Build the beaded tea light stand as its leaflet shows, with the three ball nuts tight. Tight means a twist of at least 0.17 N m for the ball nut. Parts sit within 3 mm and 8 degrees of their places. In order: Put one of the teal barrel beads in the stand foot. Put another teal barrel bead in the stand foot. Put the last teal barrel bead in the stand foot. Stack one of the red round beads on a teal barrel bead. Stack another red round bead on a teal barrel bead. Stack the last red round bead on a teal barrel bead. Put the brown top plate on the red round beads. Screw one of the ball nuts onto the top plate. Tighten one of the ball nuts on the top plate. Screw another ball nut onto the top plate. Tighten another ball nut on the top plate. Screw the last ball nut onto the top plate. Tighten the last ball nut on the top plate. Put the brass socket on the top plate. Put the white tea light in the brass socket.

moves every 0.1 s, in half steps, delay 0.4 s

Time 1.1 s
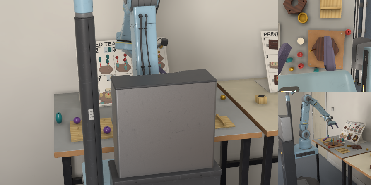C521 R519637674567570524536496407072e500549600

hold
B500503500
B500512500
B500524500
B500535500
B500544500
B500552500
B501558501
B501561501
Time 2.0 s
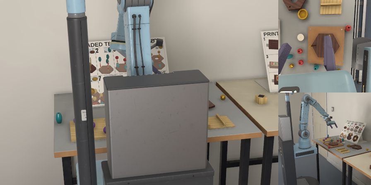C521 R513637673567570524536496407072e495549599

B500563500
B500563500
B500559500
B500553500
B501546500
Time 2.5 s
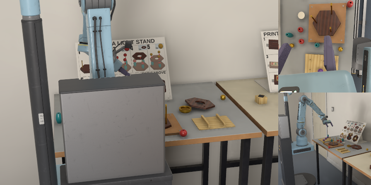C521 R483637667567570524536496407072e467549594

B501537501
B500527500
B500515500
hold
hold
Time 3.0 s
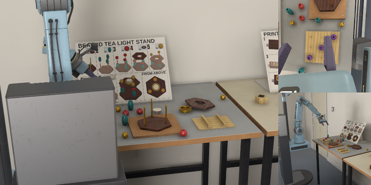C521 R453637662567570524536496407072e436549589

hold
hold
hold
hold
R496508501500526503500
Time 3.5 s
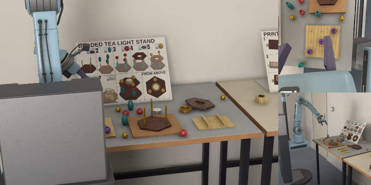C521 R448637661567570524536496407072e429549587

R490516504500556503500
R483524509500582506500
R479528504501598507500
R476530507501606507500
R472530509503606506500
R470530510506606506500
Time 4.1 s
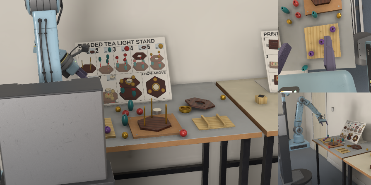C521 R447638662570571510517497402072e427550595

R467530513506606506469
R467530516507606504500
R467530516508606503500
R468532518508608500500
R468532524508608500500
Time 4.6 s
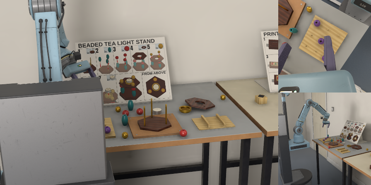C521 R440646663544576452428498431072e424560621

R468530524507606499500
R469528526507608496500
R472530528507608496500
R473530530506608494500
R476530530504606493500
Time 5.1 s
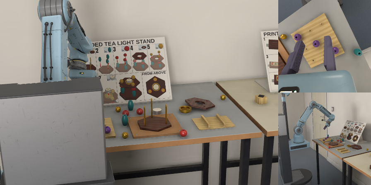C521 R431655669484580442403499524041e429566632

R476530530503608492500e465486473
R482526527501606490500e456486470
R486526525500608492500
R490528524499608493500
R492532523496604493500
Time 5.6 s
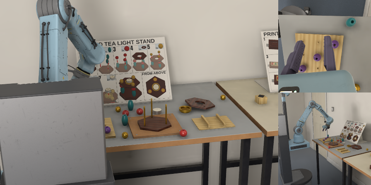C521 R423662676449583478460500592041e427565630

R493530518496586493500
R497524511497564494500
R499512504499536496500
R499504499
hold
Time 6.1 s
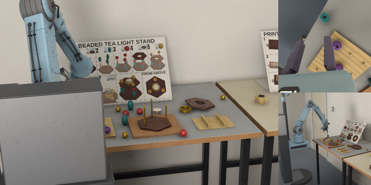C521 R418671685462587531564501577041e414563624

hold
R490524510
R482550521
R477562528500500500500
R480558525e466548551
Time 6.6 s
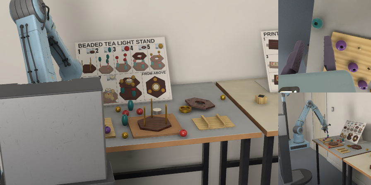C521 R418674687475589539584500555041e408564623

R487542518e472538537
R492526511
hold
R499504501
hold
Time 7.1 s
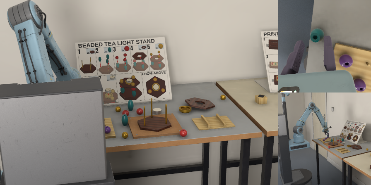C521 R414686692475589539584500555041e402573634

R500500500500500500460
hold
hold
hold
hold
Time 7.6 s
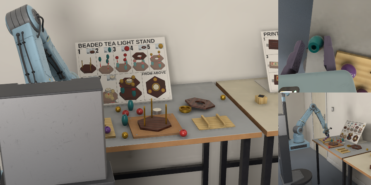C521 R413689694475589539584500555041e400576637

hold
R506486500500504500500
R513462499500510500500
R535450496500514500500
R571456494500520500500
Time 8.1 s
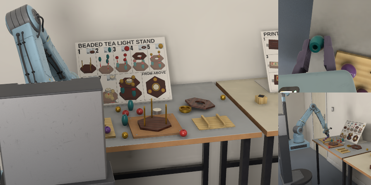C521 R413689694475589539584500555025e400576636

R598466493500522500500
R605470491500522500500
R606470493500522500500
R606470493500522500500
R606468490500522500500
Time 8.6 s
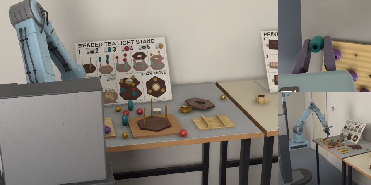C521 R424680693480589542590500544025e405570631

R602470491500522500500
R605470491500522500500
R606470493500522500500
R607468491499524499500
R605470491499524499500
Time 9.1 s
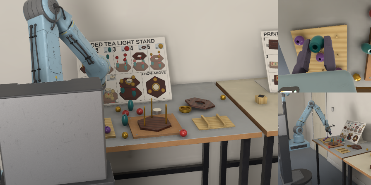C521 R453671690488588545597500524025e418565629

R603470490500522500500
R603470490501522499500
R606468490501522499500
R603470493500522500500
R589482493500518500500
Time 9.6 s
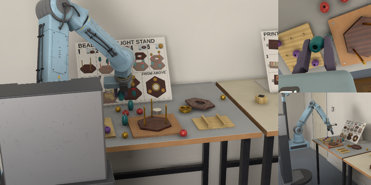C521 R482663688498589546600500503025e428565631

R559506494500512500500
R531516497501508499500
R511510500
R500502500500500500500
hold
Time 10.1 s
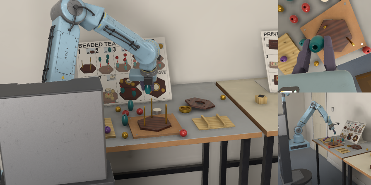C521 R508656686507589546599500484025e439568635

hold
R499510516
R497518531
R497522528
R499520513
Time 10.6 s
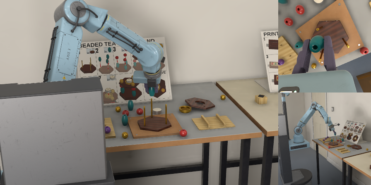C521 R510658685508588546598500482025e441570637

R500518506
R500518503
R500510500
hold
hold
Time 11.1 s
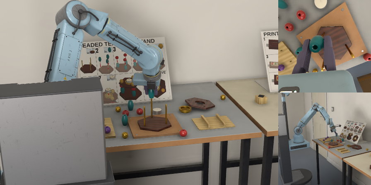C521 R510663690508588546598500482025e441574642

hold
R500518500e499512513
R500540500
R499556501
R500562500
R500558500
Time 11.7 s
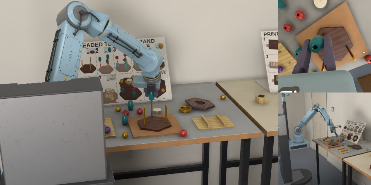C521 R510665691508588546598500482025e442575643

R501550499
R499536499
R500522500
R500510500
R500502500500500500511
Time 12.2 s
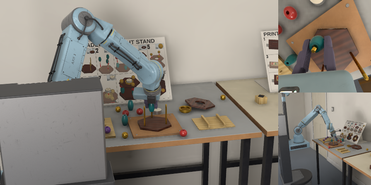C521 R510678691508589546598500482025e445582649

hold
hold
hold
R500496500
R503474500
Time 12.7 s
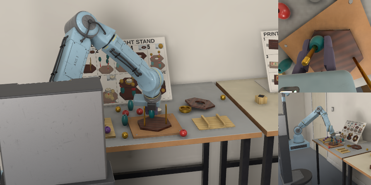C521 R510685691508588546598500482027e446585652

R504446499
R501420499
R499404504
R484406521500496500500
R466422540500490500500
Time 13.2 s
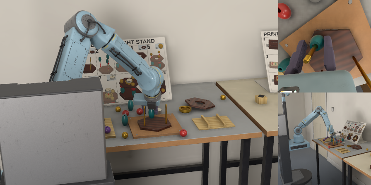C521 R510683691508588546598500482036e446584651

R448450561503484500500
R435482574504480499500
R435518576504478499500
R441544571504476501500
R458568557504474501500
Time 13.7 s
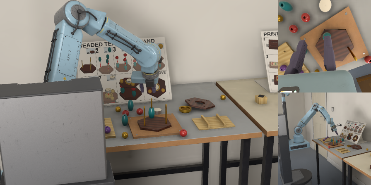C521 R506659695506588546599500486036e439574641

R470584541506474500500e517546542
R484578524504480499500
R493560513503486500500
R499532504
hold
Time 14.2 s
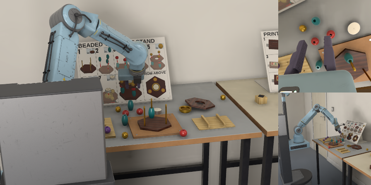C521 R491666714496587550600501507036e436579647

hold
hold
hold
hold
R497520514
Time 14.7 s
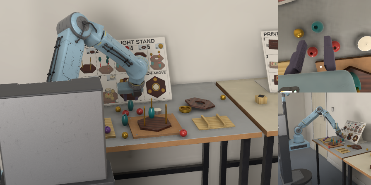C521 R488679717490585551598500518036e439586653

R493538527
R493544530
R494538525
R496530518
R499518510
R501506504
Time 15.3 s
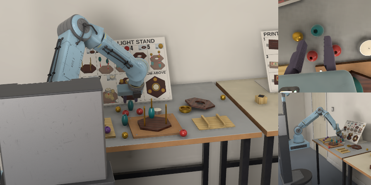C521 R488681719490585551598500518036e439590656

hold
hold
R499500499500500500464
hold
R500500500
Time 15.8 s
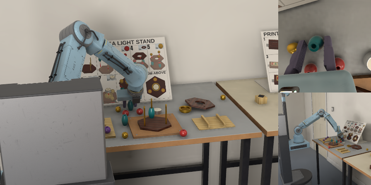C521 R487689724490585551598500518036e440595660

hold
R500494500
R500470500500502500500
R503442497500506500500
R510418487500512500500
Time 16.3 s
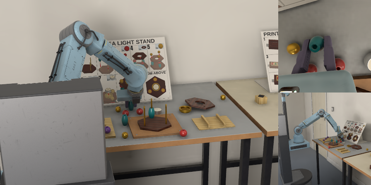C521 R487690724490585551598500518025e440595660

R517406475500516500500
R531412455500516500500
R544428436500516500500
R555452422500516500500
R559472415500516500500
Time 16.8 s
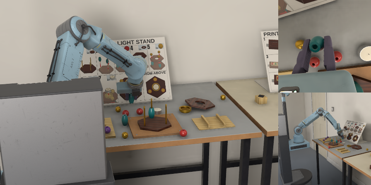C521 R488678723493585552599500513025e437589655

R561482411500514500500
R561482411500514500500
R561484411499514501500
R561484411499514501500e528482472
R562484409500514500500
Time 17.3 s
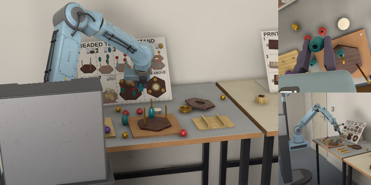C521 R500661705501585552600500498025e439575643

R558488414499512499500
R542504438499508499500
R525520463500506500500
R511518483
R503508494
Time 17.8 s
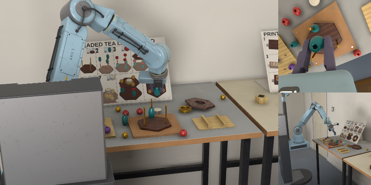C521 R517656680508585552599500485025e447569634

hold
hold
hold
hold
R501508513
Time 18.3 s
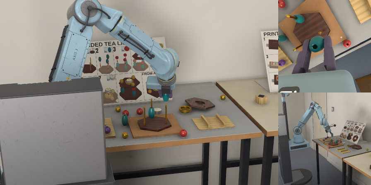C521 R524658671510585551598500480025e452569632

R503518523
R503522520
R501520510
R501518504
R499516501
R500510500
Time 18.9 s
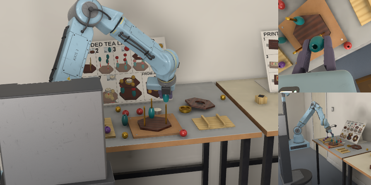C521 R524660672510585551598500480025e453570634

hold
R500500500
hold
R500502500
R500518500
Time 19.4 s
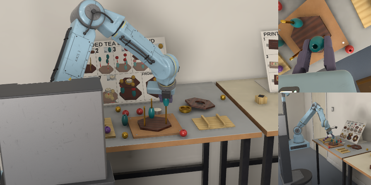C521 R524665674510585551598500480025e454573637

R500538500
R500554500
R500562500
R500560500
R500552500
R499536499
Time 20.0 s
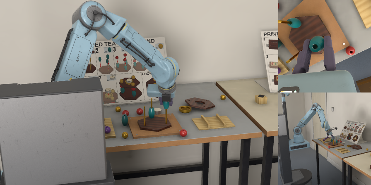C521 R524669675510585551598500480024e456575638

R500520500
R500508500
R500502500500500500511
hold
hold
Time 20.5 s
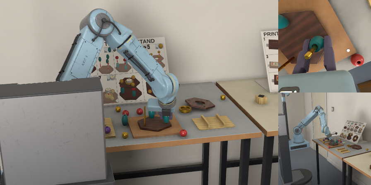C521 R524683675510585551598500480024e461582645

hold
R500496500
R503474500499506501500
R506448500499512501500
R504422499499518501500
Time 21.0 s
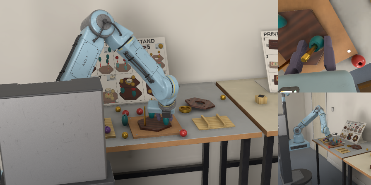C521 R524685674510585551598500480036e461583645

R497408497497522500500
R476410499497528500500
R451426501499532501505e407462475
R424464503499532501500
R407498503497528500500
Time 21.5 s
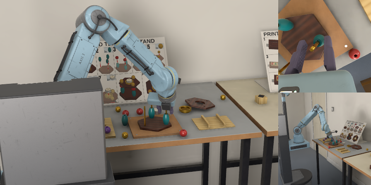C521 R525677674513586550597501474036e456577641

R402518502497526500500
R398524500497526503500
R400526502497526503500
R401530503497526500500
R411542504497526500500
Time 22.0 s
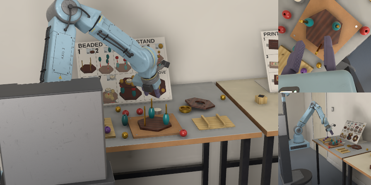C521 R510660674526587543585501447041e432568635

R425556504499528501500
R455560506499524501500
R483552506499516501500
R500530503499508501500
hold
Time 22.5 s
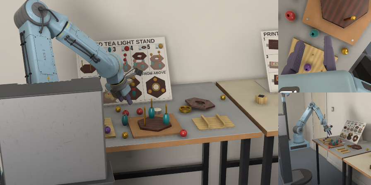C521 R483668675534588533569500428041e406572635

R500500500
hold
hold
R500500500
R503510506
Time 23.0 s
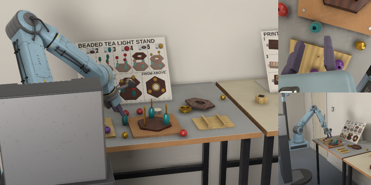C521 R477678676537589528559500419041e398582642

R511528514
R518540521
R520542520
R514534514
R508524508
R504514504
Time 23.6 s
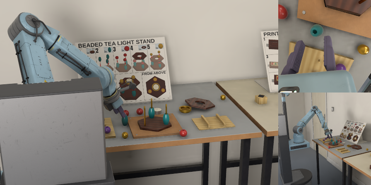C521 R479682678537589527559500419041e399584645

hold
hold
hold
R500500500500500500460
hold
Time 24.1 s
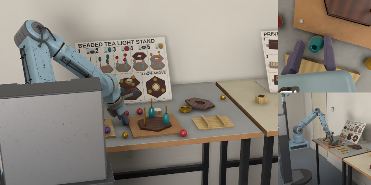C521 R482690681537589528559500419041e401593652

hold
hold
hold
hold
R500486500500494500500
R500464500500484500500
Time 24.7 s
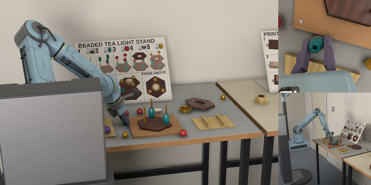C521 R482690681537589528559500420026e401593653

R503442497500476500500
R510430493500468500500
R520426486500464500500
R531430480500462500500
R542438472500460500500
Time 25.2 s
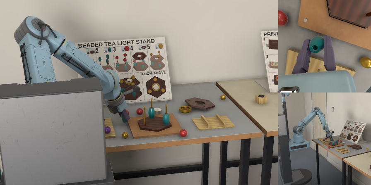C521 R482684681535589531566500425025e402589650

R552446465499462501500
R557450460499462501500
R559450460500462500500
R551466463501468501500
R532496476500480500500
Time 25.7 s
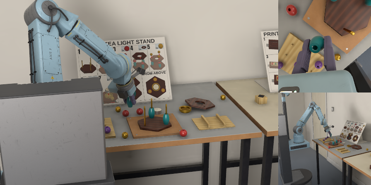C521 R490666675523588541588500452025e417570635

R517512489500490500500
R506510497500496500500
hold
R500500500
hold
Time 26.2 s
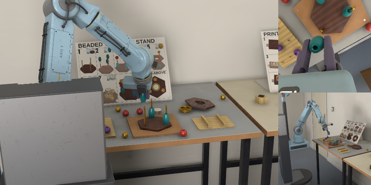C521 R502658667511589545597500478025e435562625

R501504507
R503514520
R504522524
R503520517
R500518506
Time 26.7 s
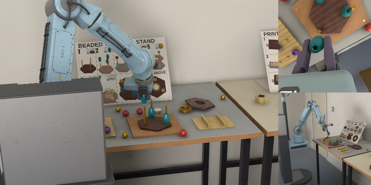C521 R503659666510588546598500479025e436562626

R499516501
R500514500
R500508500
hold
hold
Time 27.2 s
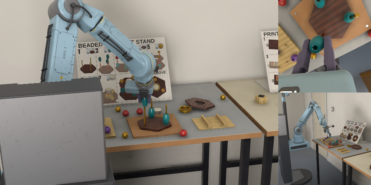C521 R503664670510589545598500479025e437566631

R500518500
R500538500
R500556500
R500562500
R500558500
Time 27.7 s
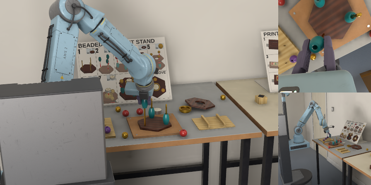C521 R503665670510588546598500479025e438567632

R500550500
R500536500
R500524500
hold
R500502500500500500510
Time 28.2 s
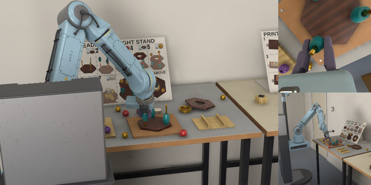C521 R503680670510588545598500479025e443574641

hold
hold
hold
R500496500
R503472500
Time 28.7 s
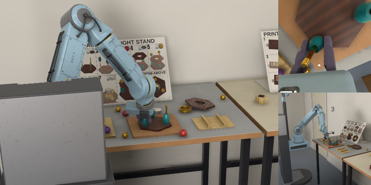C521 R503685670510588546598500479033e444578645

R504444499e483466469
R503418500e473452451
R497404506e466448438
R483408523500496500500
R465422547500492500509
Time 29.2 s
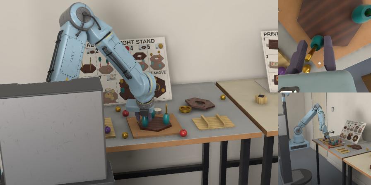C521 R504681670510588546598500479035e444576643

R451458569500488500500
R441490582503486500500
R441524585503484500500
R445546578503482500500
R458570562503480500500
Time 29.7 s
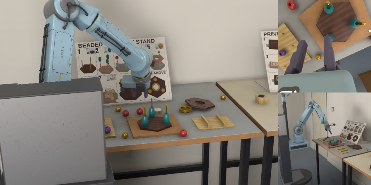C521 R498658677508588546599500483039e434565630

R473586544503482500500
R487582527503486500500
R494562514503490500500
R497534503501494499500
R500510500
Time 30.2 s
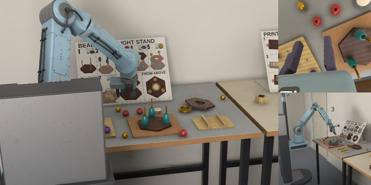C521 R485667696501588548600500497044e429572639

hold
hold
hold
hold
R499520513
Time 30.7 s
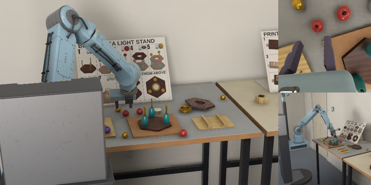C521 R483680700498587549600500505044e432579648

R497538525
R497546531
R500538525
R499528518
R499518510
R500508503
hold
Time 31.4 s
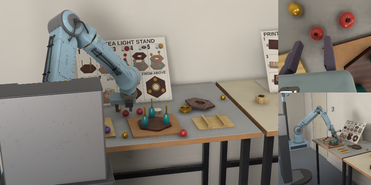C521 R483687704498587549600500505044e432585653

hold
R500500500500500500460
R500500500500500500460
R500500500500500500460
R500500500500500500465
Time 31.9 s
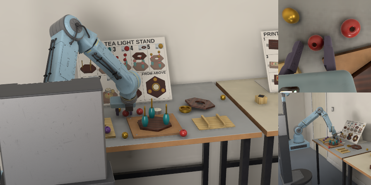C521 R483691707498587549600500505044e432589656

hold
hold
R500496500
R500474500e492488492
R503450497500502500500
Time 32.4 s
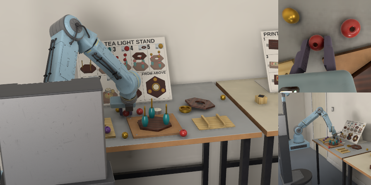C521 R483691707498587549600500505028e432589656

R513428490500504500500
R525418483500506500500
R541420470500506500500
R555430459500506500500
R568444452500506500500
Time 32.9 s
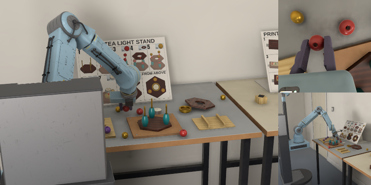C521 R483684706498587549600500504028e431586653

R571452449500506500500
R572456448499506501500
R568460452500504500500
R549486465500504500500
R531508477
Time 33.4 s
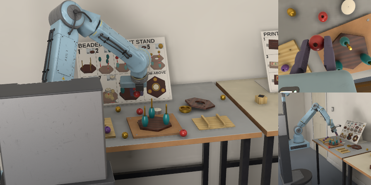C521 R497665696501587550600500499028e436574642

R513514493
hold
R500500500
hold
R499502501
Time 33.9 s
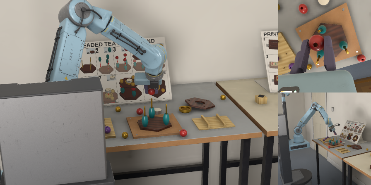C521 R511660687502587549600500495028e445571638

R499510513
R499520524
R497522523
R499518513
R499518504
R501518501
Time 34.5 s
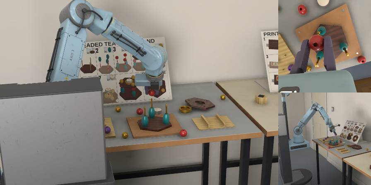C521 R511662689502587549600500495028e445572639

R500510500
hold
hold
R500522500
R500544500
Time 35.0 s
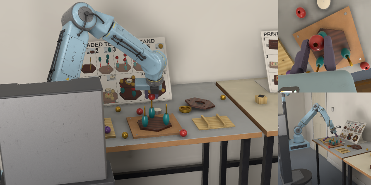C521 R510667691502587550600500495028e446576643

R500544500
R500528500
R500514500
R500504500500500500511
hold
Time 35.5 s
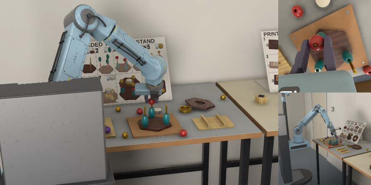C521 R510673691502587549600500496028e447578645

R500500500
hold
R500496500
R503474500500506500500
R504448501500510500500
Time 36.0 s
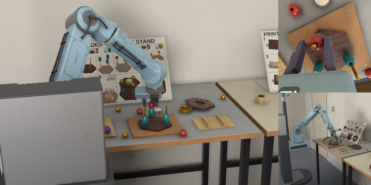C521 R510676691502587550600500495037e448580646

R493430504500518500500
R479430513501526499505
R453474527501528499500e425494502
R436528535500526500500e424522526
R436566541500524500500
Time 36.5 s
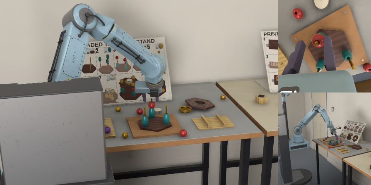C521 R511670691504587549600500492039e446578644

R453576535501524499500
R475572525501518499500
R489558517501512499500
R500532506500508500500
R501510501
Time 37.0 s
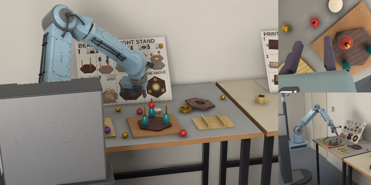C521 R497670699517586547594500466044e428579647

hold
hold
R503518514
R507536527
R509544531
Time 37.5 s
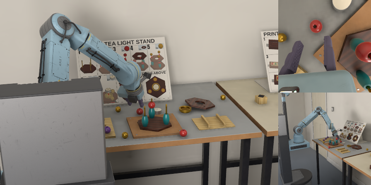C521 R495681702522586546591500458044e424587654

R509538525
R507528516
R504518510
hold
R500502503
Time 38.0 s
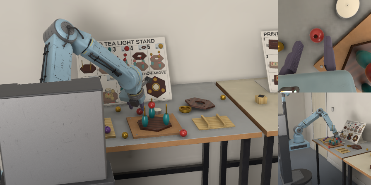C521 R497688708521586546591500458044e426593659

hold
R500500500500500500460
R500500500500500500460
R500500500500500500460
R500500500500500500464
hold
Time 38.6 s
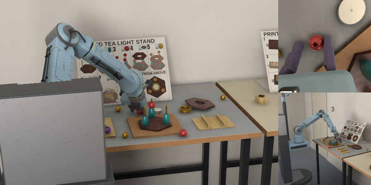C521 R497691710521586546591500458044e427597661

hold
R500486500
R500464500
R503438497
R503418494
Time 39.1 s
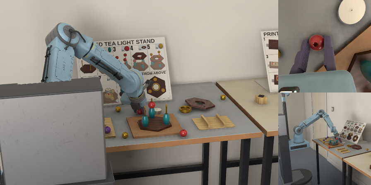C521 R497691709521586546591500458028e427597661

R508408486
R517410475500500500500e497450460
R527420462500496500500
R535434448500490500500
R545452435500486500500
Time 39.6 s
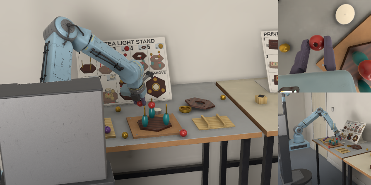C521 R498679709521586546591500458028e426589656

R551472426500484500500
R552486422500486500500
R552494419499488501500
R554498421499486501500
R552500422500486500500
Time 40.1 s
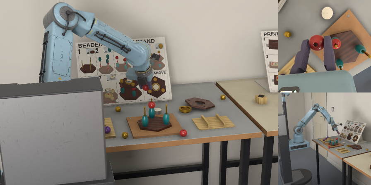C521 R506659697519586548593500464028e431575643

R542508438500490500500
R527520459500494500500
R513526482
hold
R501502499
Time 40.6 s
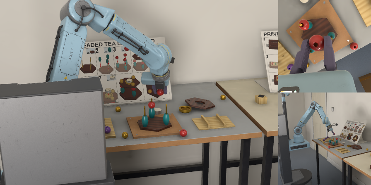C521 R519657678513586549597500476028e448569633

hold
R500500500
R500506508
R501514521
R503520525
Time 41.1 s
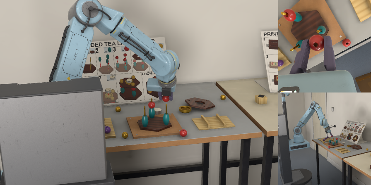C521 R524661670511586550598500480028e453569633

R503520517
R501518507
R500518503
R500514500
hold
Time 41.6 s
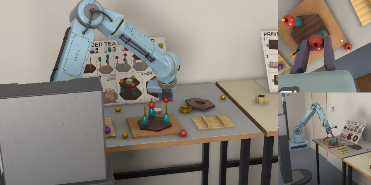C521 R525664674511586550598500480028e454572636

hold
hold
hold
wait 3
R501522501
R501544501
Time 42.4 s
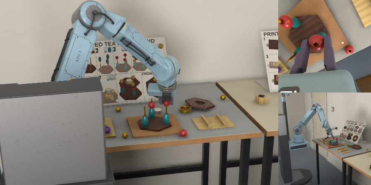C521 R525667674511586550598500480028e455574638

R501544499
R501528499
R501516499500500500500
R500506500500500500510
R500500500500500500500
hold
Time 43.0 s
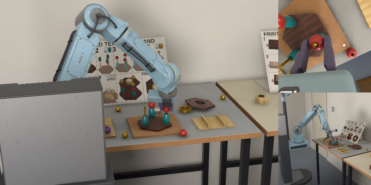C521 R525674674511586550598500480028e457577641

hold
R501496499
R501482490
R501468476
R510466456500496500500
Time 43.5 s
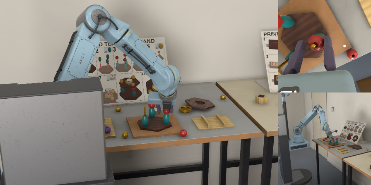C521 R525676674510586550598500480038e458578641

R521476439499492501500
R535500431499488501500
R545524432497484500500
R549538433497484500500
R544538439497484500500
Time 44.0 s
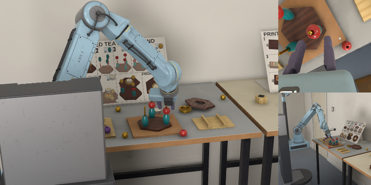C521 R527669667510586550598500482038e458574637

R532538459497486500500
R520534483499490501500
R508520497
hold
R500500500
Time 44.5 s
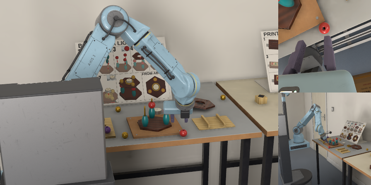C521 R538677649502587549600500496038e475577631

hold
R501504501
R501518513
R501534527
R501542533
R501540527
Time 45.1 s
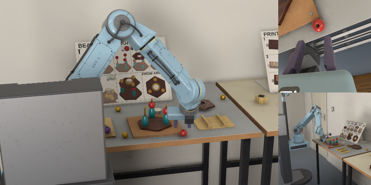C521 R540680648500587549600500499038e480580631

R501532518
R500520511
hold
hold
R500500500500500500461
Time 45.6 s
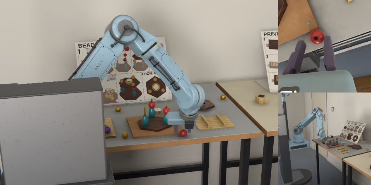C521 R540689654500587549600500499038e482587636

hold
hold
hold
R500496500
R496476501
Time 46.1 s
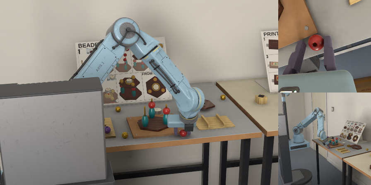C521 R540691656500587549600500499038e483589637

R489454503e469472494
R465440510500502500500
R441438517499504499500
R426438520499506499500
R422440521
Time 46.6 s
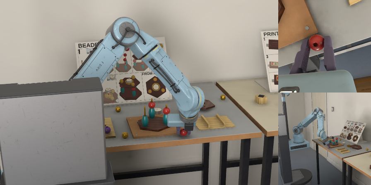C521 R540689656500587549600500499028e482587637

R422442521501504501500
R424442520501506501500
R424440520500506500500
R426446520499504501500
R448474516499502501500
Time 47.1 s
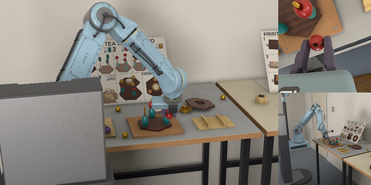C521 R527674660503588548600499496028e463573633

R467502510500502500500
R486510506
hold
hold
hold
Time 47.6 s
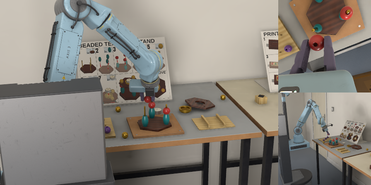C521 R506659665504588548600500491028e444562623

R500508514
R499518527
R497522525
R499518513
R500516506
R500516503
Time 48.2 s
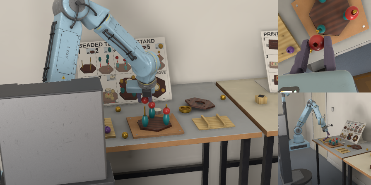C521 R504661667504587548600500491028e443562625

R500510500
R501504499
hold
hold
R500522500
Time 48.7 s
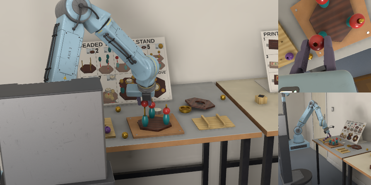C521 R503666671504587548600500491028e444566630

R500544500
R500542500
R500528500
R500516500
R500506500500500500510
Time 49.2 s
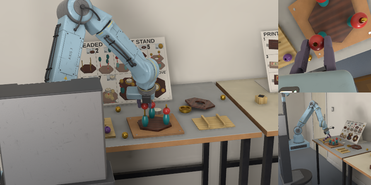C521 R504670671504587548600500491028e445567631

hold
hold
hold
R500496500
R501482496
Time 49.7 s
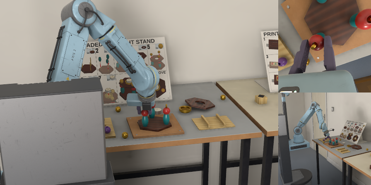C521 R504676671504587548600500491034e447570636

R503464492
R503446486
R500438483
R500446486
R500464492
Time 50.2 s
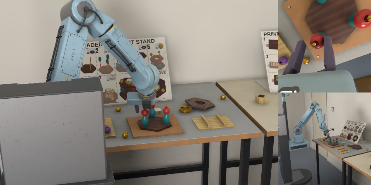C521 R504673670504587548600500491038e447569634

R500482497
R499494499
hold
hold
B500499500
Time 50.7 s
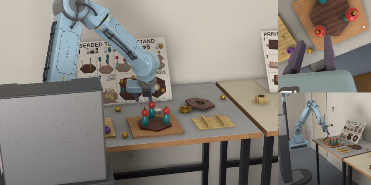C521 R504660667505587548600500491038e443562624

B500496500
B500491500
B499485500
B499478500
B500471500
B500465500
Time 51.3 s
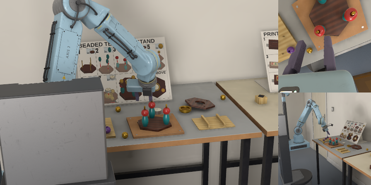C521 R505660667505587548600500491038e443561623

B500461500
B500455500
B500450500
B499446500
B499442500
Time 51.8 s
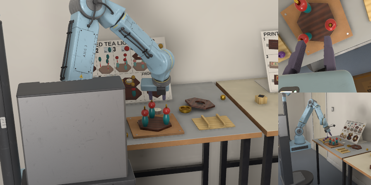C521 R519660669505587548600500491038e456561625

B500439500
B500436500
B500434500
B499432500
B499430501
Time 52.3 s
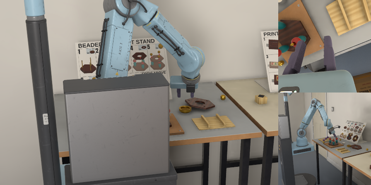C521 R548660674505587548600500491038e484561630

B500430501
B500430500
B499430500
R500500500 B499431500
B500433500
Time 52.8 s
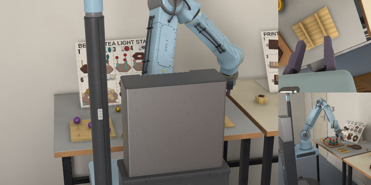C521 R584660681504587548600500491038e520561637

B499435500
B499438500
B500442500
B500446500
B499450500
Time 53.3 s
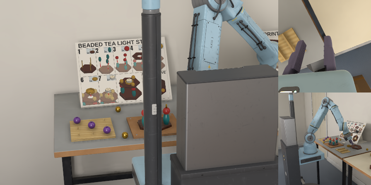C521 R622660688504587548600500491038e557561644

B499455500
B500460500
B500465500
B500471500
B500477500
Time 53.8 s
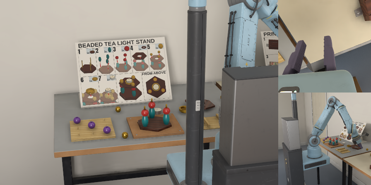C521 R652660693504587548600500491038e588561649

B500483500
B500490500
hold
hold
hold
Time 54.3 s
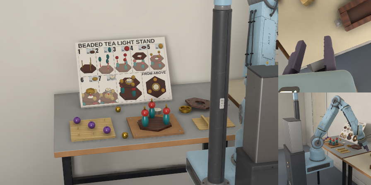C521 R668660696504587548600500491038e606561653

hold
hold
R472504509497482500500
R441508517493462499500
R414512524490446499500
R397516530489436497500
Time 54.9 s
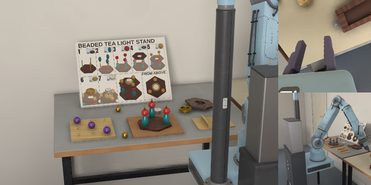C521 R669660697504587548600500491038e608561653

R393516531489432494500
R393514528489432494506
R394514527489432494500
R394516530490430493500
R395516531493430490500
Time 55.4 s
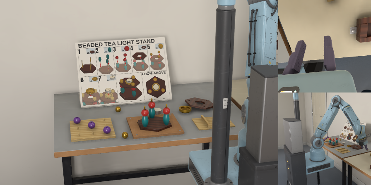C521 R652662702489591541596499528038e604561652

R394516530494430489500
R394516530494430489500
R398516531496432490500
R398516531499432487500
R398516531501432487500
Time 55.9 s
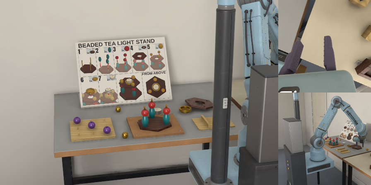C521 R623667710475595520558498581044e595562655

R397514533501432487500
R400514533503432489500
R397516533506428489500
R404520531507428490500
R425526524507440490500
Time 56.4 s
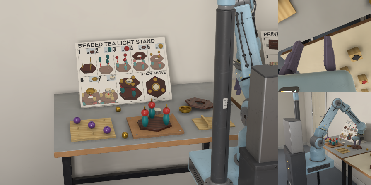C521 R594671718480598502496497600044e583566660

R451530516506456494500
R476520507503476497500
hold
hold
hold
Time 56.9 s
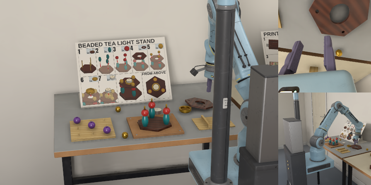C521 R568676726491600497436497577044e571573665

R499522501500500506500
R496544501497500511500
R493552501497500511500
R493546499500500508500
R496532499
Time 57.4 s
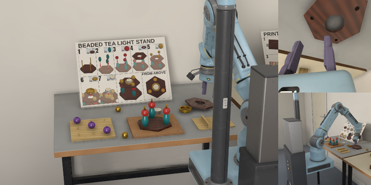C521 R565679727493600497428497570044e569574666

R497518500499500501500
R497508500
hold
hold
R501500499500500500460
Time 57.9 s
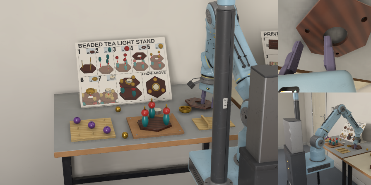C521 R564690727485599496429492570044e572579673

R500500500500500500460
R500498500500500500460
R500500500500500500490
R500500500500500500490
R500500500500500500490
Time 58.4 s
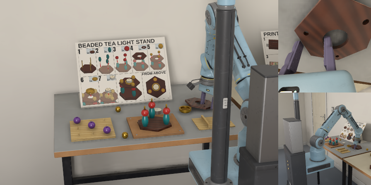C521 R563692727485599496429492570044e572580674

R500496500500498500500
R500476497501492499500
R494456489503482497500
R479450465503474497500
R462454442504468496500
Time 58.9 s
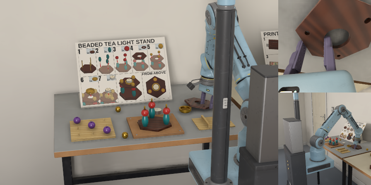C521 R563692727485599496429492570037e572580674

R453456428504466496500
R452458424504466496500
R452458421503466497500
R450458422501466496500
R452458424503466494500
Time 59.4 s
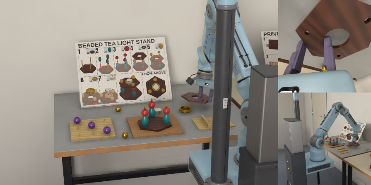C521 R559681719488599496417492555037e571572664

R450460422504464496500
R450460422504464496500
R452460424504466496500
R452460424503466494500
R453462428501468496500
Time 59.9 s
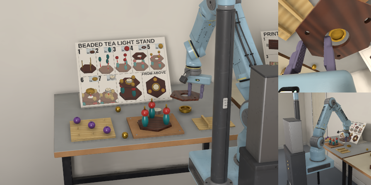C521 R546670698494600496403495525037e569561645

R459482439503472497500
R469504452503476497500
R483526472501486499500
R491538489
R497526497
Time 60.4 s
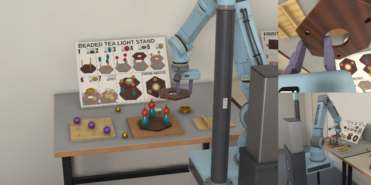C521 R532659677499600499400499493037e572555629

R500508500
hold
R500500500
R494500503
R473500516499502501500
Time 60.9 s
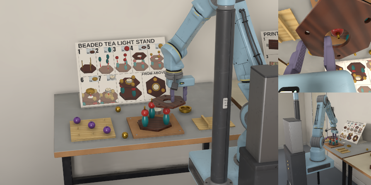C521 R528664670500600500402500481037e568555628

R449502528
R439506533499502501500
R446506528499502501500e458522520
R466508520
R484514507
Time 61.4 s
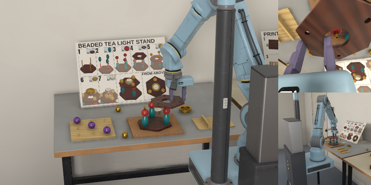C521 R526664672499600500402499482037e567556629

R496516501
R500516500
R500510500
hold
R500500500
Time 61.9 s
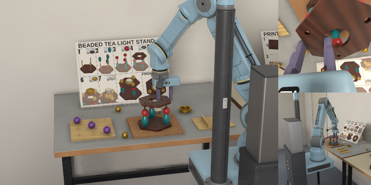C521 R514667678499600499401499483037e558561634

hold
hold
hold
hold
R499500499
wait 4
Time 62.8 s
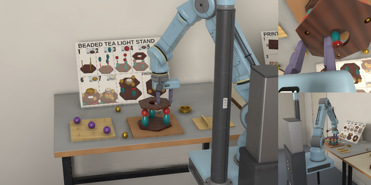C521 R514669678499600499401499483037e557562635

hold
R500502500
R500504500
R499508499
R499510499
R500506500
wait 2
R500500500500500500510
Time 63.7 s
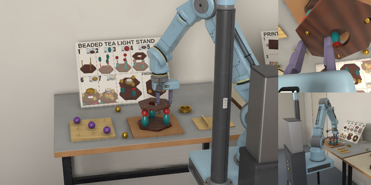C521 R514670677499600499401499483037e556562635

R500500500500500500509
hold
hold
R497486500500492500500
R497464500500480500500
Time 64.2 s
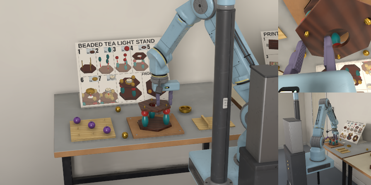C521 R514671677499600499401499483041e556563636

R483450489500460500500
R459450468500440500500
R438464449501430499492
R426484441501434499500
R419498436500434500500
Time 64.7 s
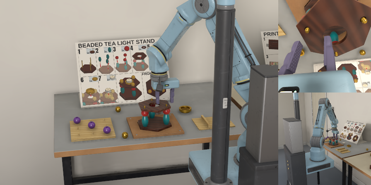C521 R514667677499600499403499476046e558561635

R419506436500434500500
R424516438500428500500
R426536441500420500500
R439556451501416501500
R455578463501418501500
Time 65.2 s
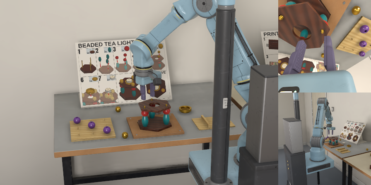C521 R499660666500600499429499430038e555561631

R472582477500430500500
R489570492500448500500
R499544499500470503500
hold
R500504500500498500500
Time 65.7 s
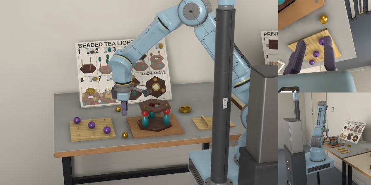C521 R480672650500600500502500400038e542570634

R500500500
hold
R506508500
R514524500
R518538499
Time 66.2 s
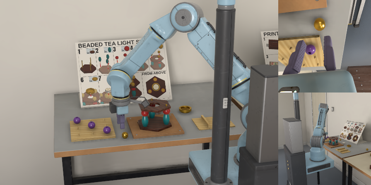C521 R478682648500600500529500404038e537575638

R513540499
R507532499
R503524500
R500512500500500500462
hold
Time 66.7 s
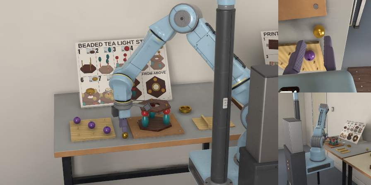C521 R480687648500600500528500404038e536576639

hold
hold
hold
hold
R500488500500486500500
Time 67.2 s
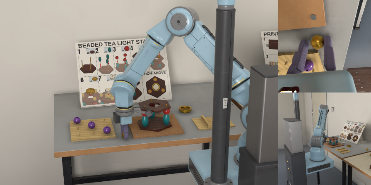C521 R481692648500600500528500404027e534579640

R501464501500458500500
R504442504500432500500
R510430510500416500500
R516430518500408500500
R524440527500410500500
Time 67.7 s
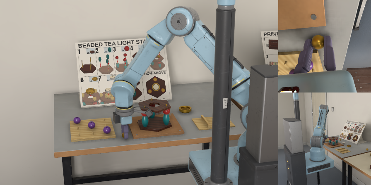C521 R481691648500600500532500405023e535578640

R528448534500412500500
R534454540499412499500
R540458545499412499500
R542464548500414500500
R544464549501416499500
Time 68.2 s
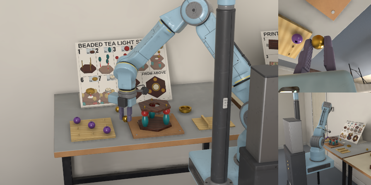C521 R485674652500600500589500454023e548571646

R544466547501420499500
R537478540499424499500
R524500527499432499500
R511512514499450499500
R504508504500476500500
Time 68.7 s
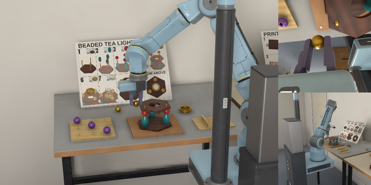C521 R495663664500600500594500533023e564567653

hold
hold
hold
R500516500
R501530499e486508503
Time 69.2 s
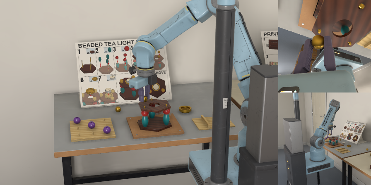C521 R501661671500600499566500575023e571568658

R500530500
R501522499500504500500
R503512497500532500500
R506506494500566500500
R506506492500590500500
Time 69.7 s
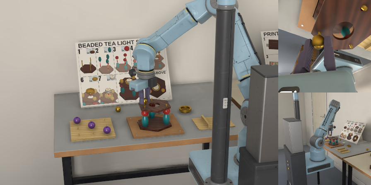C521 R501665671500600500565500576023e569569658

R504506490500604500500
R503506489500612500500
R500506489500612500500
R497506489500612500500
R496506490500612500500
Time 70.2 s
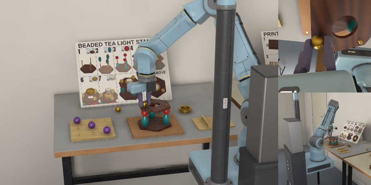C521 R502667669499600500591501542023e567567655

R494506492500612500500
R493504493500612500500
R490504496499614501500
R490504499499614501500
R489504500500612500500
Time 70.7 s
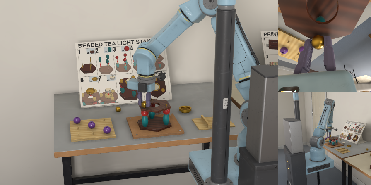C521 R502667667500600500582500443023e562564646

R490504501500614500500
R490504504499614501500
R493504507499614501500
R494504508500612500500
R496504510499612499500
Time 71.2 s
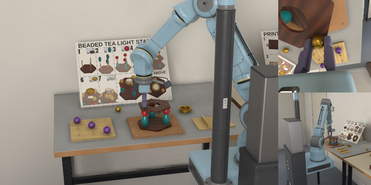C521 R499667665500600500492500400023e557564639

R497504511499612501500
R500504511499612501500
R503504511500610500500
R504504510500612500500e476506473
R507504510499614501500e476506473
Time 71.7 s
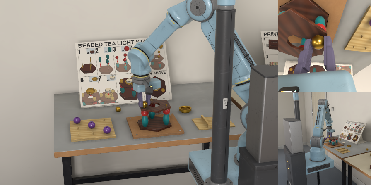C521 R497667667500600500409500458023e551564633

R508504508499614501500
R510504507500610500500
R511504506500610500500
R511504503500612500500
R513504501500614500500
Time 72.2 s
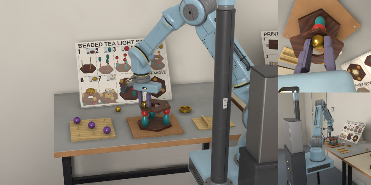C521 R497667670500600500413500548023e545566627

R513504499500612500500
R513504496500612500500
R511504494500612500500
R510504493500610500500
R508504492500596500500e460528449
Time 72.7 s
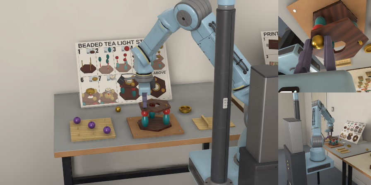C521 R500667671500600500508500600023e540567619

R506504492500578500500e448542439
R503502494500546500500e460534458
R501502499499516499500
hold
hold
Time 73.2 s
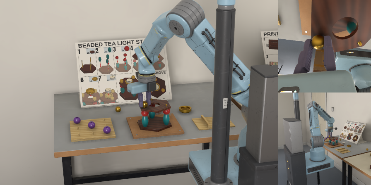C521 R502667670499600500588501547023e532571608

R501502501501500499512
hold
hold
R500502500
R500500500500494500500
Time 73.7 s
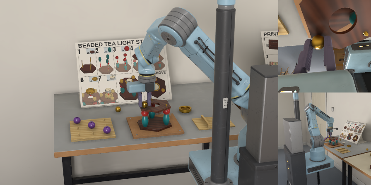C521 R502667669500600500596501528023e527576603

R503498506500466500500e501500504
R504496510500436500500
R499498513500410500500
R490498513499394501500
R484498510500388500500
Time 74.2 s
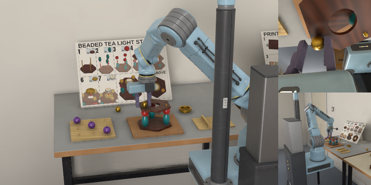C521 R502668669500600500595500530035e527576603

R484498507500388500500
R483500503500388500500
R483500500500388500500
R484500496500386500500
R484500493500386500500
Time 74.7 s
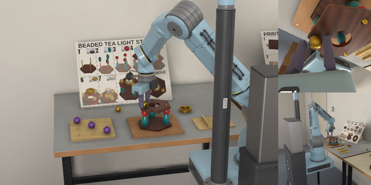C521 R501667672500600500541500591035e533571612

R487500490500388500500
R489500486501388499500
R493500484501388499500
R496500484499388499500
R501500484499388499500
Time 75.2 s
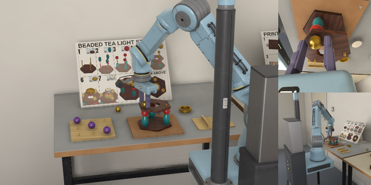C521 R497667672500600500440500580035e540568621

R504500484500390500500
R506500483500388500500
R508500486500388500500
R511500489500386500500
R514500491500386500500
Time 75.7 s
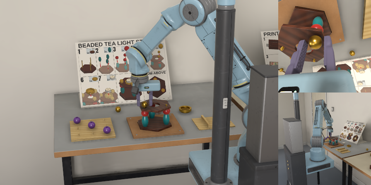C521 R495667668500600500401500486035e546565628

R516500496501390499500
R516500499501388499500
R517500503500386500500
R517502506500388500500
R516500507500392500500
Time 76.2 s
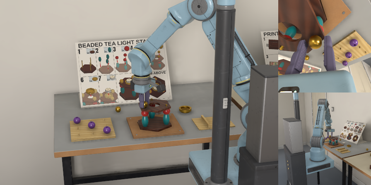C521 R498667664500600500465500406035e553563634

R510500510499394499500
R510500513499394499500
R507500516500392500500e516506527
R504500516500392500500
R500502514500394500500
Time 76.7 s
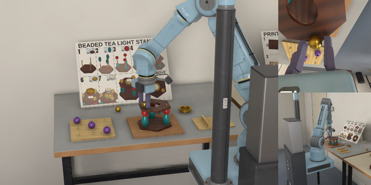C521 R502667665500600500557500418035e560563641

R496502516500394500500
R492500514500392500500
R490500510499402499500
R490500504500416497500
R490500501500444500500
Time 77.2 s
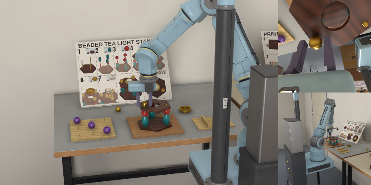C521 R504667668500600500600500505035e565565649

R496500499500476500500
hold
hold
R500500500500502500465
hold
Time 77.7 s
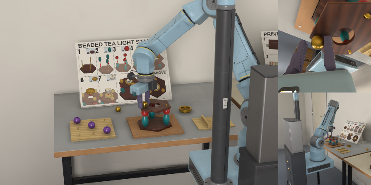C521 R501667671500600500557500582035e567568657

hold
hold
hold
R501502499500520500500
R504504496499552501500
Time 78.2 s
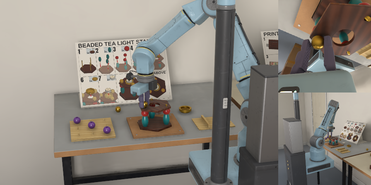C521 R501667671500600500555500584023e567568657

R504504493499582501500
R504504490500602500500
R504504490500610500500
R503504489500610500500
R500504489500612500500
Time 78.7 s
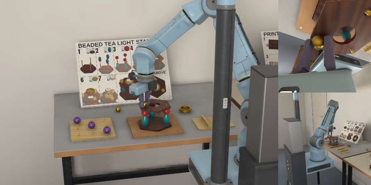C521 R501667671500600500564500577023e566568655

R497504489501612501500
R494504489500612500500
R493504490500610500500
R492504492500612500500
R490502493500612500500
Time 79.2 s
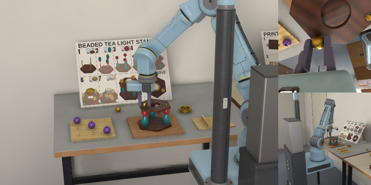C521 R502667668500600500600500492023e563564647

R487502496500612500500
R487502499500616500500
R489502500501614501500
R489502503501616501500
R489502506500616500500
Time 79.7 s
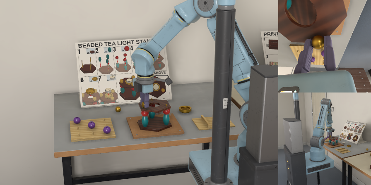C521 R500667666500600500533500405023e557563639

R492502508500616500500
R493502510499614501500
R496502510499616501500
R497502511500616500500e475508472
R500502511500616500500e473508470
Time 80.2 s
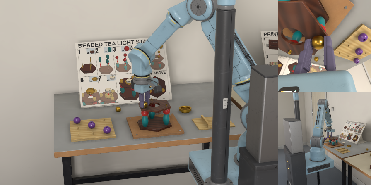C521 R497668666500600500430500428023e551564633

R504502510501614501500
R507502510501616501500
R508502508500618500500
R510502507500618500500
R510502504500614500500
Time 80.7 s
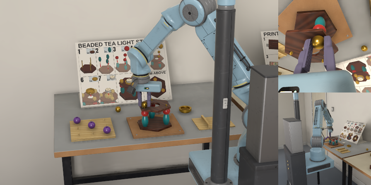C521 R496668669500600500404500529023e544566626

R513502501500616500500
R513502499500616500500
R511502497500614500500
R511502494500616500500
R508502492500616500500
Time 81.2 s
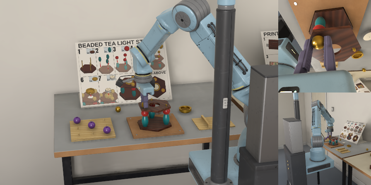C521 R498668671500600500472500596023e539568619

R507502490500612500500e460534446
R506504492500596500500e448548439
R503502492501576499500e445556442
R501502496501542499500e463540463
hold
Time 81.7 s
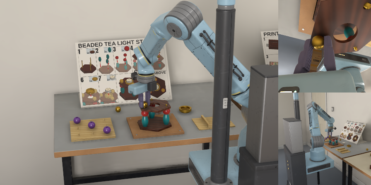C521 R501668670500600500580500560023e531573608

hold
R500502500500498500512
hold
hold
hold
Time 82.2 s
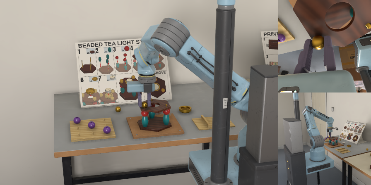C521 R502668668500600500600500508023e521582597

R501500501500492500500e497504500
R506498506500464500500e500500503
R507498510500432500500e520476525
R500498514500406500500e537458545
R493498516500390500500
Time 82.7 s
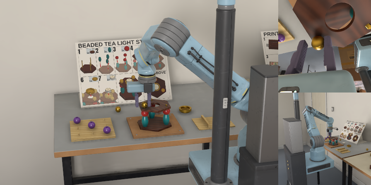C521 R502668668500600500600500509035e522582597

R487498513500384500500
R486498509500386500500
R483500506500386500500
R483500503500384500500
R484500499500386500500
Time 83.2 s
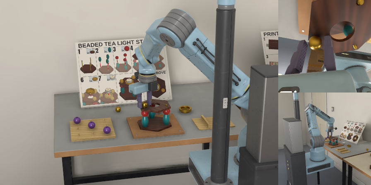C521 R502668671500600500571500570035e527576605

R483498494500386500500
R483498492500384500500
R489500489500384500500
R491500486500386500500
R496500484500386500500
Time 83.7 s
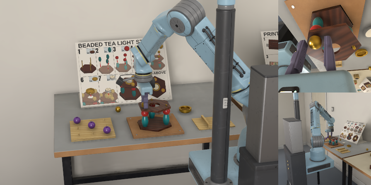C521 R498668672500600500471500596035e536570616

R497500483501384499500
R501500484501386499500
R504500484499386499500
R508500486499384499500e523492517
R511500486500386500500
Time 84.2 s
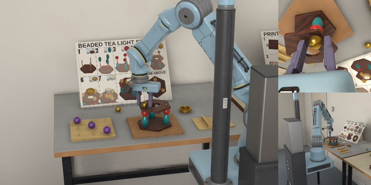C521 R495667669499600500402499518035e543566624

R513500487500384500500
R516500496500384500500
R517502497500386500500
R517500500500388500500
R516500504500392500500
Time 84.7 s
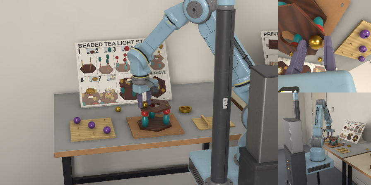C521 R497667665500600500438500421035e549564629

R514500508500390500500
R513500510500390500500
R511500511500390500500
R509500514500390500500
R506502517500388500500e514506528
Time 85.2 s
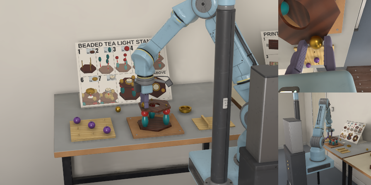C521 R501667664500600500540500408035e556563636

R501502516500392500500
R497500514500390500500
R493500516500392500500
R490500510501402499500
R489500506501414499500
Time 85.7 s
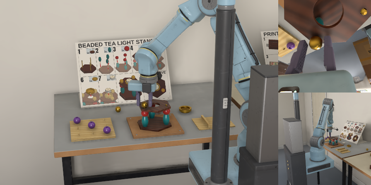C521 R504667668500600500599500489035e562563644

R490500501499442499500
hold
R500500500500496500500
hold
R500500500500500500465
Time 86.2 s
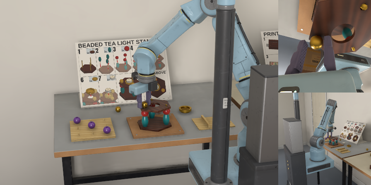C521 R502667671500600501567500574035e565567653

hold
hold
hold
hold
R503502500500522500500
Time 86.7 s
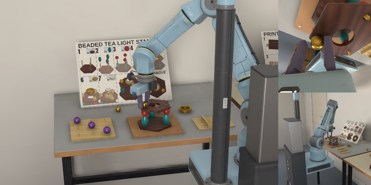C521 R501667671500600500558500581033e565567654

R504504496500554500500
R506504492500582500500
R504504490500600500500
R503504489500608500500
R501504487501612501500
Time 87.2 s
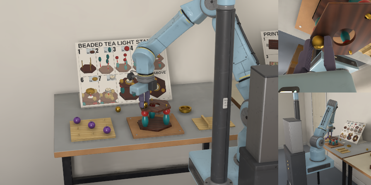C521 R501667671500600500563500578023e565567653

R499504487501612501500
R496504487500612500500
R494504489500610500500
R491504489500612500500
R490504493499612501500
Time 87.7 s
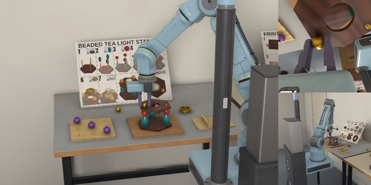C521 R502667668500600500600500498023e562564646

R489504494499610501500
R487504496500612500500
R487504499500612500500
R487504501500612500500
R487504504500612500500
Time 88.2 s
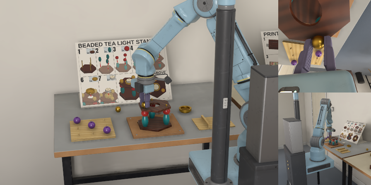C521 R501668666500600500557500418023e557563638

R489504506500610500500e472506472
R490504507500610500500
R493504510500612500500
R494504511500612500500
R497504511501612501500
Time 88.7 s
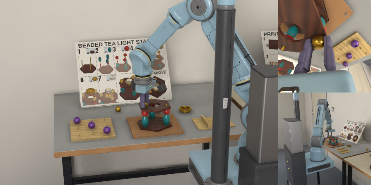C521 R498668666500600500448500415023e551564632

R500504511501614501500
R503504511500614500500
R504504510499610501500
R506504508500612500500
R510504507500612500500e472514466
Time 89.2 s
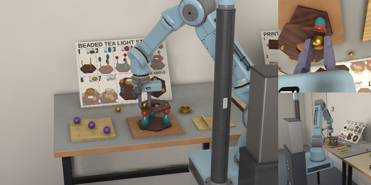C521 R496668668500600500400500501023e544566625

R510504504500612500500
R511504503500612500500
R511504500500612500500
R511504497500612500500
R511504494500612500500
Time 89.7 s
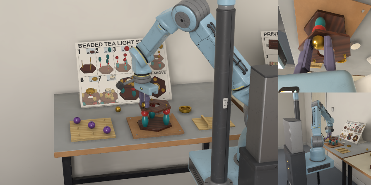C521 R498668671500600500451500587023e538568618

R510504493500610500500
R510504490500614500500
R506504489500612500500
R503504489500602497500e450554445
R501504490500588497500e439574439
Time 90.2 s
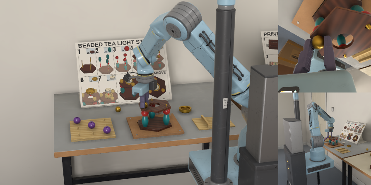C521 R501668671500600500551500586023e531573609

R501502493500558500500e452564455
hold
R499502499500506500500
hold
R500502500500500500512
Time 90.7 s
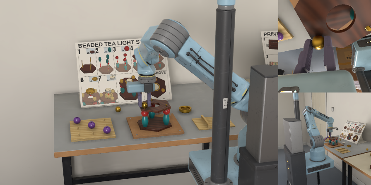C521 R502668668500600500600500507023e519585596

hold
hold
R499502499
hold
R501500501500478500500e496506499
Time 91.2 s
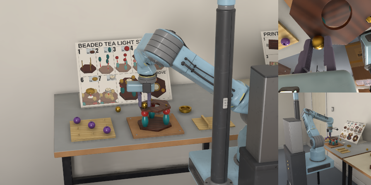C521 R502668668500600500600500495024e516589593

R507496507500446500500
R507496513500418500500
R501498516500398500500
R492500514500390500500
R487500513500386500500
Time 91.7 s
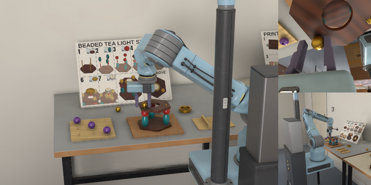C521 R502668668500600500600500502035e516590593

R486498511500386500500
R484500504500386500500
R484500501500388500500
R483500500500386500500
R484498496500386500500
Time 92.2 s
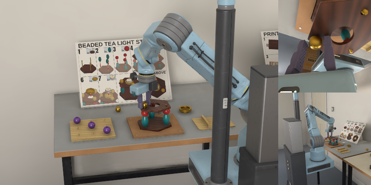C521 R502668671500600500566500575035e525579603

R486498492500388500500
R487500490500388500500
R490500487500386500500
R493500484500386500500
R497500483499388499500
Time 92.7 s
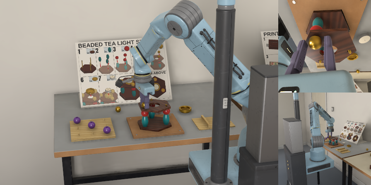C521 R497668672500600500455500589035e534571614

R500500483500386497500
R504500484500386500500
R507500484500386500500e524488518
R510500487500386500500e524490516
R511500489500386500500
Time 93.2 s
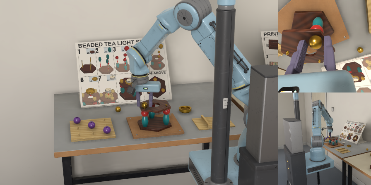C521 R495668668500600500400500502035e541567622

R517500494500386500500
R517500497500386500500
R516500499500386500500
R517500503500388500500
R517500506500390500500
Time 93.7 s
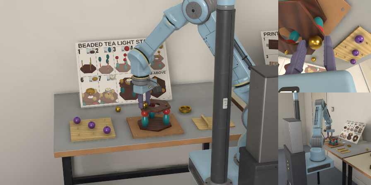C521 R497668664500600500451500413035e548564628

R514500508500390500500
R511500511501392499500
R509500514500392500500
R503500514500394500500e513504527
R499502516500400500500e509506525
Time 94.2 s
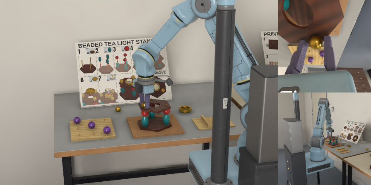C521 R502668664500600500553500415035e556562635

R494502511500410500500
R494500508500434500500
R497498503500468500500
hold
hold
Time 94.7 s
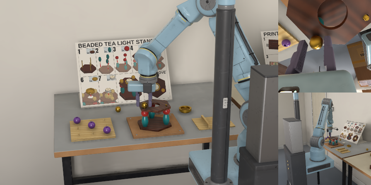C521 R503668668500600500600500500035e560563643

hold
R500500500500500500465
hold
hold
hold
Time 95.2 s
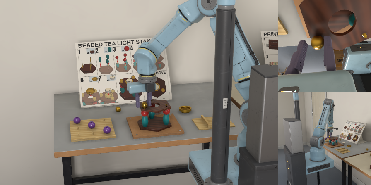C521 R502668669500600500595500530035e561564645

hold
hold
R501502499500512500500
R500504494500544500500
R500504492500574500500
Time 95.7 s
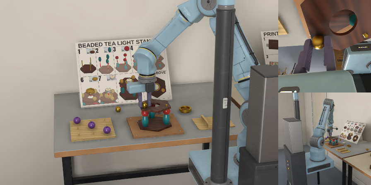C521 R502668669500600500595500530023e561564645

R499506490500594500500
R496506490500606500500
R493506490500612500500
R492506492499614501500
R490506493499616501500e473502468
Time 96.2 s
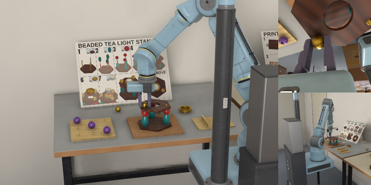C521 R502668668500600500600500491023e560564643

R487506496500616500500
R486506497500616500500
R486506500500616500500
R486506503500616500500
R487506504500616500500
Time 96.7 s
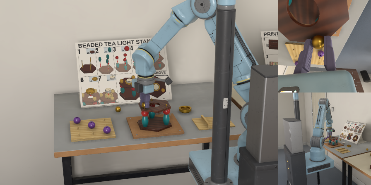C521 R501668666500600500551500414023e555563635

R489506509500616500500
R490506510500616500500
R493506513500616500500e469512472
R496506513500614500500e467514470
R499506513500616500500
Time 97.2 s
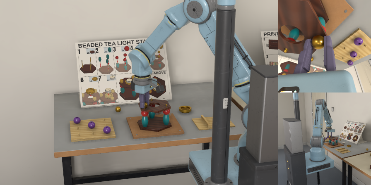C521 R498668666500600500439500421023e548564628

R501506513501616501500
R504506513501616501500
R506506511500616500500
R508506508500616500500
R510506507500618500500e467520465
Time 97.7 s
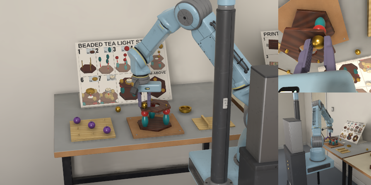C521 R496668668500600500400500505023e541567621

R513504504500618500500e466524460
R513504501500616500500e466526460
R513502499500618500500
R511502494500616500500
R511502491500618500500
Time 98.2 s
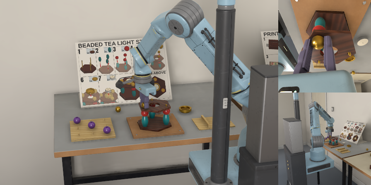C521 R498668671500600500457500590023e533571613

R510502490500618500500
R506502489500618500500
R504500490500612500500
R503500492501594499500e459556459
R503500494500572500500e459562462
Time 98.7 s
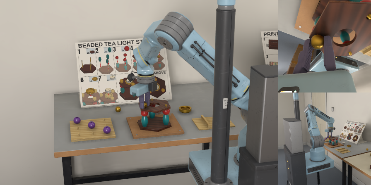C521 R501668670500600500568500573024e525579603

R503502497500540500500
R503502500501512499500
hold
hold
R503502503500502500510
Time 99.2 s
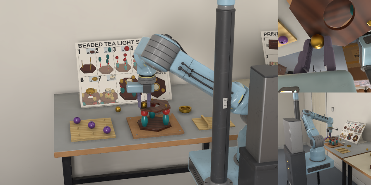C521 R502668668499600500600501498023e514593591

hold
hold
hold
R501492499499492499500
R503472500499470499500
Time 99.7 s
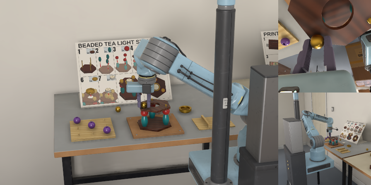C521 R502669668499600500600501495029e513595590

R501456504500446500500
R492458517500418500500
R476470535500398500500
R463496557500392500500
R455518568500392500505
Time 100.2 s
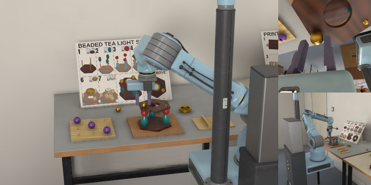C521 R502666668500600499600500505033e515591591

R449528574500390500500
R449528574501390501500
R451528572501392501500
R449528574500390500500
R451528572500394500500e493544589
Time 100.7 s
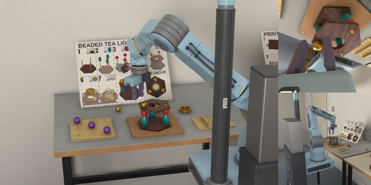C521 R495662679501600500557500582033e522582608

R449528574500392500500e493552589
R449530574500390500500e496560592
R451530572500390500500
R456530564500394500500
R462530555500402500500
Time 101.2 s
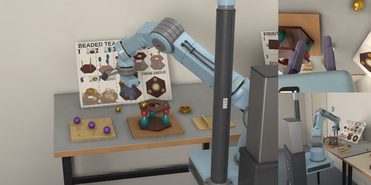C521 R480670701500600500450500587038e521589634

R473532541500420500500
R480534525500442500500
R490520510501470501500
R497506503501490501500
hold
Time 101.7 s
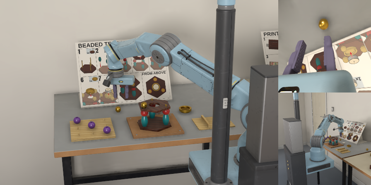C521 R468678718500600500400500508038e521608657

hold
R499518487
R499534476
R500540477
R501538487
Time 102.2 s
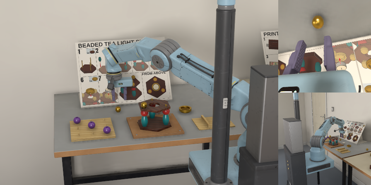C521 R467682721500600500401500487038e521614662

R500530494
R499520499500500500462
R500508500
hold
hold
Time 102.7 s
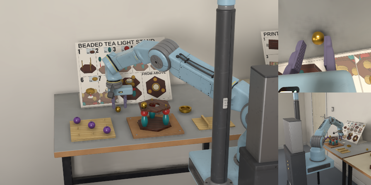C521 R467690717500600500401500488038e520614659

hold
hold
R500496500500496500500
R500480500500472500500
R504464499499442499500
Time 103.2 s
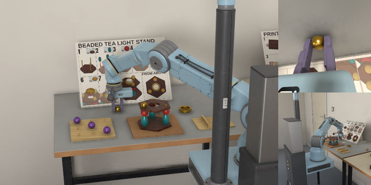C521 R467692716500600500401500488023e519615659

R518454490499416499500
R531454480500400500500
R545454472500392500500
R552462467500390497500
R555464465500388497500e554424489
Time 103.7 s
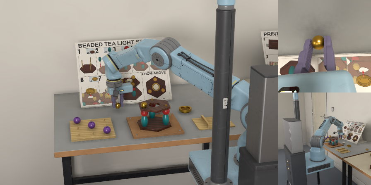C521 R467687716500600500409500459023e521612660

R557464463500386500500e559426489
R557464463500388500500
R558464465499386499500
R558464465499386499500
R557464466499388499500
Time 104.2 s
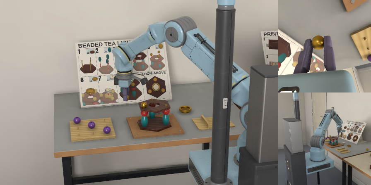C521 R480676708500600500489500401023e534592658

R555464465500388500500
R555466465499390499500
R555468467499394499500
R551470469499394499500
R538486476499406499500
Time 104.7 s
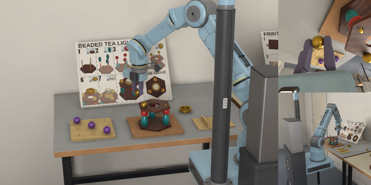C521 R496666698500600500582500443023e552575656

R521508487499426499500
R508516497499456499500
R503508500500482500500
hold
hold
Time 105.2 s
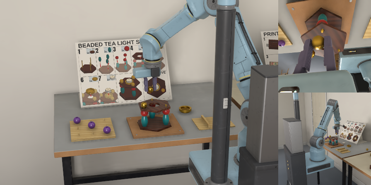C521 R508660690500600500594500533023e568566654

R500514503
R500528503
R501530501e489510509
R501522499499504501500e489506503
R501512496499532501500
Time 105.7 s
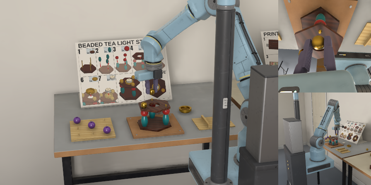C521 R509662690500600500589500546023e569567655

R501506496500566500500
R501506493500590500500
R500504492500604500500
R499504490500608500500
R496504490500612500500
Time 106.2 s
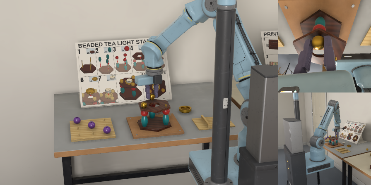C521 R509667690500600500595500530023e567568656

R494504492500612500500
R492504494500612500500
R490504496500614500500
R489504497500612500500e466502472
R489504500500616500500
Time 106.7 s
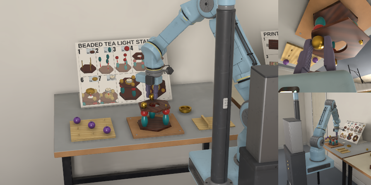C521 R509667687500600500579500438023e562566649

R487504501500616500500
R487504504500614500500
R490504507500614500500
R490504510500618500500
R492504511500618500500
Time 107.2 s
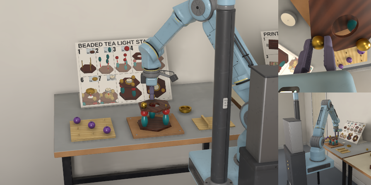C521 R506667686500600500483500401023e554566642

R494504511500618500500
R496504513500616500500e463516475
R499504513500614500500e463516475
R501504513501616501500e465516476
R504504513501618501500
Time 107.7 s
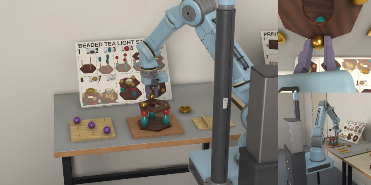C521 R504667688500600500405500469023e546568637

R506504511500616500500
R508504508500616500500
R510504507501616501500
R510504504501616501500
R510504501500616500500
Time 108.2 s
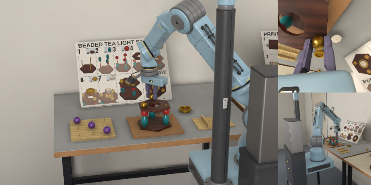C521 R504667690500600500421500561023e537572630

R511504500500616500500e458534466
R510504496500616500500
R508504494500616500500
R507502493500618500500
R506502492501616499500
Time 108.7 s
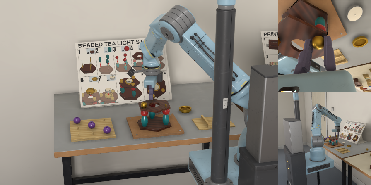C521 R507667692500600500517500599023e528578623

R503502489501616499500
R501502490500604500500e453562468
R500502492500586500500e448578470
R497502494501556499500e460566480
hold
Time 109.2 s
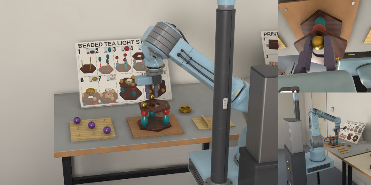C521 R509668690500600499595500531023e517588614

R500502500500504500500
hold
R500502500500500500512
hold
hold
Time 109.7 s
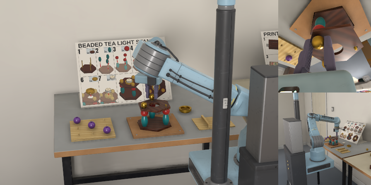C521 R509668688500600500595500467023e507603608

hold
hold
R503498503500476500500
R507496504500442500500
R508496508500414500500
R503498511500394500500
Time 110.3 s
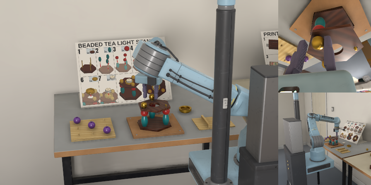C521 R509668688500600500594500467035e507603608

R496498516500386500500
R492498517500382500500
R489500514500382500500
R487500510500384500500
R484498507500382500500
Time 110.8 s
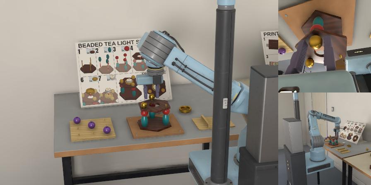C521 R510667690500600500597500526035e513593612

R483498503500382500500e534472531
R483500500500384500500
R483500494499384499500
R484500493499382499500
R487500490500384500500
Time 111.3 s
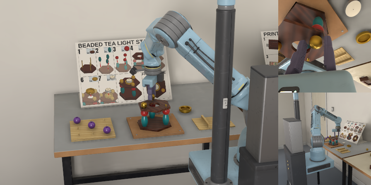C521 R508667693500600500530500595035e525580622

R490500487500384500500
R493498484500384500500
R497500483500382500500
R501500482500384500500e530484516
R506500483500382500500e528484514
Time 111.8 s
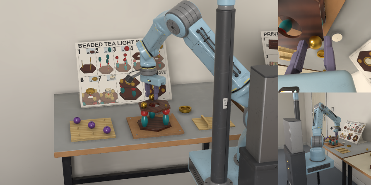C521 R503667691500600500421500561035e535574629

R507500484500382500500
R511500489500382500500
R514500489501384499500
R514500491501386499500
R516500496500388500500
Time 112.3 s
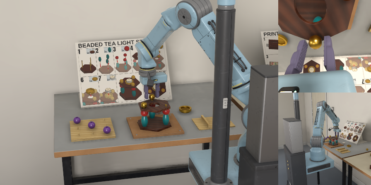C521 R503667687500600500410500456035e544569634

R516500501500390500500
R518500504500390500500
R514500506499390499500
R513500510499388499500e523502523
R510500513500390500500
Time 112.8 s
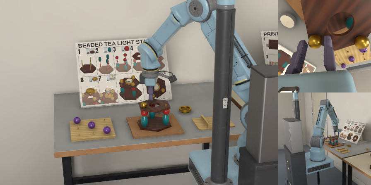C521 R506667684500600500487500401035e553565640

R509500514500388500500
R506500517500388500500
R500502517500390500500
R496500513500394500500
R493500510499408499500
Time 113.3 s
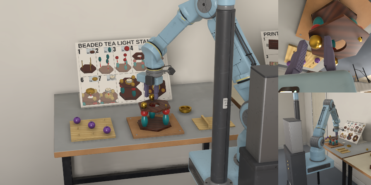C521 R510667686500600500586500449035e561565647

R492500506500430500500
R494502503500464500500
hold
R500500500500500500500
R500500500500500500500
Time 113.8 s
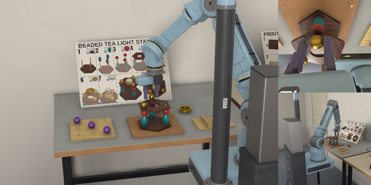C521 R510667690500600500590500545035e566568655

hold
R500500500500500500465
hold
hold
hold
hold
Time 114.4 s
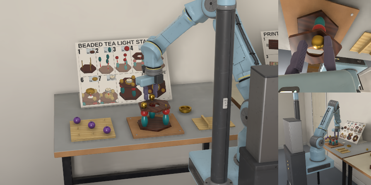C521 R509667691500600500581500559035e567568657

hold
R500500500500510500500
R501502496500540500500
R501504493500572500500
R501504490500594500500
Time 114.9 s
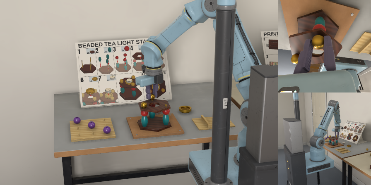C521 R509667691500600500581500559023e567568656

R500504489500606500500
R497504489501610501500
R494504489501612501500
R493504490499612501500
R492504492499610501500
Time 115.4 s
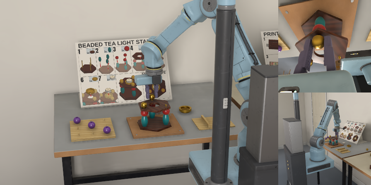C521 R509667689500600500599500515023e565567653

R490504493501612501500
R487504496500610500500e467502470
R487504499500612500500
R487504501500616500500
R486504503500618500500
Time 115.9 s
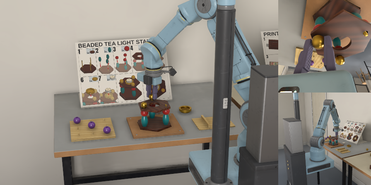C521 R508667687500600499562500421023e559566646

R489504506500616500500
R490504507500616500500
R490504510500618500500
R494504511500618500500e462514476
R497502511501616501500e462514473
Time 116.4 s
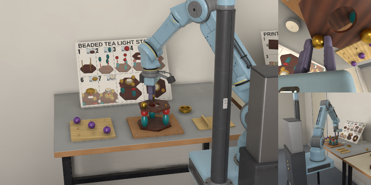C521 R505667686500600500460500408023e551567639

R499502513501618501500
R501504513500618500500
R504504510500616500500
R507504510500616500500
R508504508500618500500
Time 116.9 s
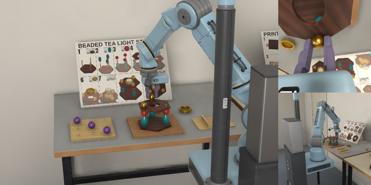C521 R504667689500600500400500493023e542570633

R510504504500618500500e460526469
R511504503500618500500e459528468
R511504500500616500500e459530468
R511504497500616500500
R511504494500616500500
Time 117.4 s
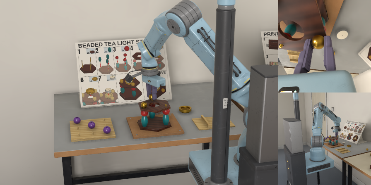C521 R505667691500600500449500586023e533574627

R508504492500618500500
R507502490501618499500
R506502489501618499500
R503502489500616500500
R500502489500602500500
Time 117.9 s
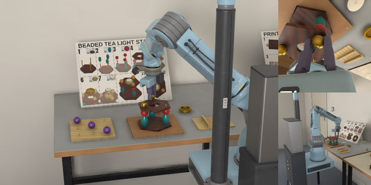C521 R508667691500600499554501584023e522583619

R499502490500584500500e463558475
R497502494500550500500e473546484
R497502497500518500500
hold
R499502499500500500500
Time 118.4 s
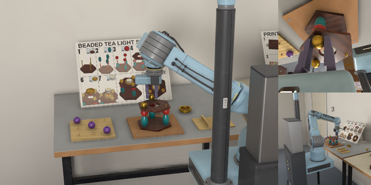C521 R509668689500600500600500493023e511596610

hold
R499502499500500500512
hold
hold
R500500500
R500500500500496500500
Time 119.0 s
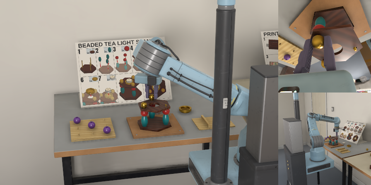C521 R509668688500600500596500471023e508602608

R506500503500472500500
R511498506500440500500
R510496513500412500500
R501498516500392500500
R494500517500384500500
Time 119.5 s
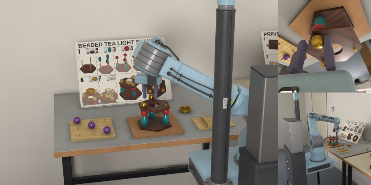C521 R509668688500600500597500475035e508602608

R492498514500384500500
R487498513500384500500
R486500509500384500500
R483500506500382500500
R483498503500386500500
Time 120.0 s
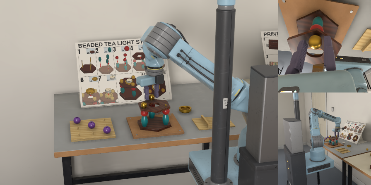C521 R510668691500600500579500562035e517589615

R483500500500386500500
R486500494500386500500e528480523
R487500490500386500500
R487500487500384500500
R490500487500382500500
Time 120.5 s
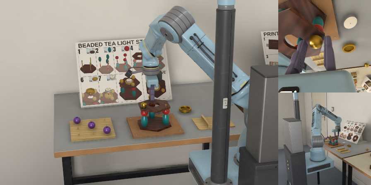C521 R506667693500600500491500600035e528578624

R493500484501382499500
R497500483501384499500
R503500483500386500500
R507500484500384500500
R508500486500384500500
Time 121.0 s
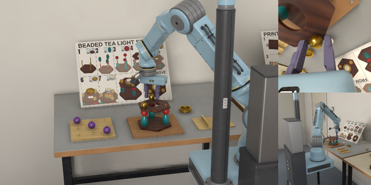C521 R502667690500600500404500527035e537572631

R510500487499382499500e530488516
R514498491500384500500
R516500493500386500500
R517500497501384499500
R516500501501384499500
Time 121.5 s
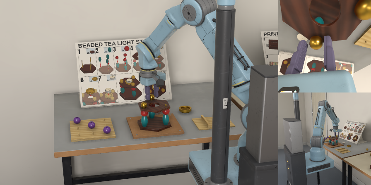C521 R504668686500600500433500426035e547568636

R516500504500388500500
R516500507500390500500
R513500510500390500500
R510500513499388499500e521502527
R507502516499388499500e518506527
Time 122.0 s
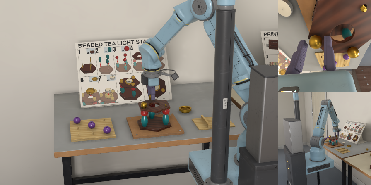C521 R508667685500600500535500406035e555565642

R503500514500390500500
R499500516500392500500
R494500514500396500500
R493502510499410499500
R493500504500438500500
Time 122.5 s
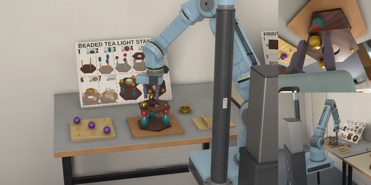C521 R510667688500600500597500474035e562566649

R494500503500470500500
hold
hold
hold
R501500499500500500465
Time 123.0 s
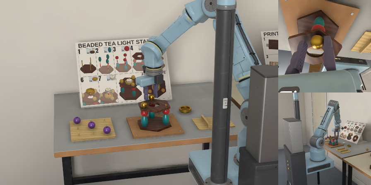C521 R509667691500600500581500558035e567568656

hold
R500500500
hold
hold
hold
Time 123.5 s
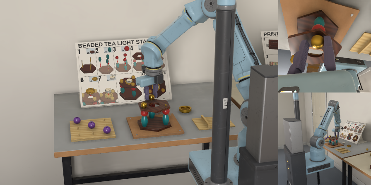C521 R509667691500600500581500559031e567568657

R500502500500516500500
R501504496500546500500
R501504493500576500500
R500504492500598500500
R499504490500610500500
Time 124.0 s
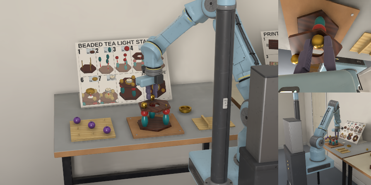C521 R509667690500600500581500558023e567568657

R497504489501612501500
R496504490501612501500
R494504492500612500500
R492504492500614500500
R490504493500612500500
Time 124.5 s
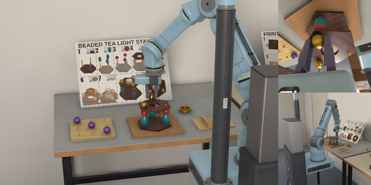C521 R509667688500600499598500481023e563567652

R490504496500612500500
R489504497500616500500
R489504500500618500500e463506472
R489504503500616500500
R490504504500618500500
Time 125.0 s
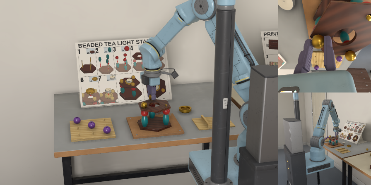C521 R507667686500600500533500405023e557566645

R492504506500618500500
R493504507500618500500
R494504508500618500500
R497504508500618500500
R500504511499620501500e463518475
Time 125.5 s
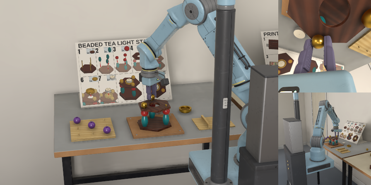C521 R505668687500600500439500421023e549567638

R501504510499620501500
R504504510500618500500
R507504507500616500500
R508504506500618500500
R508504503500618500500
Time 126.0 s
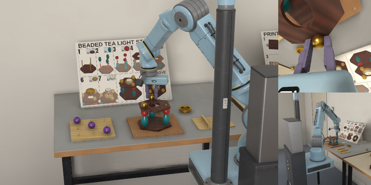C521 R504668689500600500402500519023e540571632

R510504501500620500500
R510504499500618500500e456532465
R510504496500618500500
R508504494500616500500
R508504492500618500500
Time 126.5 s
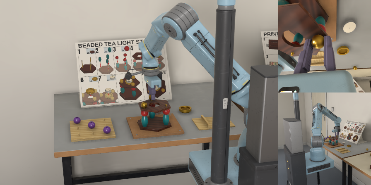C521 R506668692500600500484500599023e531576625

R507502490501618499500
R504502490501618499500
R503502489501614499500
R500502489501602499500
R497502492501578499500e463556475
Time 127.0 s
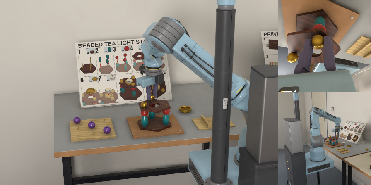C521 R509668690500600499580501559023e520585617

R499502496500544500500e475542486
R499502499500514500500
hold
R500502500500500500500
R500502500500500500512
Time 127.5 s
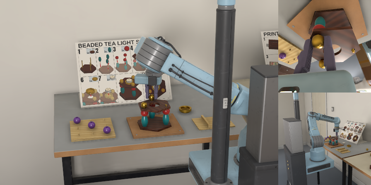C521 R509668688500600500598500478023e509599609

hold
hold
hold
R500500500500494500500
R506498503500466500500
R510498507500436500500
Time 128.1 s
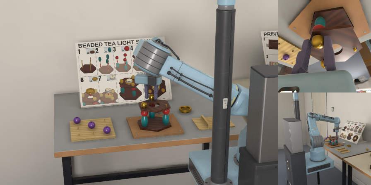C521 R509668688500600500596500472026e508601608

R507498513500410500500
R500498514500396500500
R494498514500392500500
R492500514500388500500
R489500511500390500500
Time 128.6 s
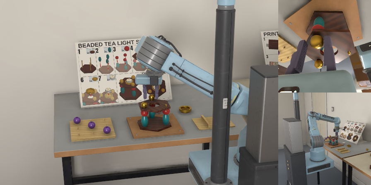C521 R510668689500600500600500497035e511597610

R486498509500392500500
R483498506500390500500
R484500504500388500500
R484500499500388500500
R484500496500390500500
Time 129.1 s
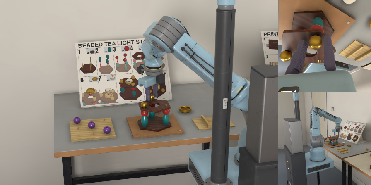C521 R509668692500600500555500583035e521584619

R486500492500390500500e527482521
R487500490500390500500
R490500487499390499500
R494498486500390500500
R496500484500388500500
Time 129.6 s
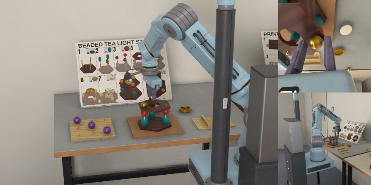C521 R504668692500600500455500589035e532576627

R500500483501390499500
R503500486501392499500
R507500484500390500500
R510500487500388500500
R511500489500392500500e527488516
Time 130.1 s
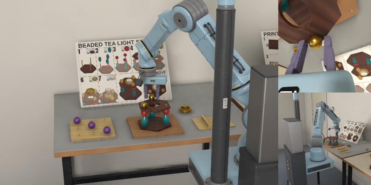C521 R502668689500600500400500505035e540571633

R513500490500390500500e525490514
R514500494499390499500
R517500500500392500500
R517500503500390500500
R516500504501390499500
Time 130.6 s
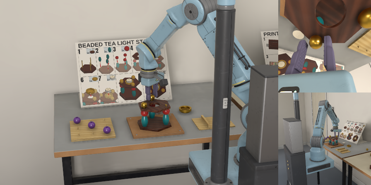C521 R504668685500600500446500416035e549567637

R513500507500390500500
R511500511500390500500
R509500514500392500500
R501500513500406500500
R497500511500424500500
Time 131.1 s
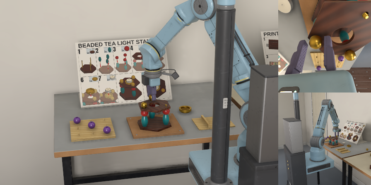C521 R508668685500600500546500411035e557565644

R497500506500456500500
hold
hold
R500502500500500500465
hold
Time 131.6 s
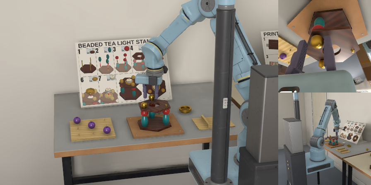C521 R510667688500600500597500476035e563566651

hold
hold
hold
hold
R500500500500506500500
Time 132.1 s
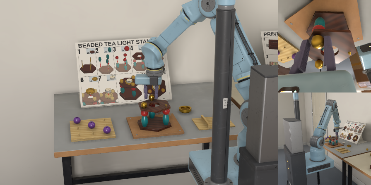C521 R510668688500600500599500489029e564566652

R499502496500534500500e487498487
R497504494500566500500
R494504492500590500500
R492504492499604501500
R490506493499610501500
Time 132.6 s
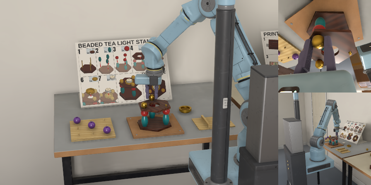C521 R510668688500600500599500489023e564566652

R489506494500610500500
R489504497500612500500e467504470
R487504499500610500500
R487504501500612500500
R489504503500612500500
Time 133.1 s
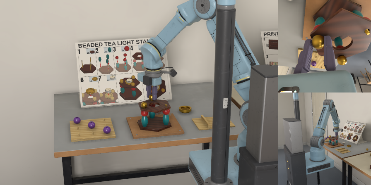C521 R508668686500600500557500418023e558566646

R489504506500612500500
R490504507500610500500
R492504508500612500500e465512476
R494504508500612500500e462514476
R496504510500612500500e465516479
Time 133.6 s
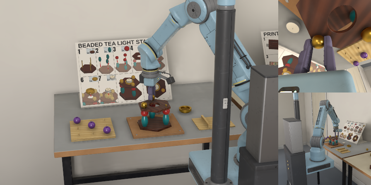C521 R505668686500600500457500410023e550567639

R499504510500612500500e467516479
R501504510501612501500e466518477
R503504508501612501500
R506504508499612501500
R507504507499612501500
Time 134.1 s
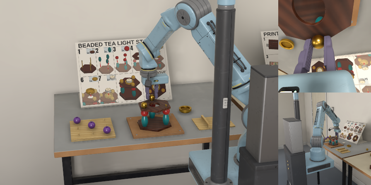C521 R504668689500600500400500491023e541570633

R508504506500614500500
R510504504500612500500
R511504500500612500500e459530470
R513504499500614500500e458534466
R510504496500612500500e458538466
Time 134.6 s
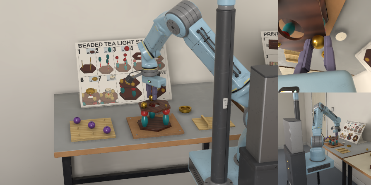C521 R505668691500600500443500582023e533575627

R511502491500614500500
R507502490500612500500
R506502489500614500500
R504502487500614500500
R501502487500610500500
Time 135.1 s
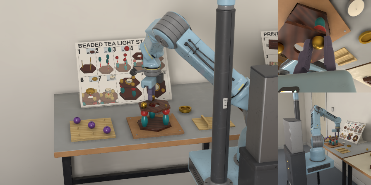C521 R508668692500600500543500590024e522583619

R499502487500598500500
R497502492500580500500e466554480
R497502494499546501500e477540489
hold
hold
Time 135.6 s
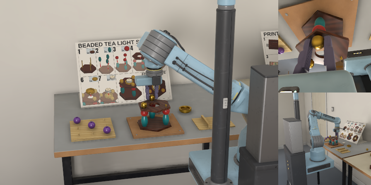C521 R509668689500600500600500510024e512595611

hold
R499502499500500500510
hold
hold
hold
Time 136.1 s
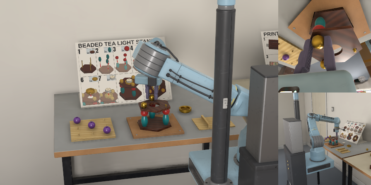C521 R509668688500600500596500472023e507603608

R500488500500488500500
R503464500500464500500
R514450508500436500500
R531458523500412500500
R548480540500398500500
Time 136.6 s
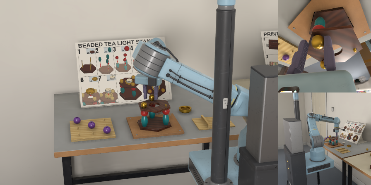C521 R509668688500600500596500473033e507603608

R565502551499394499500
R574516559499396499500
R575520561500398500500
R575520558500398500505
R575520558500396500500
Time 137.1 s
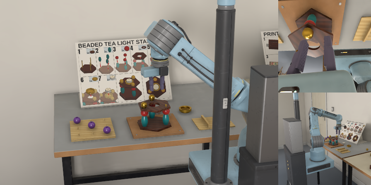C521 R517660694500600500590500544033e518586614

R575520561500396500500
R572520558500400500500
R569518555500402500500
R572518558500400500500
R572520558500402500500
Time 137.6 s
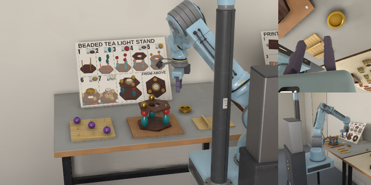C521 R536665708500600500523500597038e536575636

R571520556500402500500e558510564
R571520556500402500500
R569520555501404499500
R571520556501402499500
R569520555500400500500
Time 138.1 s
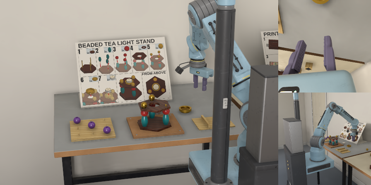C521 R558671726500600500428500569038e554574656

R567522552500400500500
R557524545501408499500
R538528532501426499500
R523528520500448500500
R511516508500476500500
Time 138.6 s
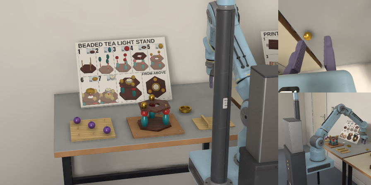C521 R577676741499600500402499483038e573579672

hold
R499500499
hold
hold
R506528494
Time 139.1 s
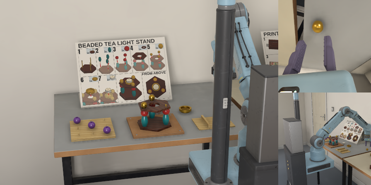C521 R585682748500600500422500438038e584584680

R510552490
R507550490
R501532496500500500462
hold
hold
R500498500
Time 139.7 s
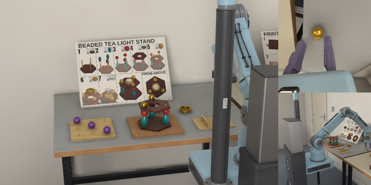C521 R586688747500600500421500438038e584586682

hold
hold
R499496499500496500500
R496474496500474500500
R490450487500450500500
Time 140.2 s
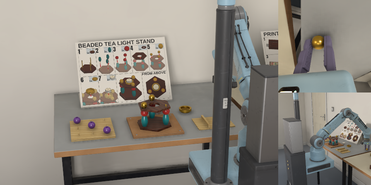C521 R586692746500600500421500438023e584588684

R469448463500430500500
R445458436500416500500e496448451
R432466424500412500500
R429468421500412500500
R433472422499414499500
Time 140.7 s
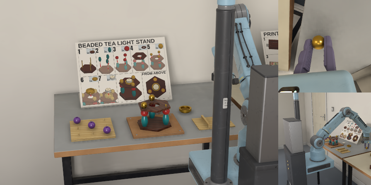C521 R585687745500600500435500424023e586584681

R432472421499414499500
R429472421499412501500
R429470421499412501500
R432472424500414500500
R431472422500416500500
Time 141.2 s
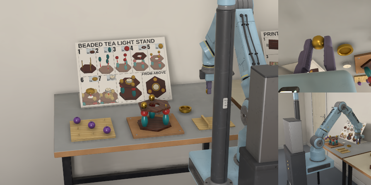C521 R568677725500600500511500401023e585571667

R432472421499414499500
R433472422499414499500
R431470422497414500500
R431472422497414500500
R431472422499414501500
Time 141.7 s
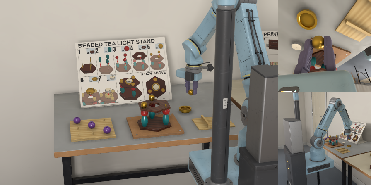C521 R550670706500600501576500435023e584562654

R433474425500416500500
R450492445500428500500
R470512468499444499500e484506507
R486514486497470500500
hold
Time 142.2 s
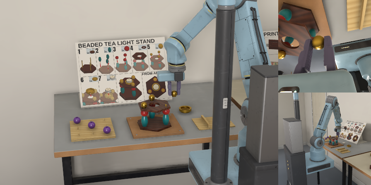C521 R530661682500600500598500520023e582558645

hold
R501500501500500500500
hold
R500502500
R499514504
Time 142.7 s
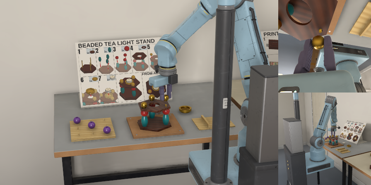C521 R522662673500600500581500559023e580559645

R500526506
R501528504
R500522500501506501500
R501512499501534501500
R503506494500564500500
R503504492500590500500
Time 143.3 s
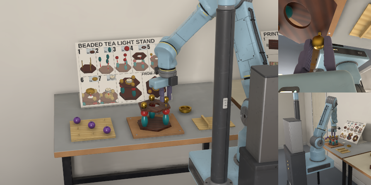C521 R522665674500600500581500559023e579560647

R501504490500606500500
R500504489500614500500
R499504490500614500500
R496504490500612500500
R494504492501614501500
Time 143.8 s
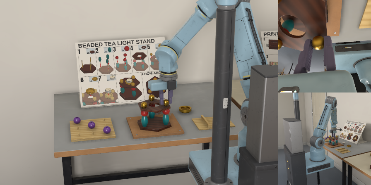C521 R523667673500600500598500520023e576559646

R493504493501612501500
R492504494500608500500
R490504496500610500500
R490504499500614500500e472502477
R489504500499612501500
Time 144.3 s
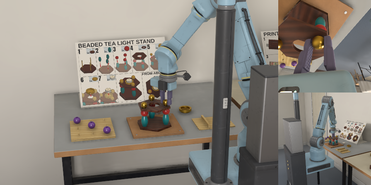C521 R522667670500600500565500424023e571558639

R490504501499612501500
R490504504500612500500
R492504506500614500500
R494504508499612501500
R496504510499614501500
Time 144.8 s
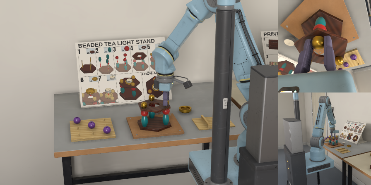C521 R519667669500600500468500405023e565558633

R499502510499614501500
R499502510499612501500
R501502510499614501500
R504502510499614501500e472508480
R507502507499614501500
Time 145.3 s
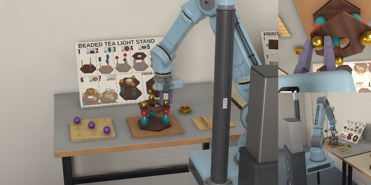C521 R517667671500600500402500481023e559559629

R508504506500612500500
R510504504500612500500
R510504501500612500500
R511504500500614500500
R510504499500612500500
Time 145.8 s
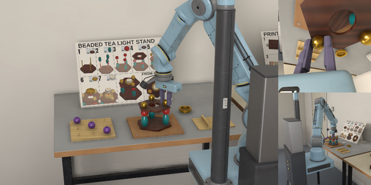C521 R518667674500600500435500576023e553561625

R510504496500612500500
R508504494500612500500
R508504492500610500500
R507504490500612500500
R504504490500598500500e441540449
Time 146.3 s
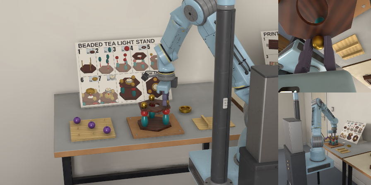C521 R521667675500600500535500594023e546563618

R503504492500580500500e426556444
R500502494501548499500e448544462
hold
R500502500500502500500
hold
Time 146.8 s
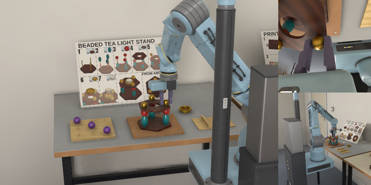C521 R523667673500600500596500527023e535569607

R500502500500500500512
hold
hold
hold
R499502501500496500500
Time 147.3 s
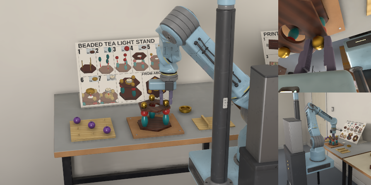C521 R523667672500600500600500499023e529575603

R503498503500470500500e497504500
R506496506500438500500
R501498510500410500500e542464537
R497498514500394500500e552458549
R492498514500390500500
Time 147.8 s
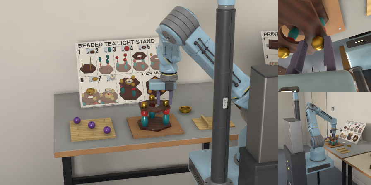C521 R523668672500600500600500500035e529575603

R486498511500388500500
R486500509500386500500
R484500504500386500500
R483498500500386500500
R483500497500386500500
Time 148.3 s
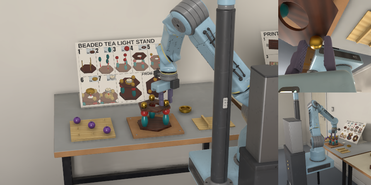C521 R523667675500600500567500574035e538567611

R484500496500388500500
R487500493500388500500
R489500489500388500500
R491500486500386500500
R496500484499388499500
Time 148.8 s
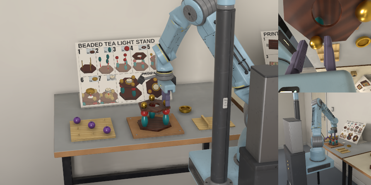C521 R518667676500600500465500594035e547563620

R499500484500386500500
R501500484500388500500
R506500483501388499500
R508500486501386499500
R511498489500384500500e523494508
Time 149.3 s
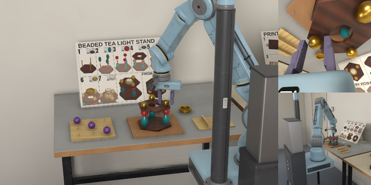C521 R516667673500600500401500514035e554560626

R514500491500388500500
R514502491500390500500
R514500497500392500500
R516500501500392500500
R516500504500390500500
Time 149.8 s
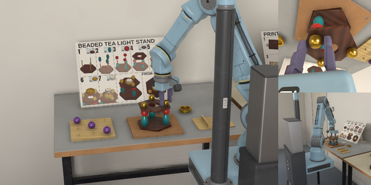C521 R518667669500600500440500420035e561558630

R516500507501392499500
R513500510501394499500
R510500510500392500500
R507500513499390499500
R506500514499392499500
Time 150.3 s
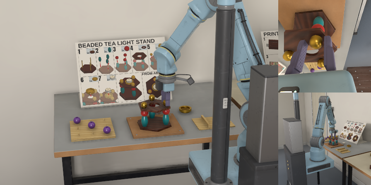C521 R522667668500600500539500408035e568557634

R501500516500392500500
R497500517500392500500e511508523
R493500513500398500500e507508524
R490502507499412499500e511510528
R493500504500432500500e514510531
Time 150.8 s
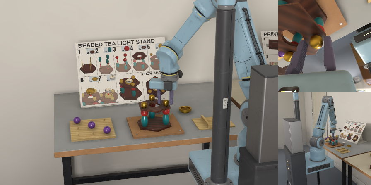C521 R524667671500600500599500486035e573558640

R494500503500466500500e511508520
hold
hold
hold
R501500499500500500465
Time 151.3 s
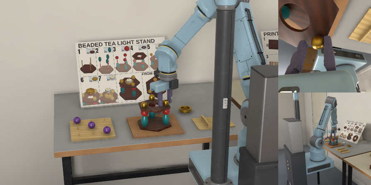C521 R522667674500600500575500566035e577560647

hold
R500500500
hold
hold
hold
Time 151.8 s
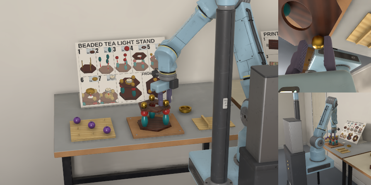C521 R522667674500600500572500569035e577560648

R500502500500512500500
R501504496500544500500
R501504493500574500500
R501504490500594500500
R500504489500608500500
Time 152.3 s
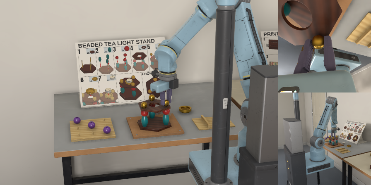C521 R522667674500600500573500568023e577560648

R499504487500612503500
R496504490501610501500
R493504490500612500500
R492504492500612500500
R490504493501612501500
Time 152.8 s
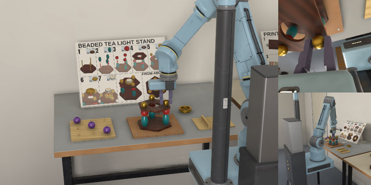C521 R523667672500600500600500496023e574559643

R489504494501610501500e473500476
R489504497499610501500
R487504499499612501500
R487504501500612500500
R487504504500610500500
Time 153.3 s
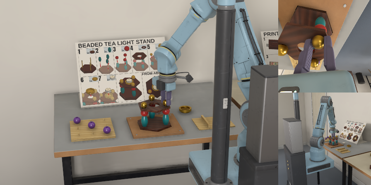C521 R522667670500600500546500411023e569558637

R489504506500612500500
R490504507500614500500
R492504508500616500500
R494504511500616500500
R497504511500618500500e469508480
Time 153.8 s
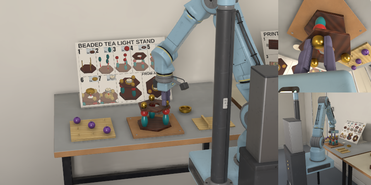C521 R519667670500600500447500415023e563558632

R500504511501616501500
R503504511501618501500
R504504510499620501500
R506504508499618501500
R508504506500616500500
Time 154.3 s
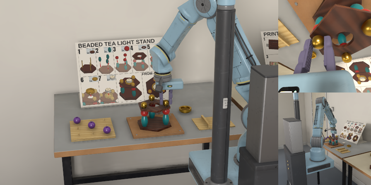C521 R517667672500600500400500507023e557560628

R510504504500616500500
R510504501500618500500
R511504500500618500500e465514468
R511504497500618500500
R510504493500618500500
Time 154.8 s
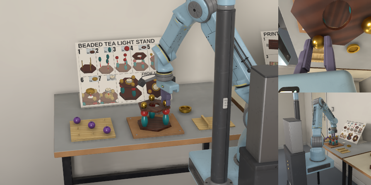C521 R519667675500600500461500592023e550562622

R508504492500618500500
R507504490500618500500
R506504489500616500500
R503504489499604499500e438550449
R501504490499586499500e424568444
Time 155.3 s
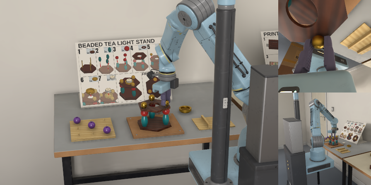C521 R522667674500600500564500577023e542565614

R499504493501556499500e441558458
R499504496501524499500
R499504499
hold
R499504499500500500512
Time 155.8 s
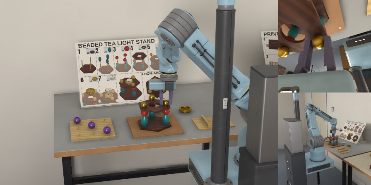C521 R523667672500600500600500495023e527576602

hold
hold
hold
hold
R501500504500476500500e493506501
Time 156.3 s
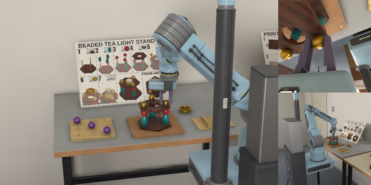C521 R523667672500600500599500489026e524579599

R507498507500442500500
R506498511500414500500
R500498514499396501500e555450547
R492500514500388500500e555454549
R490498513500386500500
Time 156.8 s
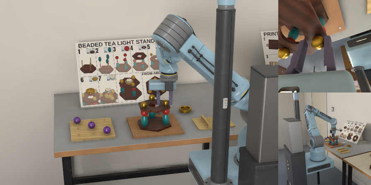C521 R523668672500600500600500502035e523580599

R486498509500386500500
R484500507500386500500
R484500504500386500500
R483500500500386500500
R484500496500386500500
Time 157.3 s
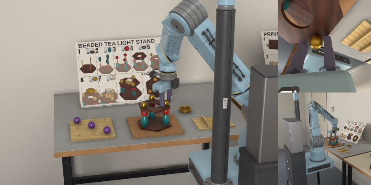C521 R522667675500600500561500580035e536569610

R486500492500386500500
R487498490500386500500
R490498487500386500500
R494500486500386500500
R496500484500386500500
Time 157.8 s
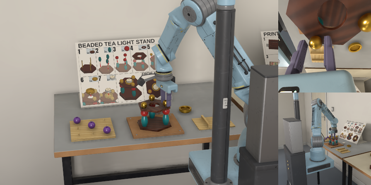C521 R518667675500600500448500585035e546564619

R499500484501386499500
R503500483501386499500e521492510
R507500484499386499500e521492510
R510502487500386500500
R513500490500386500500
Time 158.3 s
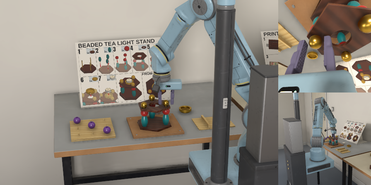C521 R516667672499600500400499493035e554560625

R516500493500388500500
R516500496500390500500
R516500499501392499500
R516500501501392499500
R514500506500394500500
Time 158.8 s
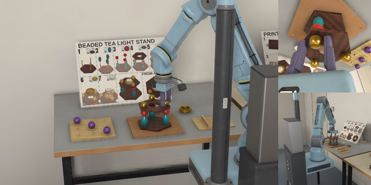C521 R518667668500600500459500409035e561558629

R514500508500396500500
R513500510500396500500
R509500511499396499500
R506500514499396499500e511504520
R503500514500396500500
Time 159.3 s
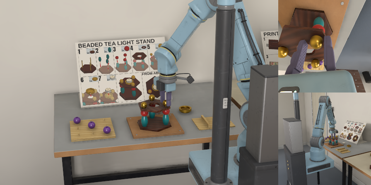C521 R522667669500600500556500417035e567557633

R500500514500394500500
R496500516500392500500
R492502511500402500500
R492502506499420499500e513510530
R493500504499450499500e513508524
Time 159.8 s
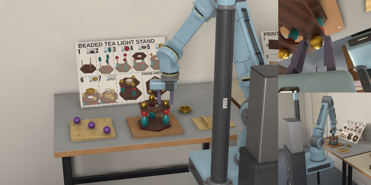C521 R524667672500600500600500501035e572558639

R497500503500482500500e506504511
R499500499
hold
R500500500500502500465
hold
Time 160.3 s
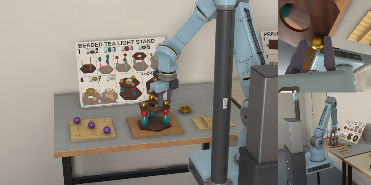C521 R522667674500600500575500566035e575560646

R500500500500500500500
hold
hold
hold
R500500500500502500500
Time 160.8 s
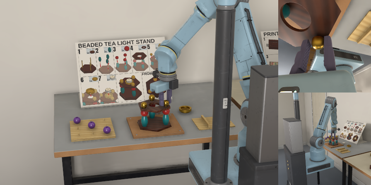C521 R522667674500600500575500566024e576560646

R501502499500526500500
R503504494500560500500
R503504492500588500500
R501504487500604500500
R499504487501608501500
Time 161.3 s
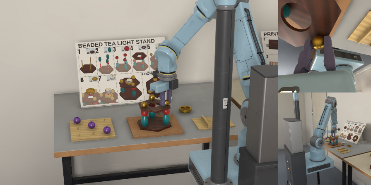C521 R522667674500600500575500566023e576560646

R496504487501612501500
R494504489499612501500
R493504490499614501500
R492504492501610501500
R489504494501612501500
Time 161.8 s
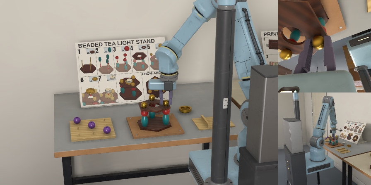C521 R523667672500600500598500481023e572558641

R487502496500612500500e472502477
R486502497500612500500
R486502500500612500500
R486502503500614503500
R489502506501612501500
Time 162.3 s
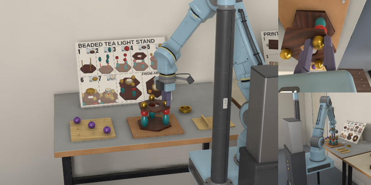C521 R521668669500600500531500405023e568558635

R489502509500616500500
R490502510500616500500
R492502511500618500500
R496502513500618500500e469508480
R499502513500618500500e469510477
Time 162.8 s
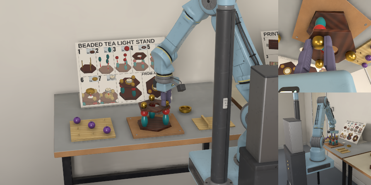C521 R519668669500600500441500419023e561558630

R501502513501618501500e472510480
R504502510501620501500e472508480
R506502508500618500500e472510480
R510504507499618501500e472512477
R510502504500616500500
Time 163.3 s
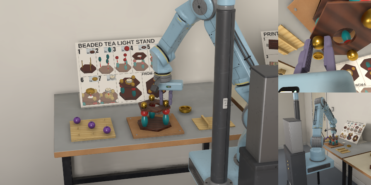C521 R517668673500600500404500527023e554560625

R513504501500616500500
R513504499500616500500
R513504496500620500500
R511504494500616500500
R508504492500616500500
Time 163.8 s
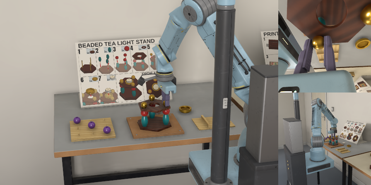C521 R519668675500600500471500596023e546563619

R508504489500618500500
R504504487499616499500
R503504486499610499500e439554451
R501504487499596499500e426572446
R499504490500572500500e428578453
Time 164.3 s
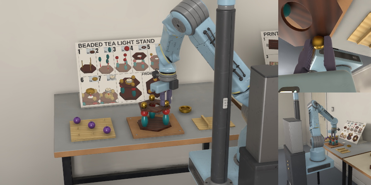C521 R522668674499600500580500560023e537568610

R497502494501536499500e456550473
R497502497499510499500
hold
hold
R499504499500498500512
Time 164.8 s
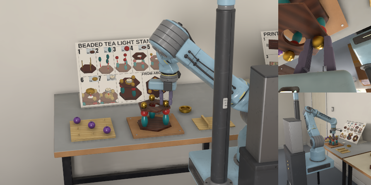C521 R523668672499600500598501482023e521583597

hold
hold
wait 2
R497502497
hold
hold
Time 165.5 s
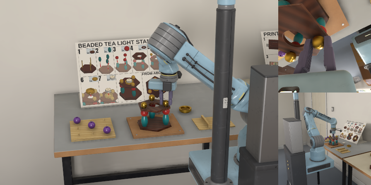C521 R523668672499600500597501477023e519585596

R500502500500490500500e499502501
R506500503500460500500e510488510
R508498508499426499500
R506498514499402499500
R497498514500390500500
R492500514499386501500
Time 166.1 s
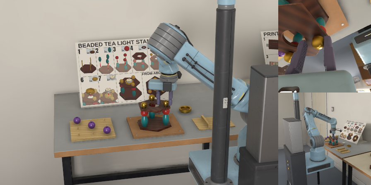C521 R523668671500600500598500479035e519586596

R490500513499386501500
R486500511500386500500
R486498506501388501500
R483498503500386500500
R483498500500388500500
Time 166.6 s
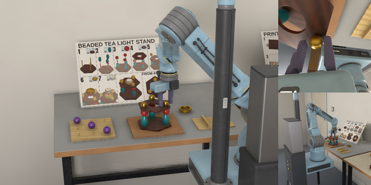C521 R523668674500600500577500564035e530574606

R484500496500388500500
R487500493500388500500
R487500490500388500500
R489500489500388500500
R491500486500386500500
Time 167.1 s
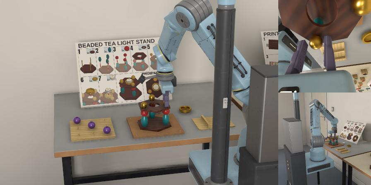C521 R519668676500600500490500600035e541566616

R496500484500386500500
R500500483500386500500e524492513
R504500484501388499500
R507500484501386499500
R510500487500386500500
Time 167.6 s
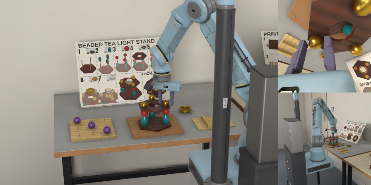C521 R516668674500600500408500539035e550562623

R511500489499386499500
R514500491500386500500
R516500496500388500500
R516500499500390500500
R516500501500392500500
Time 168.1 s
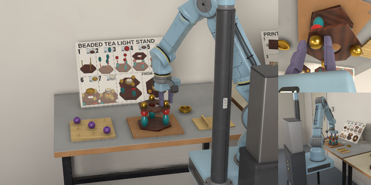C521 R517668669500600500430500429035e558559627

R516500504500394500500
R514500508500392500500e517498514
R511500511500392500500
R507500513500392500500
R506500514500392500500
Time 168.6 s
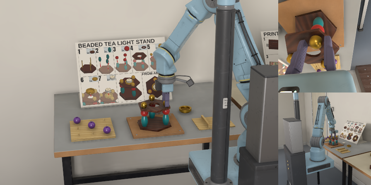C521 R521668668500600500527500404035e565557632

R499500513500402500500
R494500511500420500500
R496500507500450500500
hold
R500500500500498500500
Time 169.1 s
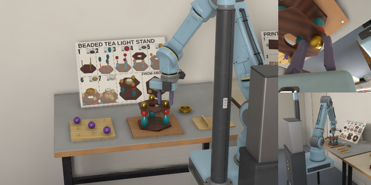C521 R524668671500600500596500473035e570558637

hold
R500500500500500500465
hold
hold
hold
hold
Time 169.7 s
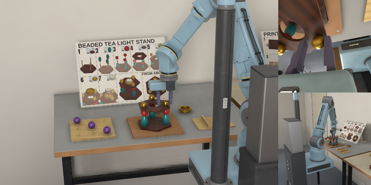C521 R523668673500600500599500513035e571558640

hold
R500500500500502500500
R500502497500528500500
R499504493500560500500
R497506492500586500500
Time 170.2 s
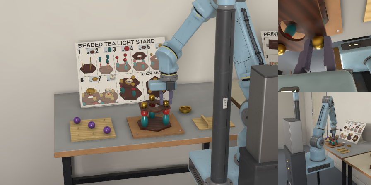C521 R523668673500600500599500513023e571558640

R496506490500600500500
R493506490500608500500
R492506492500606500500e476502476
R490506493500606500500e473502476
R487506496500608500500
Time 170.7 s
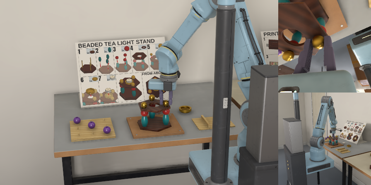C521 R523668671500600500596500474023e570558638

R486506497500612500500
R486506500501612501500
R486506503501614501500
R487506504499612501500
R487506507499614501500
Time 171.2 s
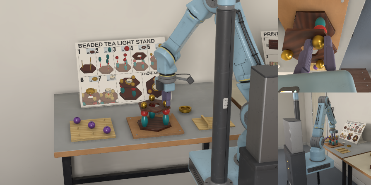C521 R521668669500600500528500404023e564558632

R490506510500614500500e466510480
R492506511500616500500e465512479
R494506511500614500500e467512482
R496506513500614500500e469512483
R500506511501614501500e467512482
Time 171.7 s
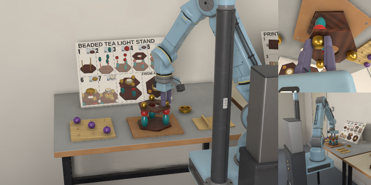C521 R518668670500600500430500428023e558559627

R503506511501614501500e466512480
R506506511499614501500e466514480
R507506510499616501500
R510506507500616500500
R510506504500614500500
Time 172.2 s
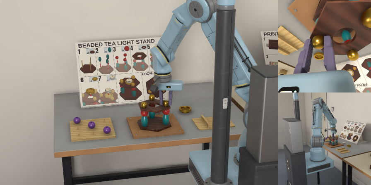C521 R517668672500600500404500528023e550562621

R513504501500616500500
R513504499500618500500
R513504496500616500500
R510502493500616500500
R508502492500616500500e446546455
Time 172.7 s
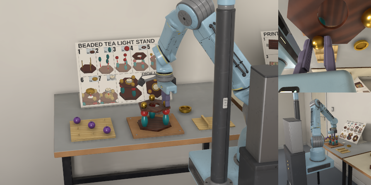C521 R519668675500600500477500597024e541566615

R506502489500618500500e442554453
R504502487499616499500
R501502487500606500500
R499502490500592500500
R499502493500562500500e463548477
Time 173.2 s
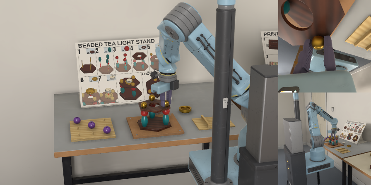C521 R522668674499600500575500566023e529574605

R497502497500530500500
hold
hold
R497502500500500500510
hold
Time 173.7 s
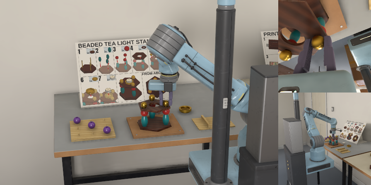C521 R523668671500600500599500485023e517588596

hold
hold
R499498501
R500476500e504494496
R507454504500496500500e504496490
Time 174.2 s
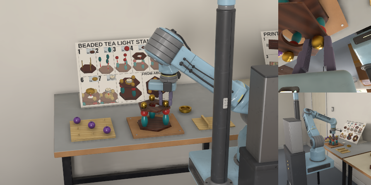C521 R523668671500600500598500481029e516589595

R525454528507482499500e510486507
R544472558516468499535
R557494576520458500500
R560514582521452501500
R560522585523452503500
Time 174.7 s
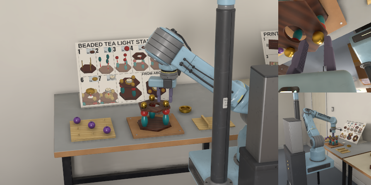C521 R523663672500600500598500482033e517588594

R561520583524450504500
R558520581524450507500
R554524576521452510500
R543530568518454510500
R531536557517456511500e557488593
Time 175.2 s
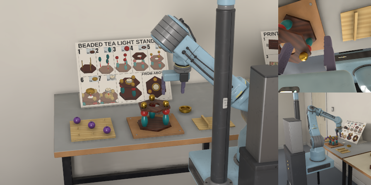C521 R538663691496598517598501520068e523581609

R523540548518458513500e547502589
R513544535514466511500
R503544523510472510500
R497528508506484506500
R499510501503494503500
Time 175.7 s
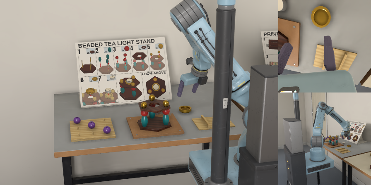C521 R550670711477593530580500560068e539573636

R499500499
hold
R499502501
R490518507
R483538514
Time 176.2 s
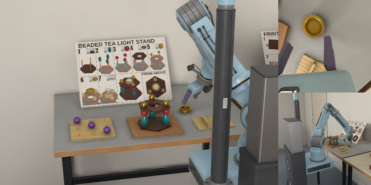C521 R552679716464588531566500575068e544576649

R480544517
R482540516
R489530511
R493520507
hold
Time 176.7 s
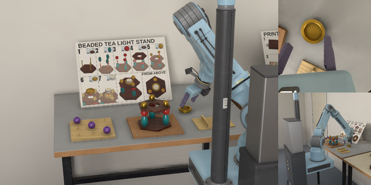C521 R549684718464588531566500575068e541580651

R499502501
R500500500500500500460
R500500500500500500460
R500500500500500500460
R500500500500500500460
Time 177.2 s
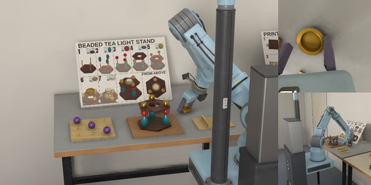C521 R547690720464588531566500575068e537586656

R500500500500500500490
R500500500500500500490
R500496500500500500490
R500474500
R497446497
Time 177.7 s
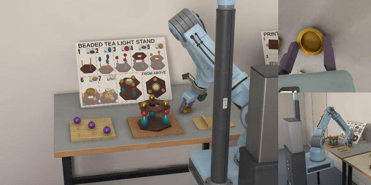C521 R547690720464588531566500575053e537586656

R487422484500498500500
R476414470500494500500e521440431
R460424452500486500500e521444425
R446440438499480501500e524452425
R440454429500478500500
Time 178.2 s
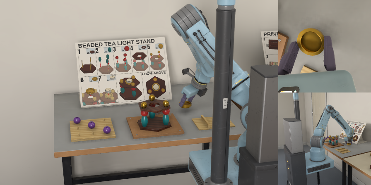C521 R546682720464588531565500576053e540581652

R438460424500478500500
R435462424500478500500
R436464425497478500500
R436464425499478501500
R440468429500480500500
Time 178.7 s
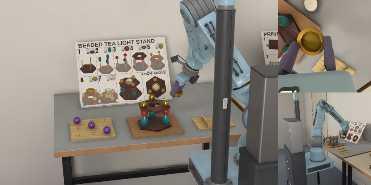C521 R533665704460588525553500585053e546567632

R456490448500484500500
R472512469500490500500
R487514487
hold
R501498499499500501500
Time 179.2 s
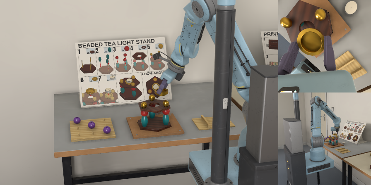C521 R517655684456588517535500594053e553559615

hold
R499502501
R486518506
R475534511
R480536509
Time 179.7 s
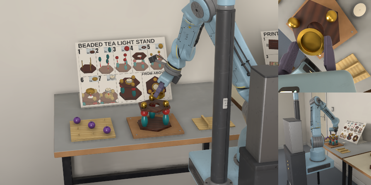C521 R514658681455588516532500595053e553559614

R492530503e467518510
R500522500e477514506
R500518500e487510507
R501510499
hold
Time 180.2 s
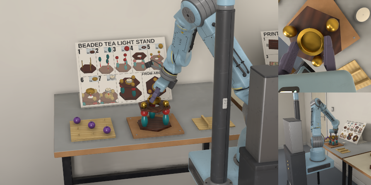C521 R510664683455588515532500595053e546563616

hold
R500500500500500500510
R500500500500500500508
hold
hold
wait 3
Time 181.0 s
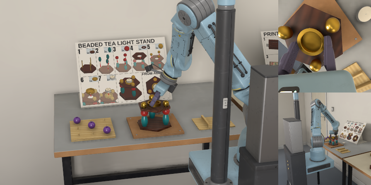C521 R510668683455588515532500595053e542565618

hold
R507488499
R520466497500502500500
R533446507500506500500
R541434524500508500500
R538448552500510500491
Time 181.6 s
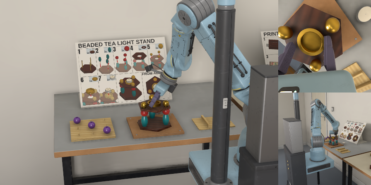C521 R510668683455588515532500595061e542565618

R523482582501510501500
R510518600501508501500
R507542598500508500500
R503564582501510501500e441560576
R496586558501510501500e441564568
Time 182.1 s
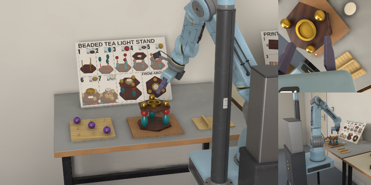C521 R519654688456588518538500593058e553559616

R493588535501508501500e451560555
R496572518501506501500e465546538
R497548506
R497522500
hold
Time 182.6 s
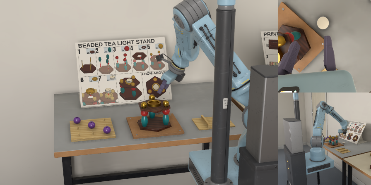C521 R520668711457587522546500589052e539573636

hold
R489522503
R479542507
R475548511
R479540510
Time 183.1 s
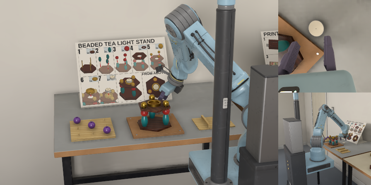C521 R519679714457587524548500588052e534580641

R484530507
R490520504
R496508501
hold
hold
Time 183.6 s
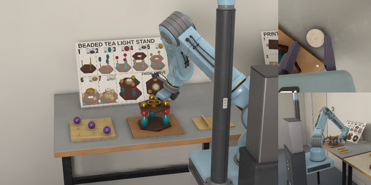C521 R515688716457587523548500588052e528587645

R500500500500502500482
hold
R500500500500500500500
hold
R500500500500500500493
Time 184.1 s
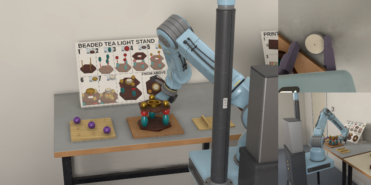C521 R513690716457587524548500588052e527589646

hold
hold
hold
R500488500500498500500
R500464500500496500500
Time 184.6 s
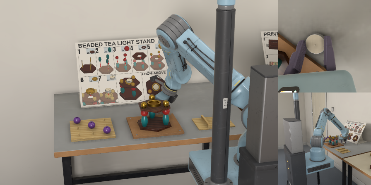C521 R513690716457587524548500587036e527589646

R500438497500494500500
R500416494500490500500e532450470
R500406489500488500500e538446465
R500406477500486500500e542444460
R499412462500486500500e544444450
R499424445500488500500
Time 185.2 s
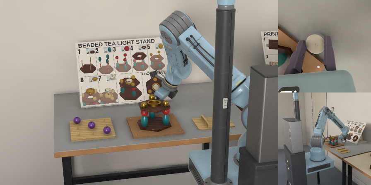C521 R513683716456587523546500589036e530584644

R497442426499488499500
R497462412499488499500
R497478407500488500500
R497484401499488501500
R498496419497492500500
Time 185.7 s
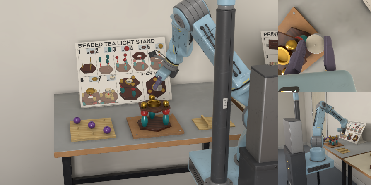C521 R513659707454587518535500594036e542569631

R497516449499496499500
R499522476500498500500
R500512492500498500500
R501502499
hold
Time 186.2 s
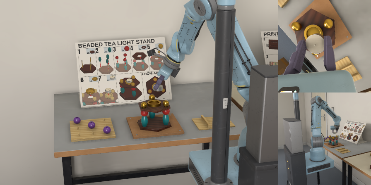C521 R512652683452587512525500597036e556558615

hold
R487514504
R475528509
R476536507e453524510
R489534503
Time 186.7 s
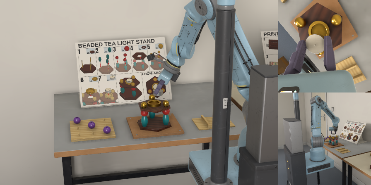C521 R512655680452587512524500597036e555558615

R494528500
R499520501
R501514501
R500514500
R497512500
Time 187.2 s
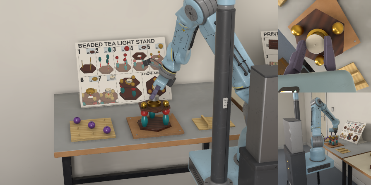C521 R508662682452587511524500597036e547562617

R497508500
hold
hold
R499504501500500497500
R500498500499500493500
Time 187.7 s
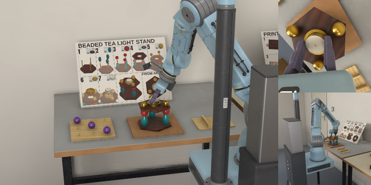C521 R508665682452587511524501597037e545564619

R500498500497500486500
R500498500496500482500
R499500501496500479500
R499500501496500479500
R499502501
R500506500
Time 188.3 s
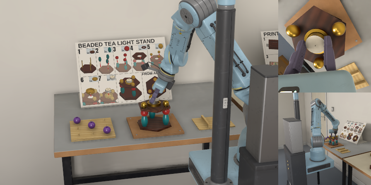C521 R508665682458590510524501597037e544564618

R500508500
R500506500
hold
R500502500
hold
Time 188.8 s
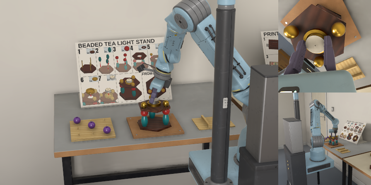C521 R508666682469595507524500597037e539567615

hold
hold
R500502497500500500510
R500502497500500500508
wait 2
R501498501
R507482501
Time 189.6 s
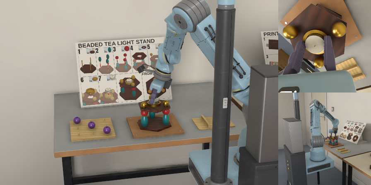C521 R508666681469595507524501597043e539567616

R513460501500500500527
R520438497
R523422497
R521418496
R518420496
R516440496
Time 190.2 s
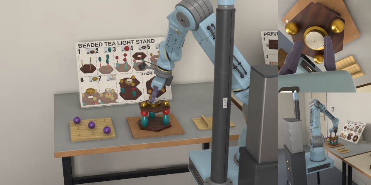C521 R509662682469595507524501597045e542565614

R510460499
R503480500
R500494500
hold
hold
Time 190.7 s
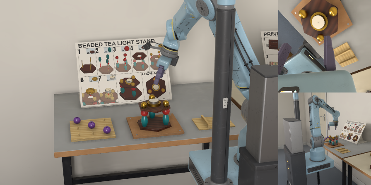C521 R515641680469595507524501597072e557556608

hold
hold
hold
hold
hold
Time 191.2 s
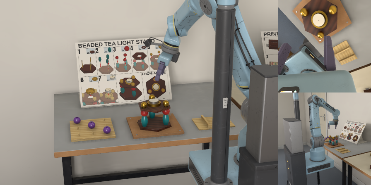C521 R515639680469595507524500597072e559556608

hold
hold
hold
hold
hold
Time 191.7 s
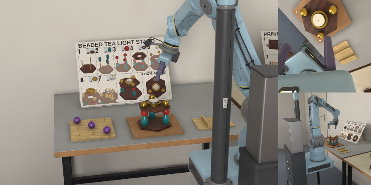C521 R515639680469595507524501597072e559556608

done
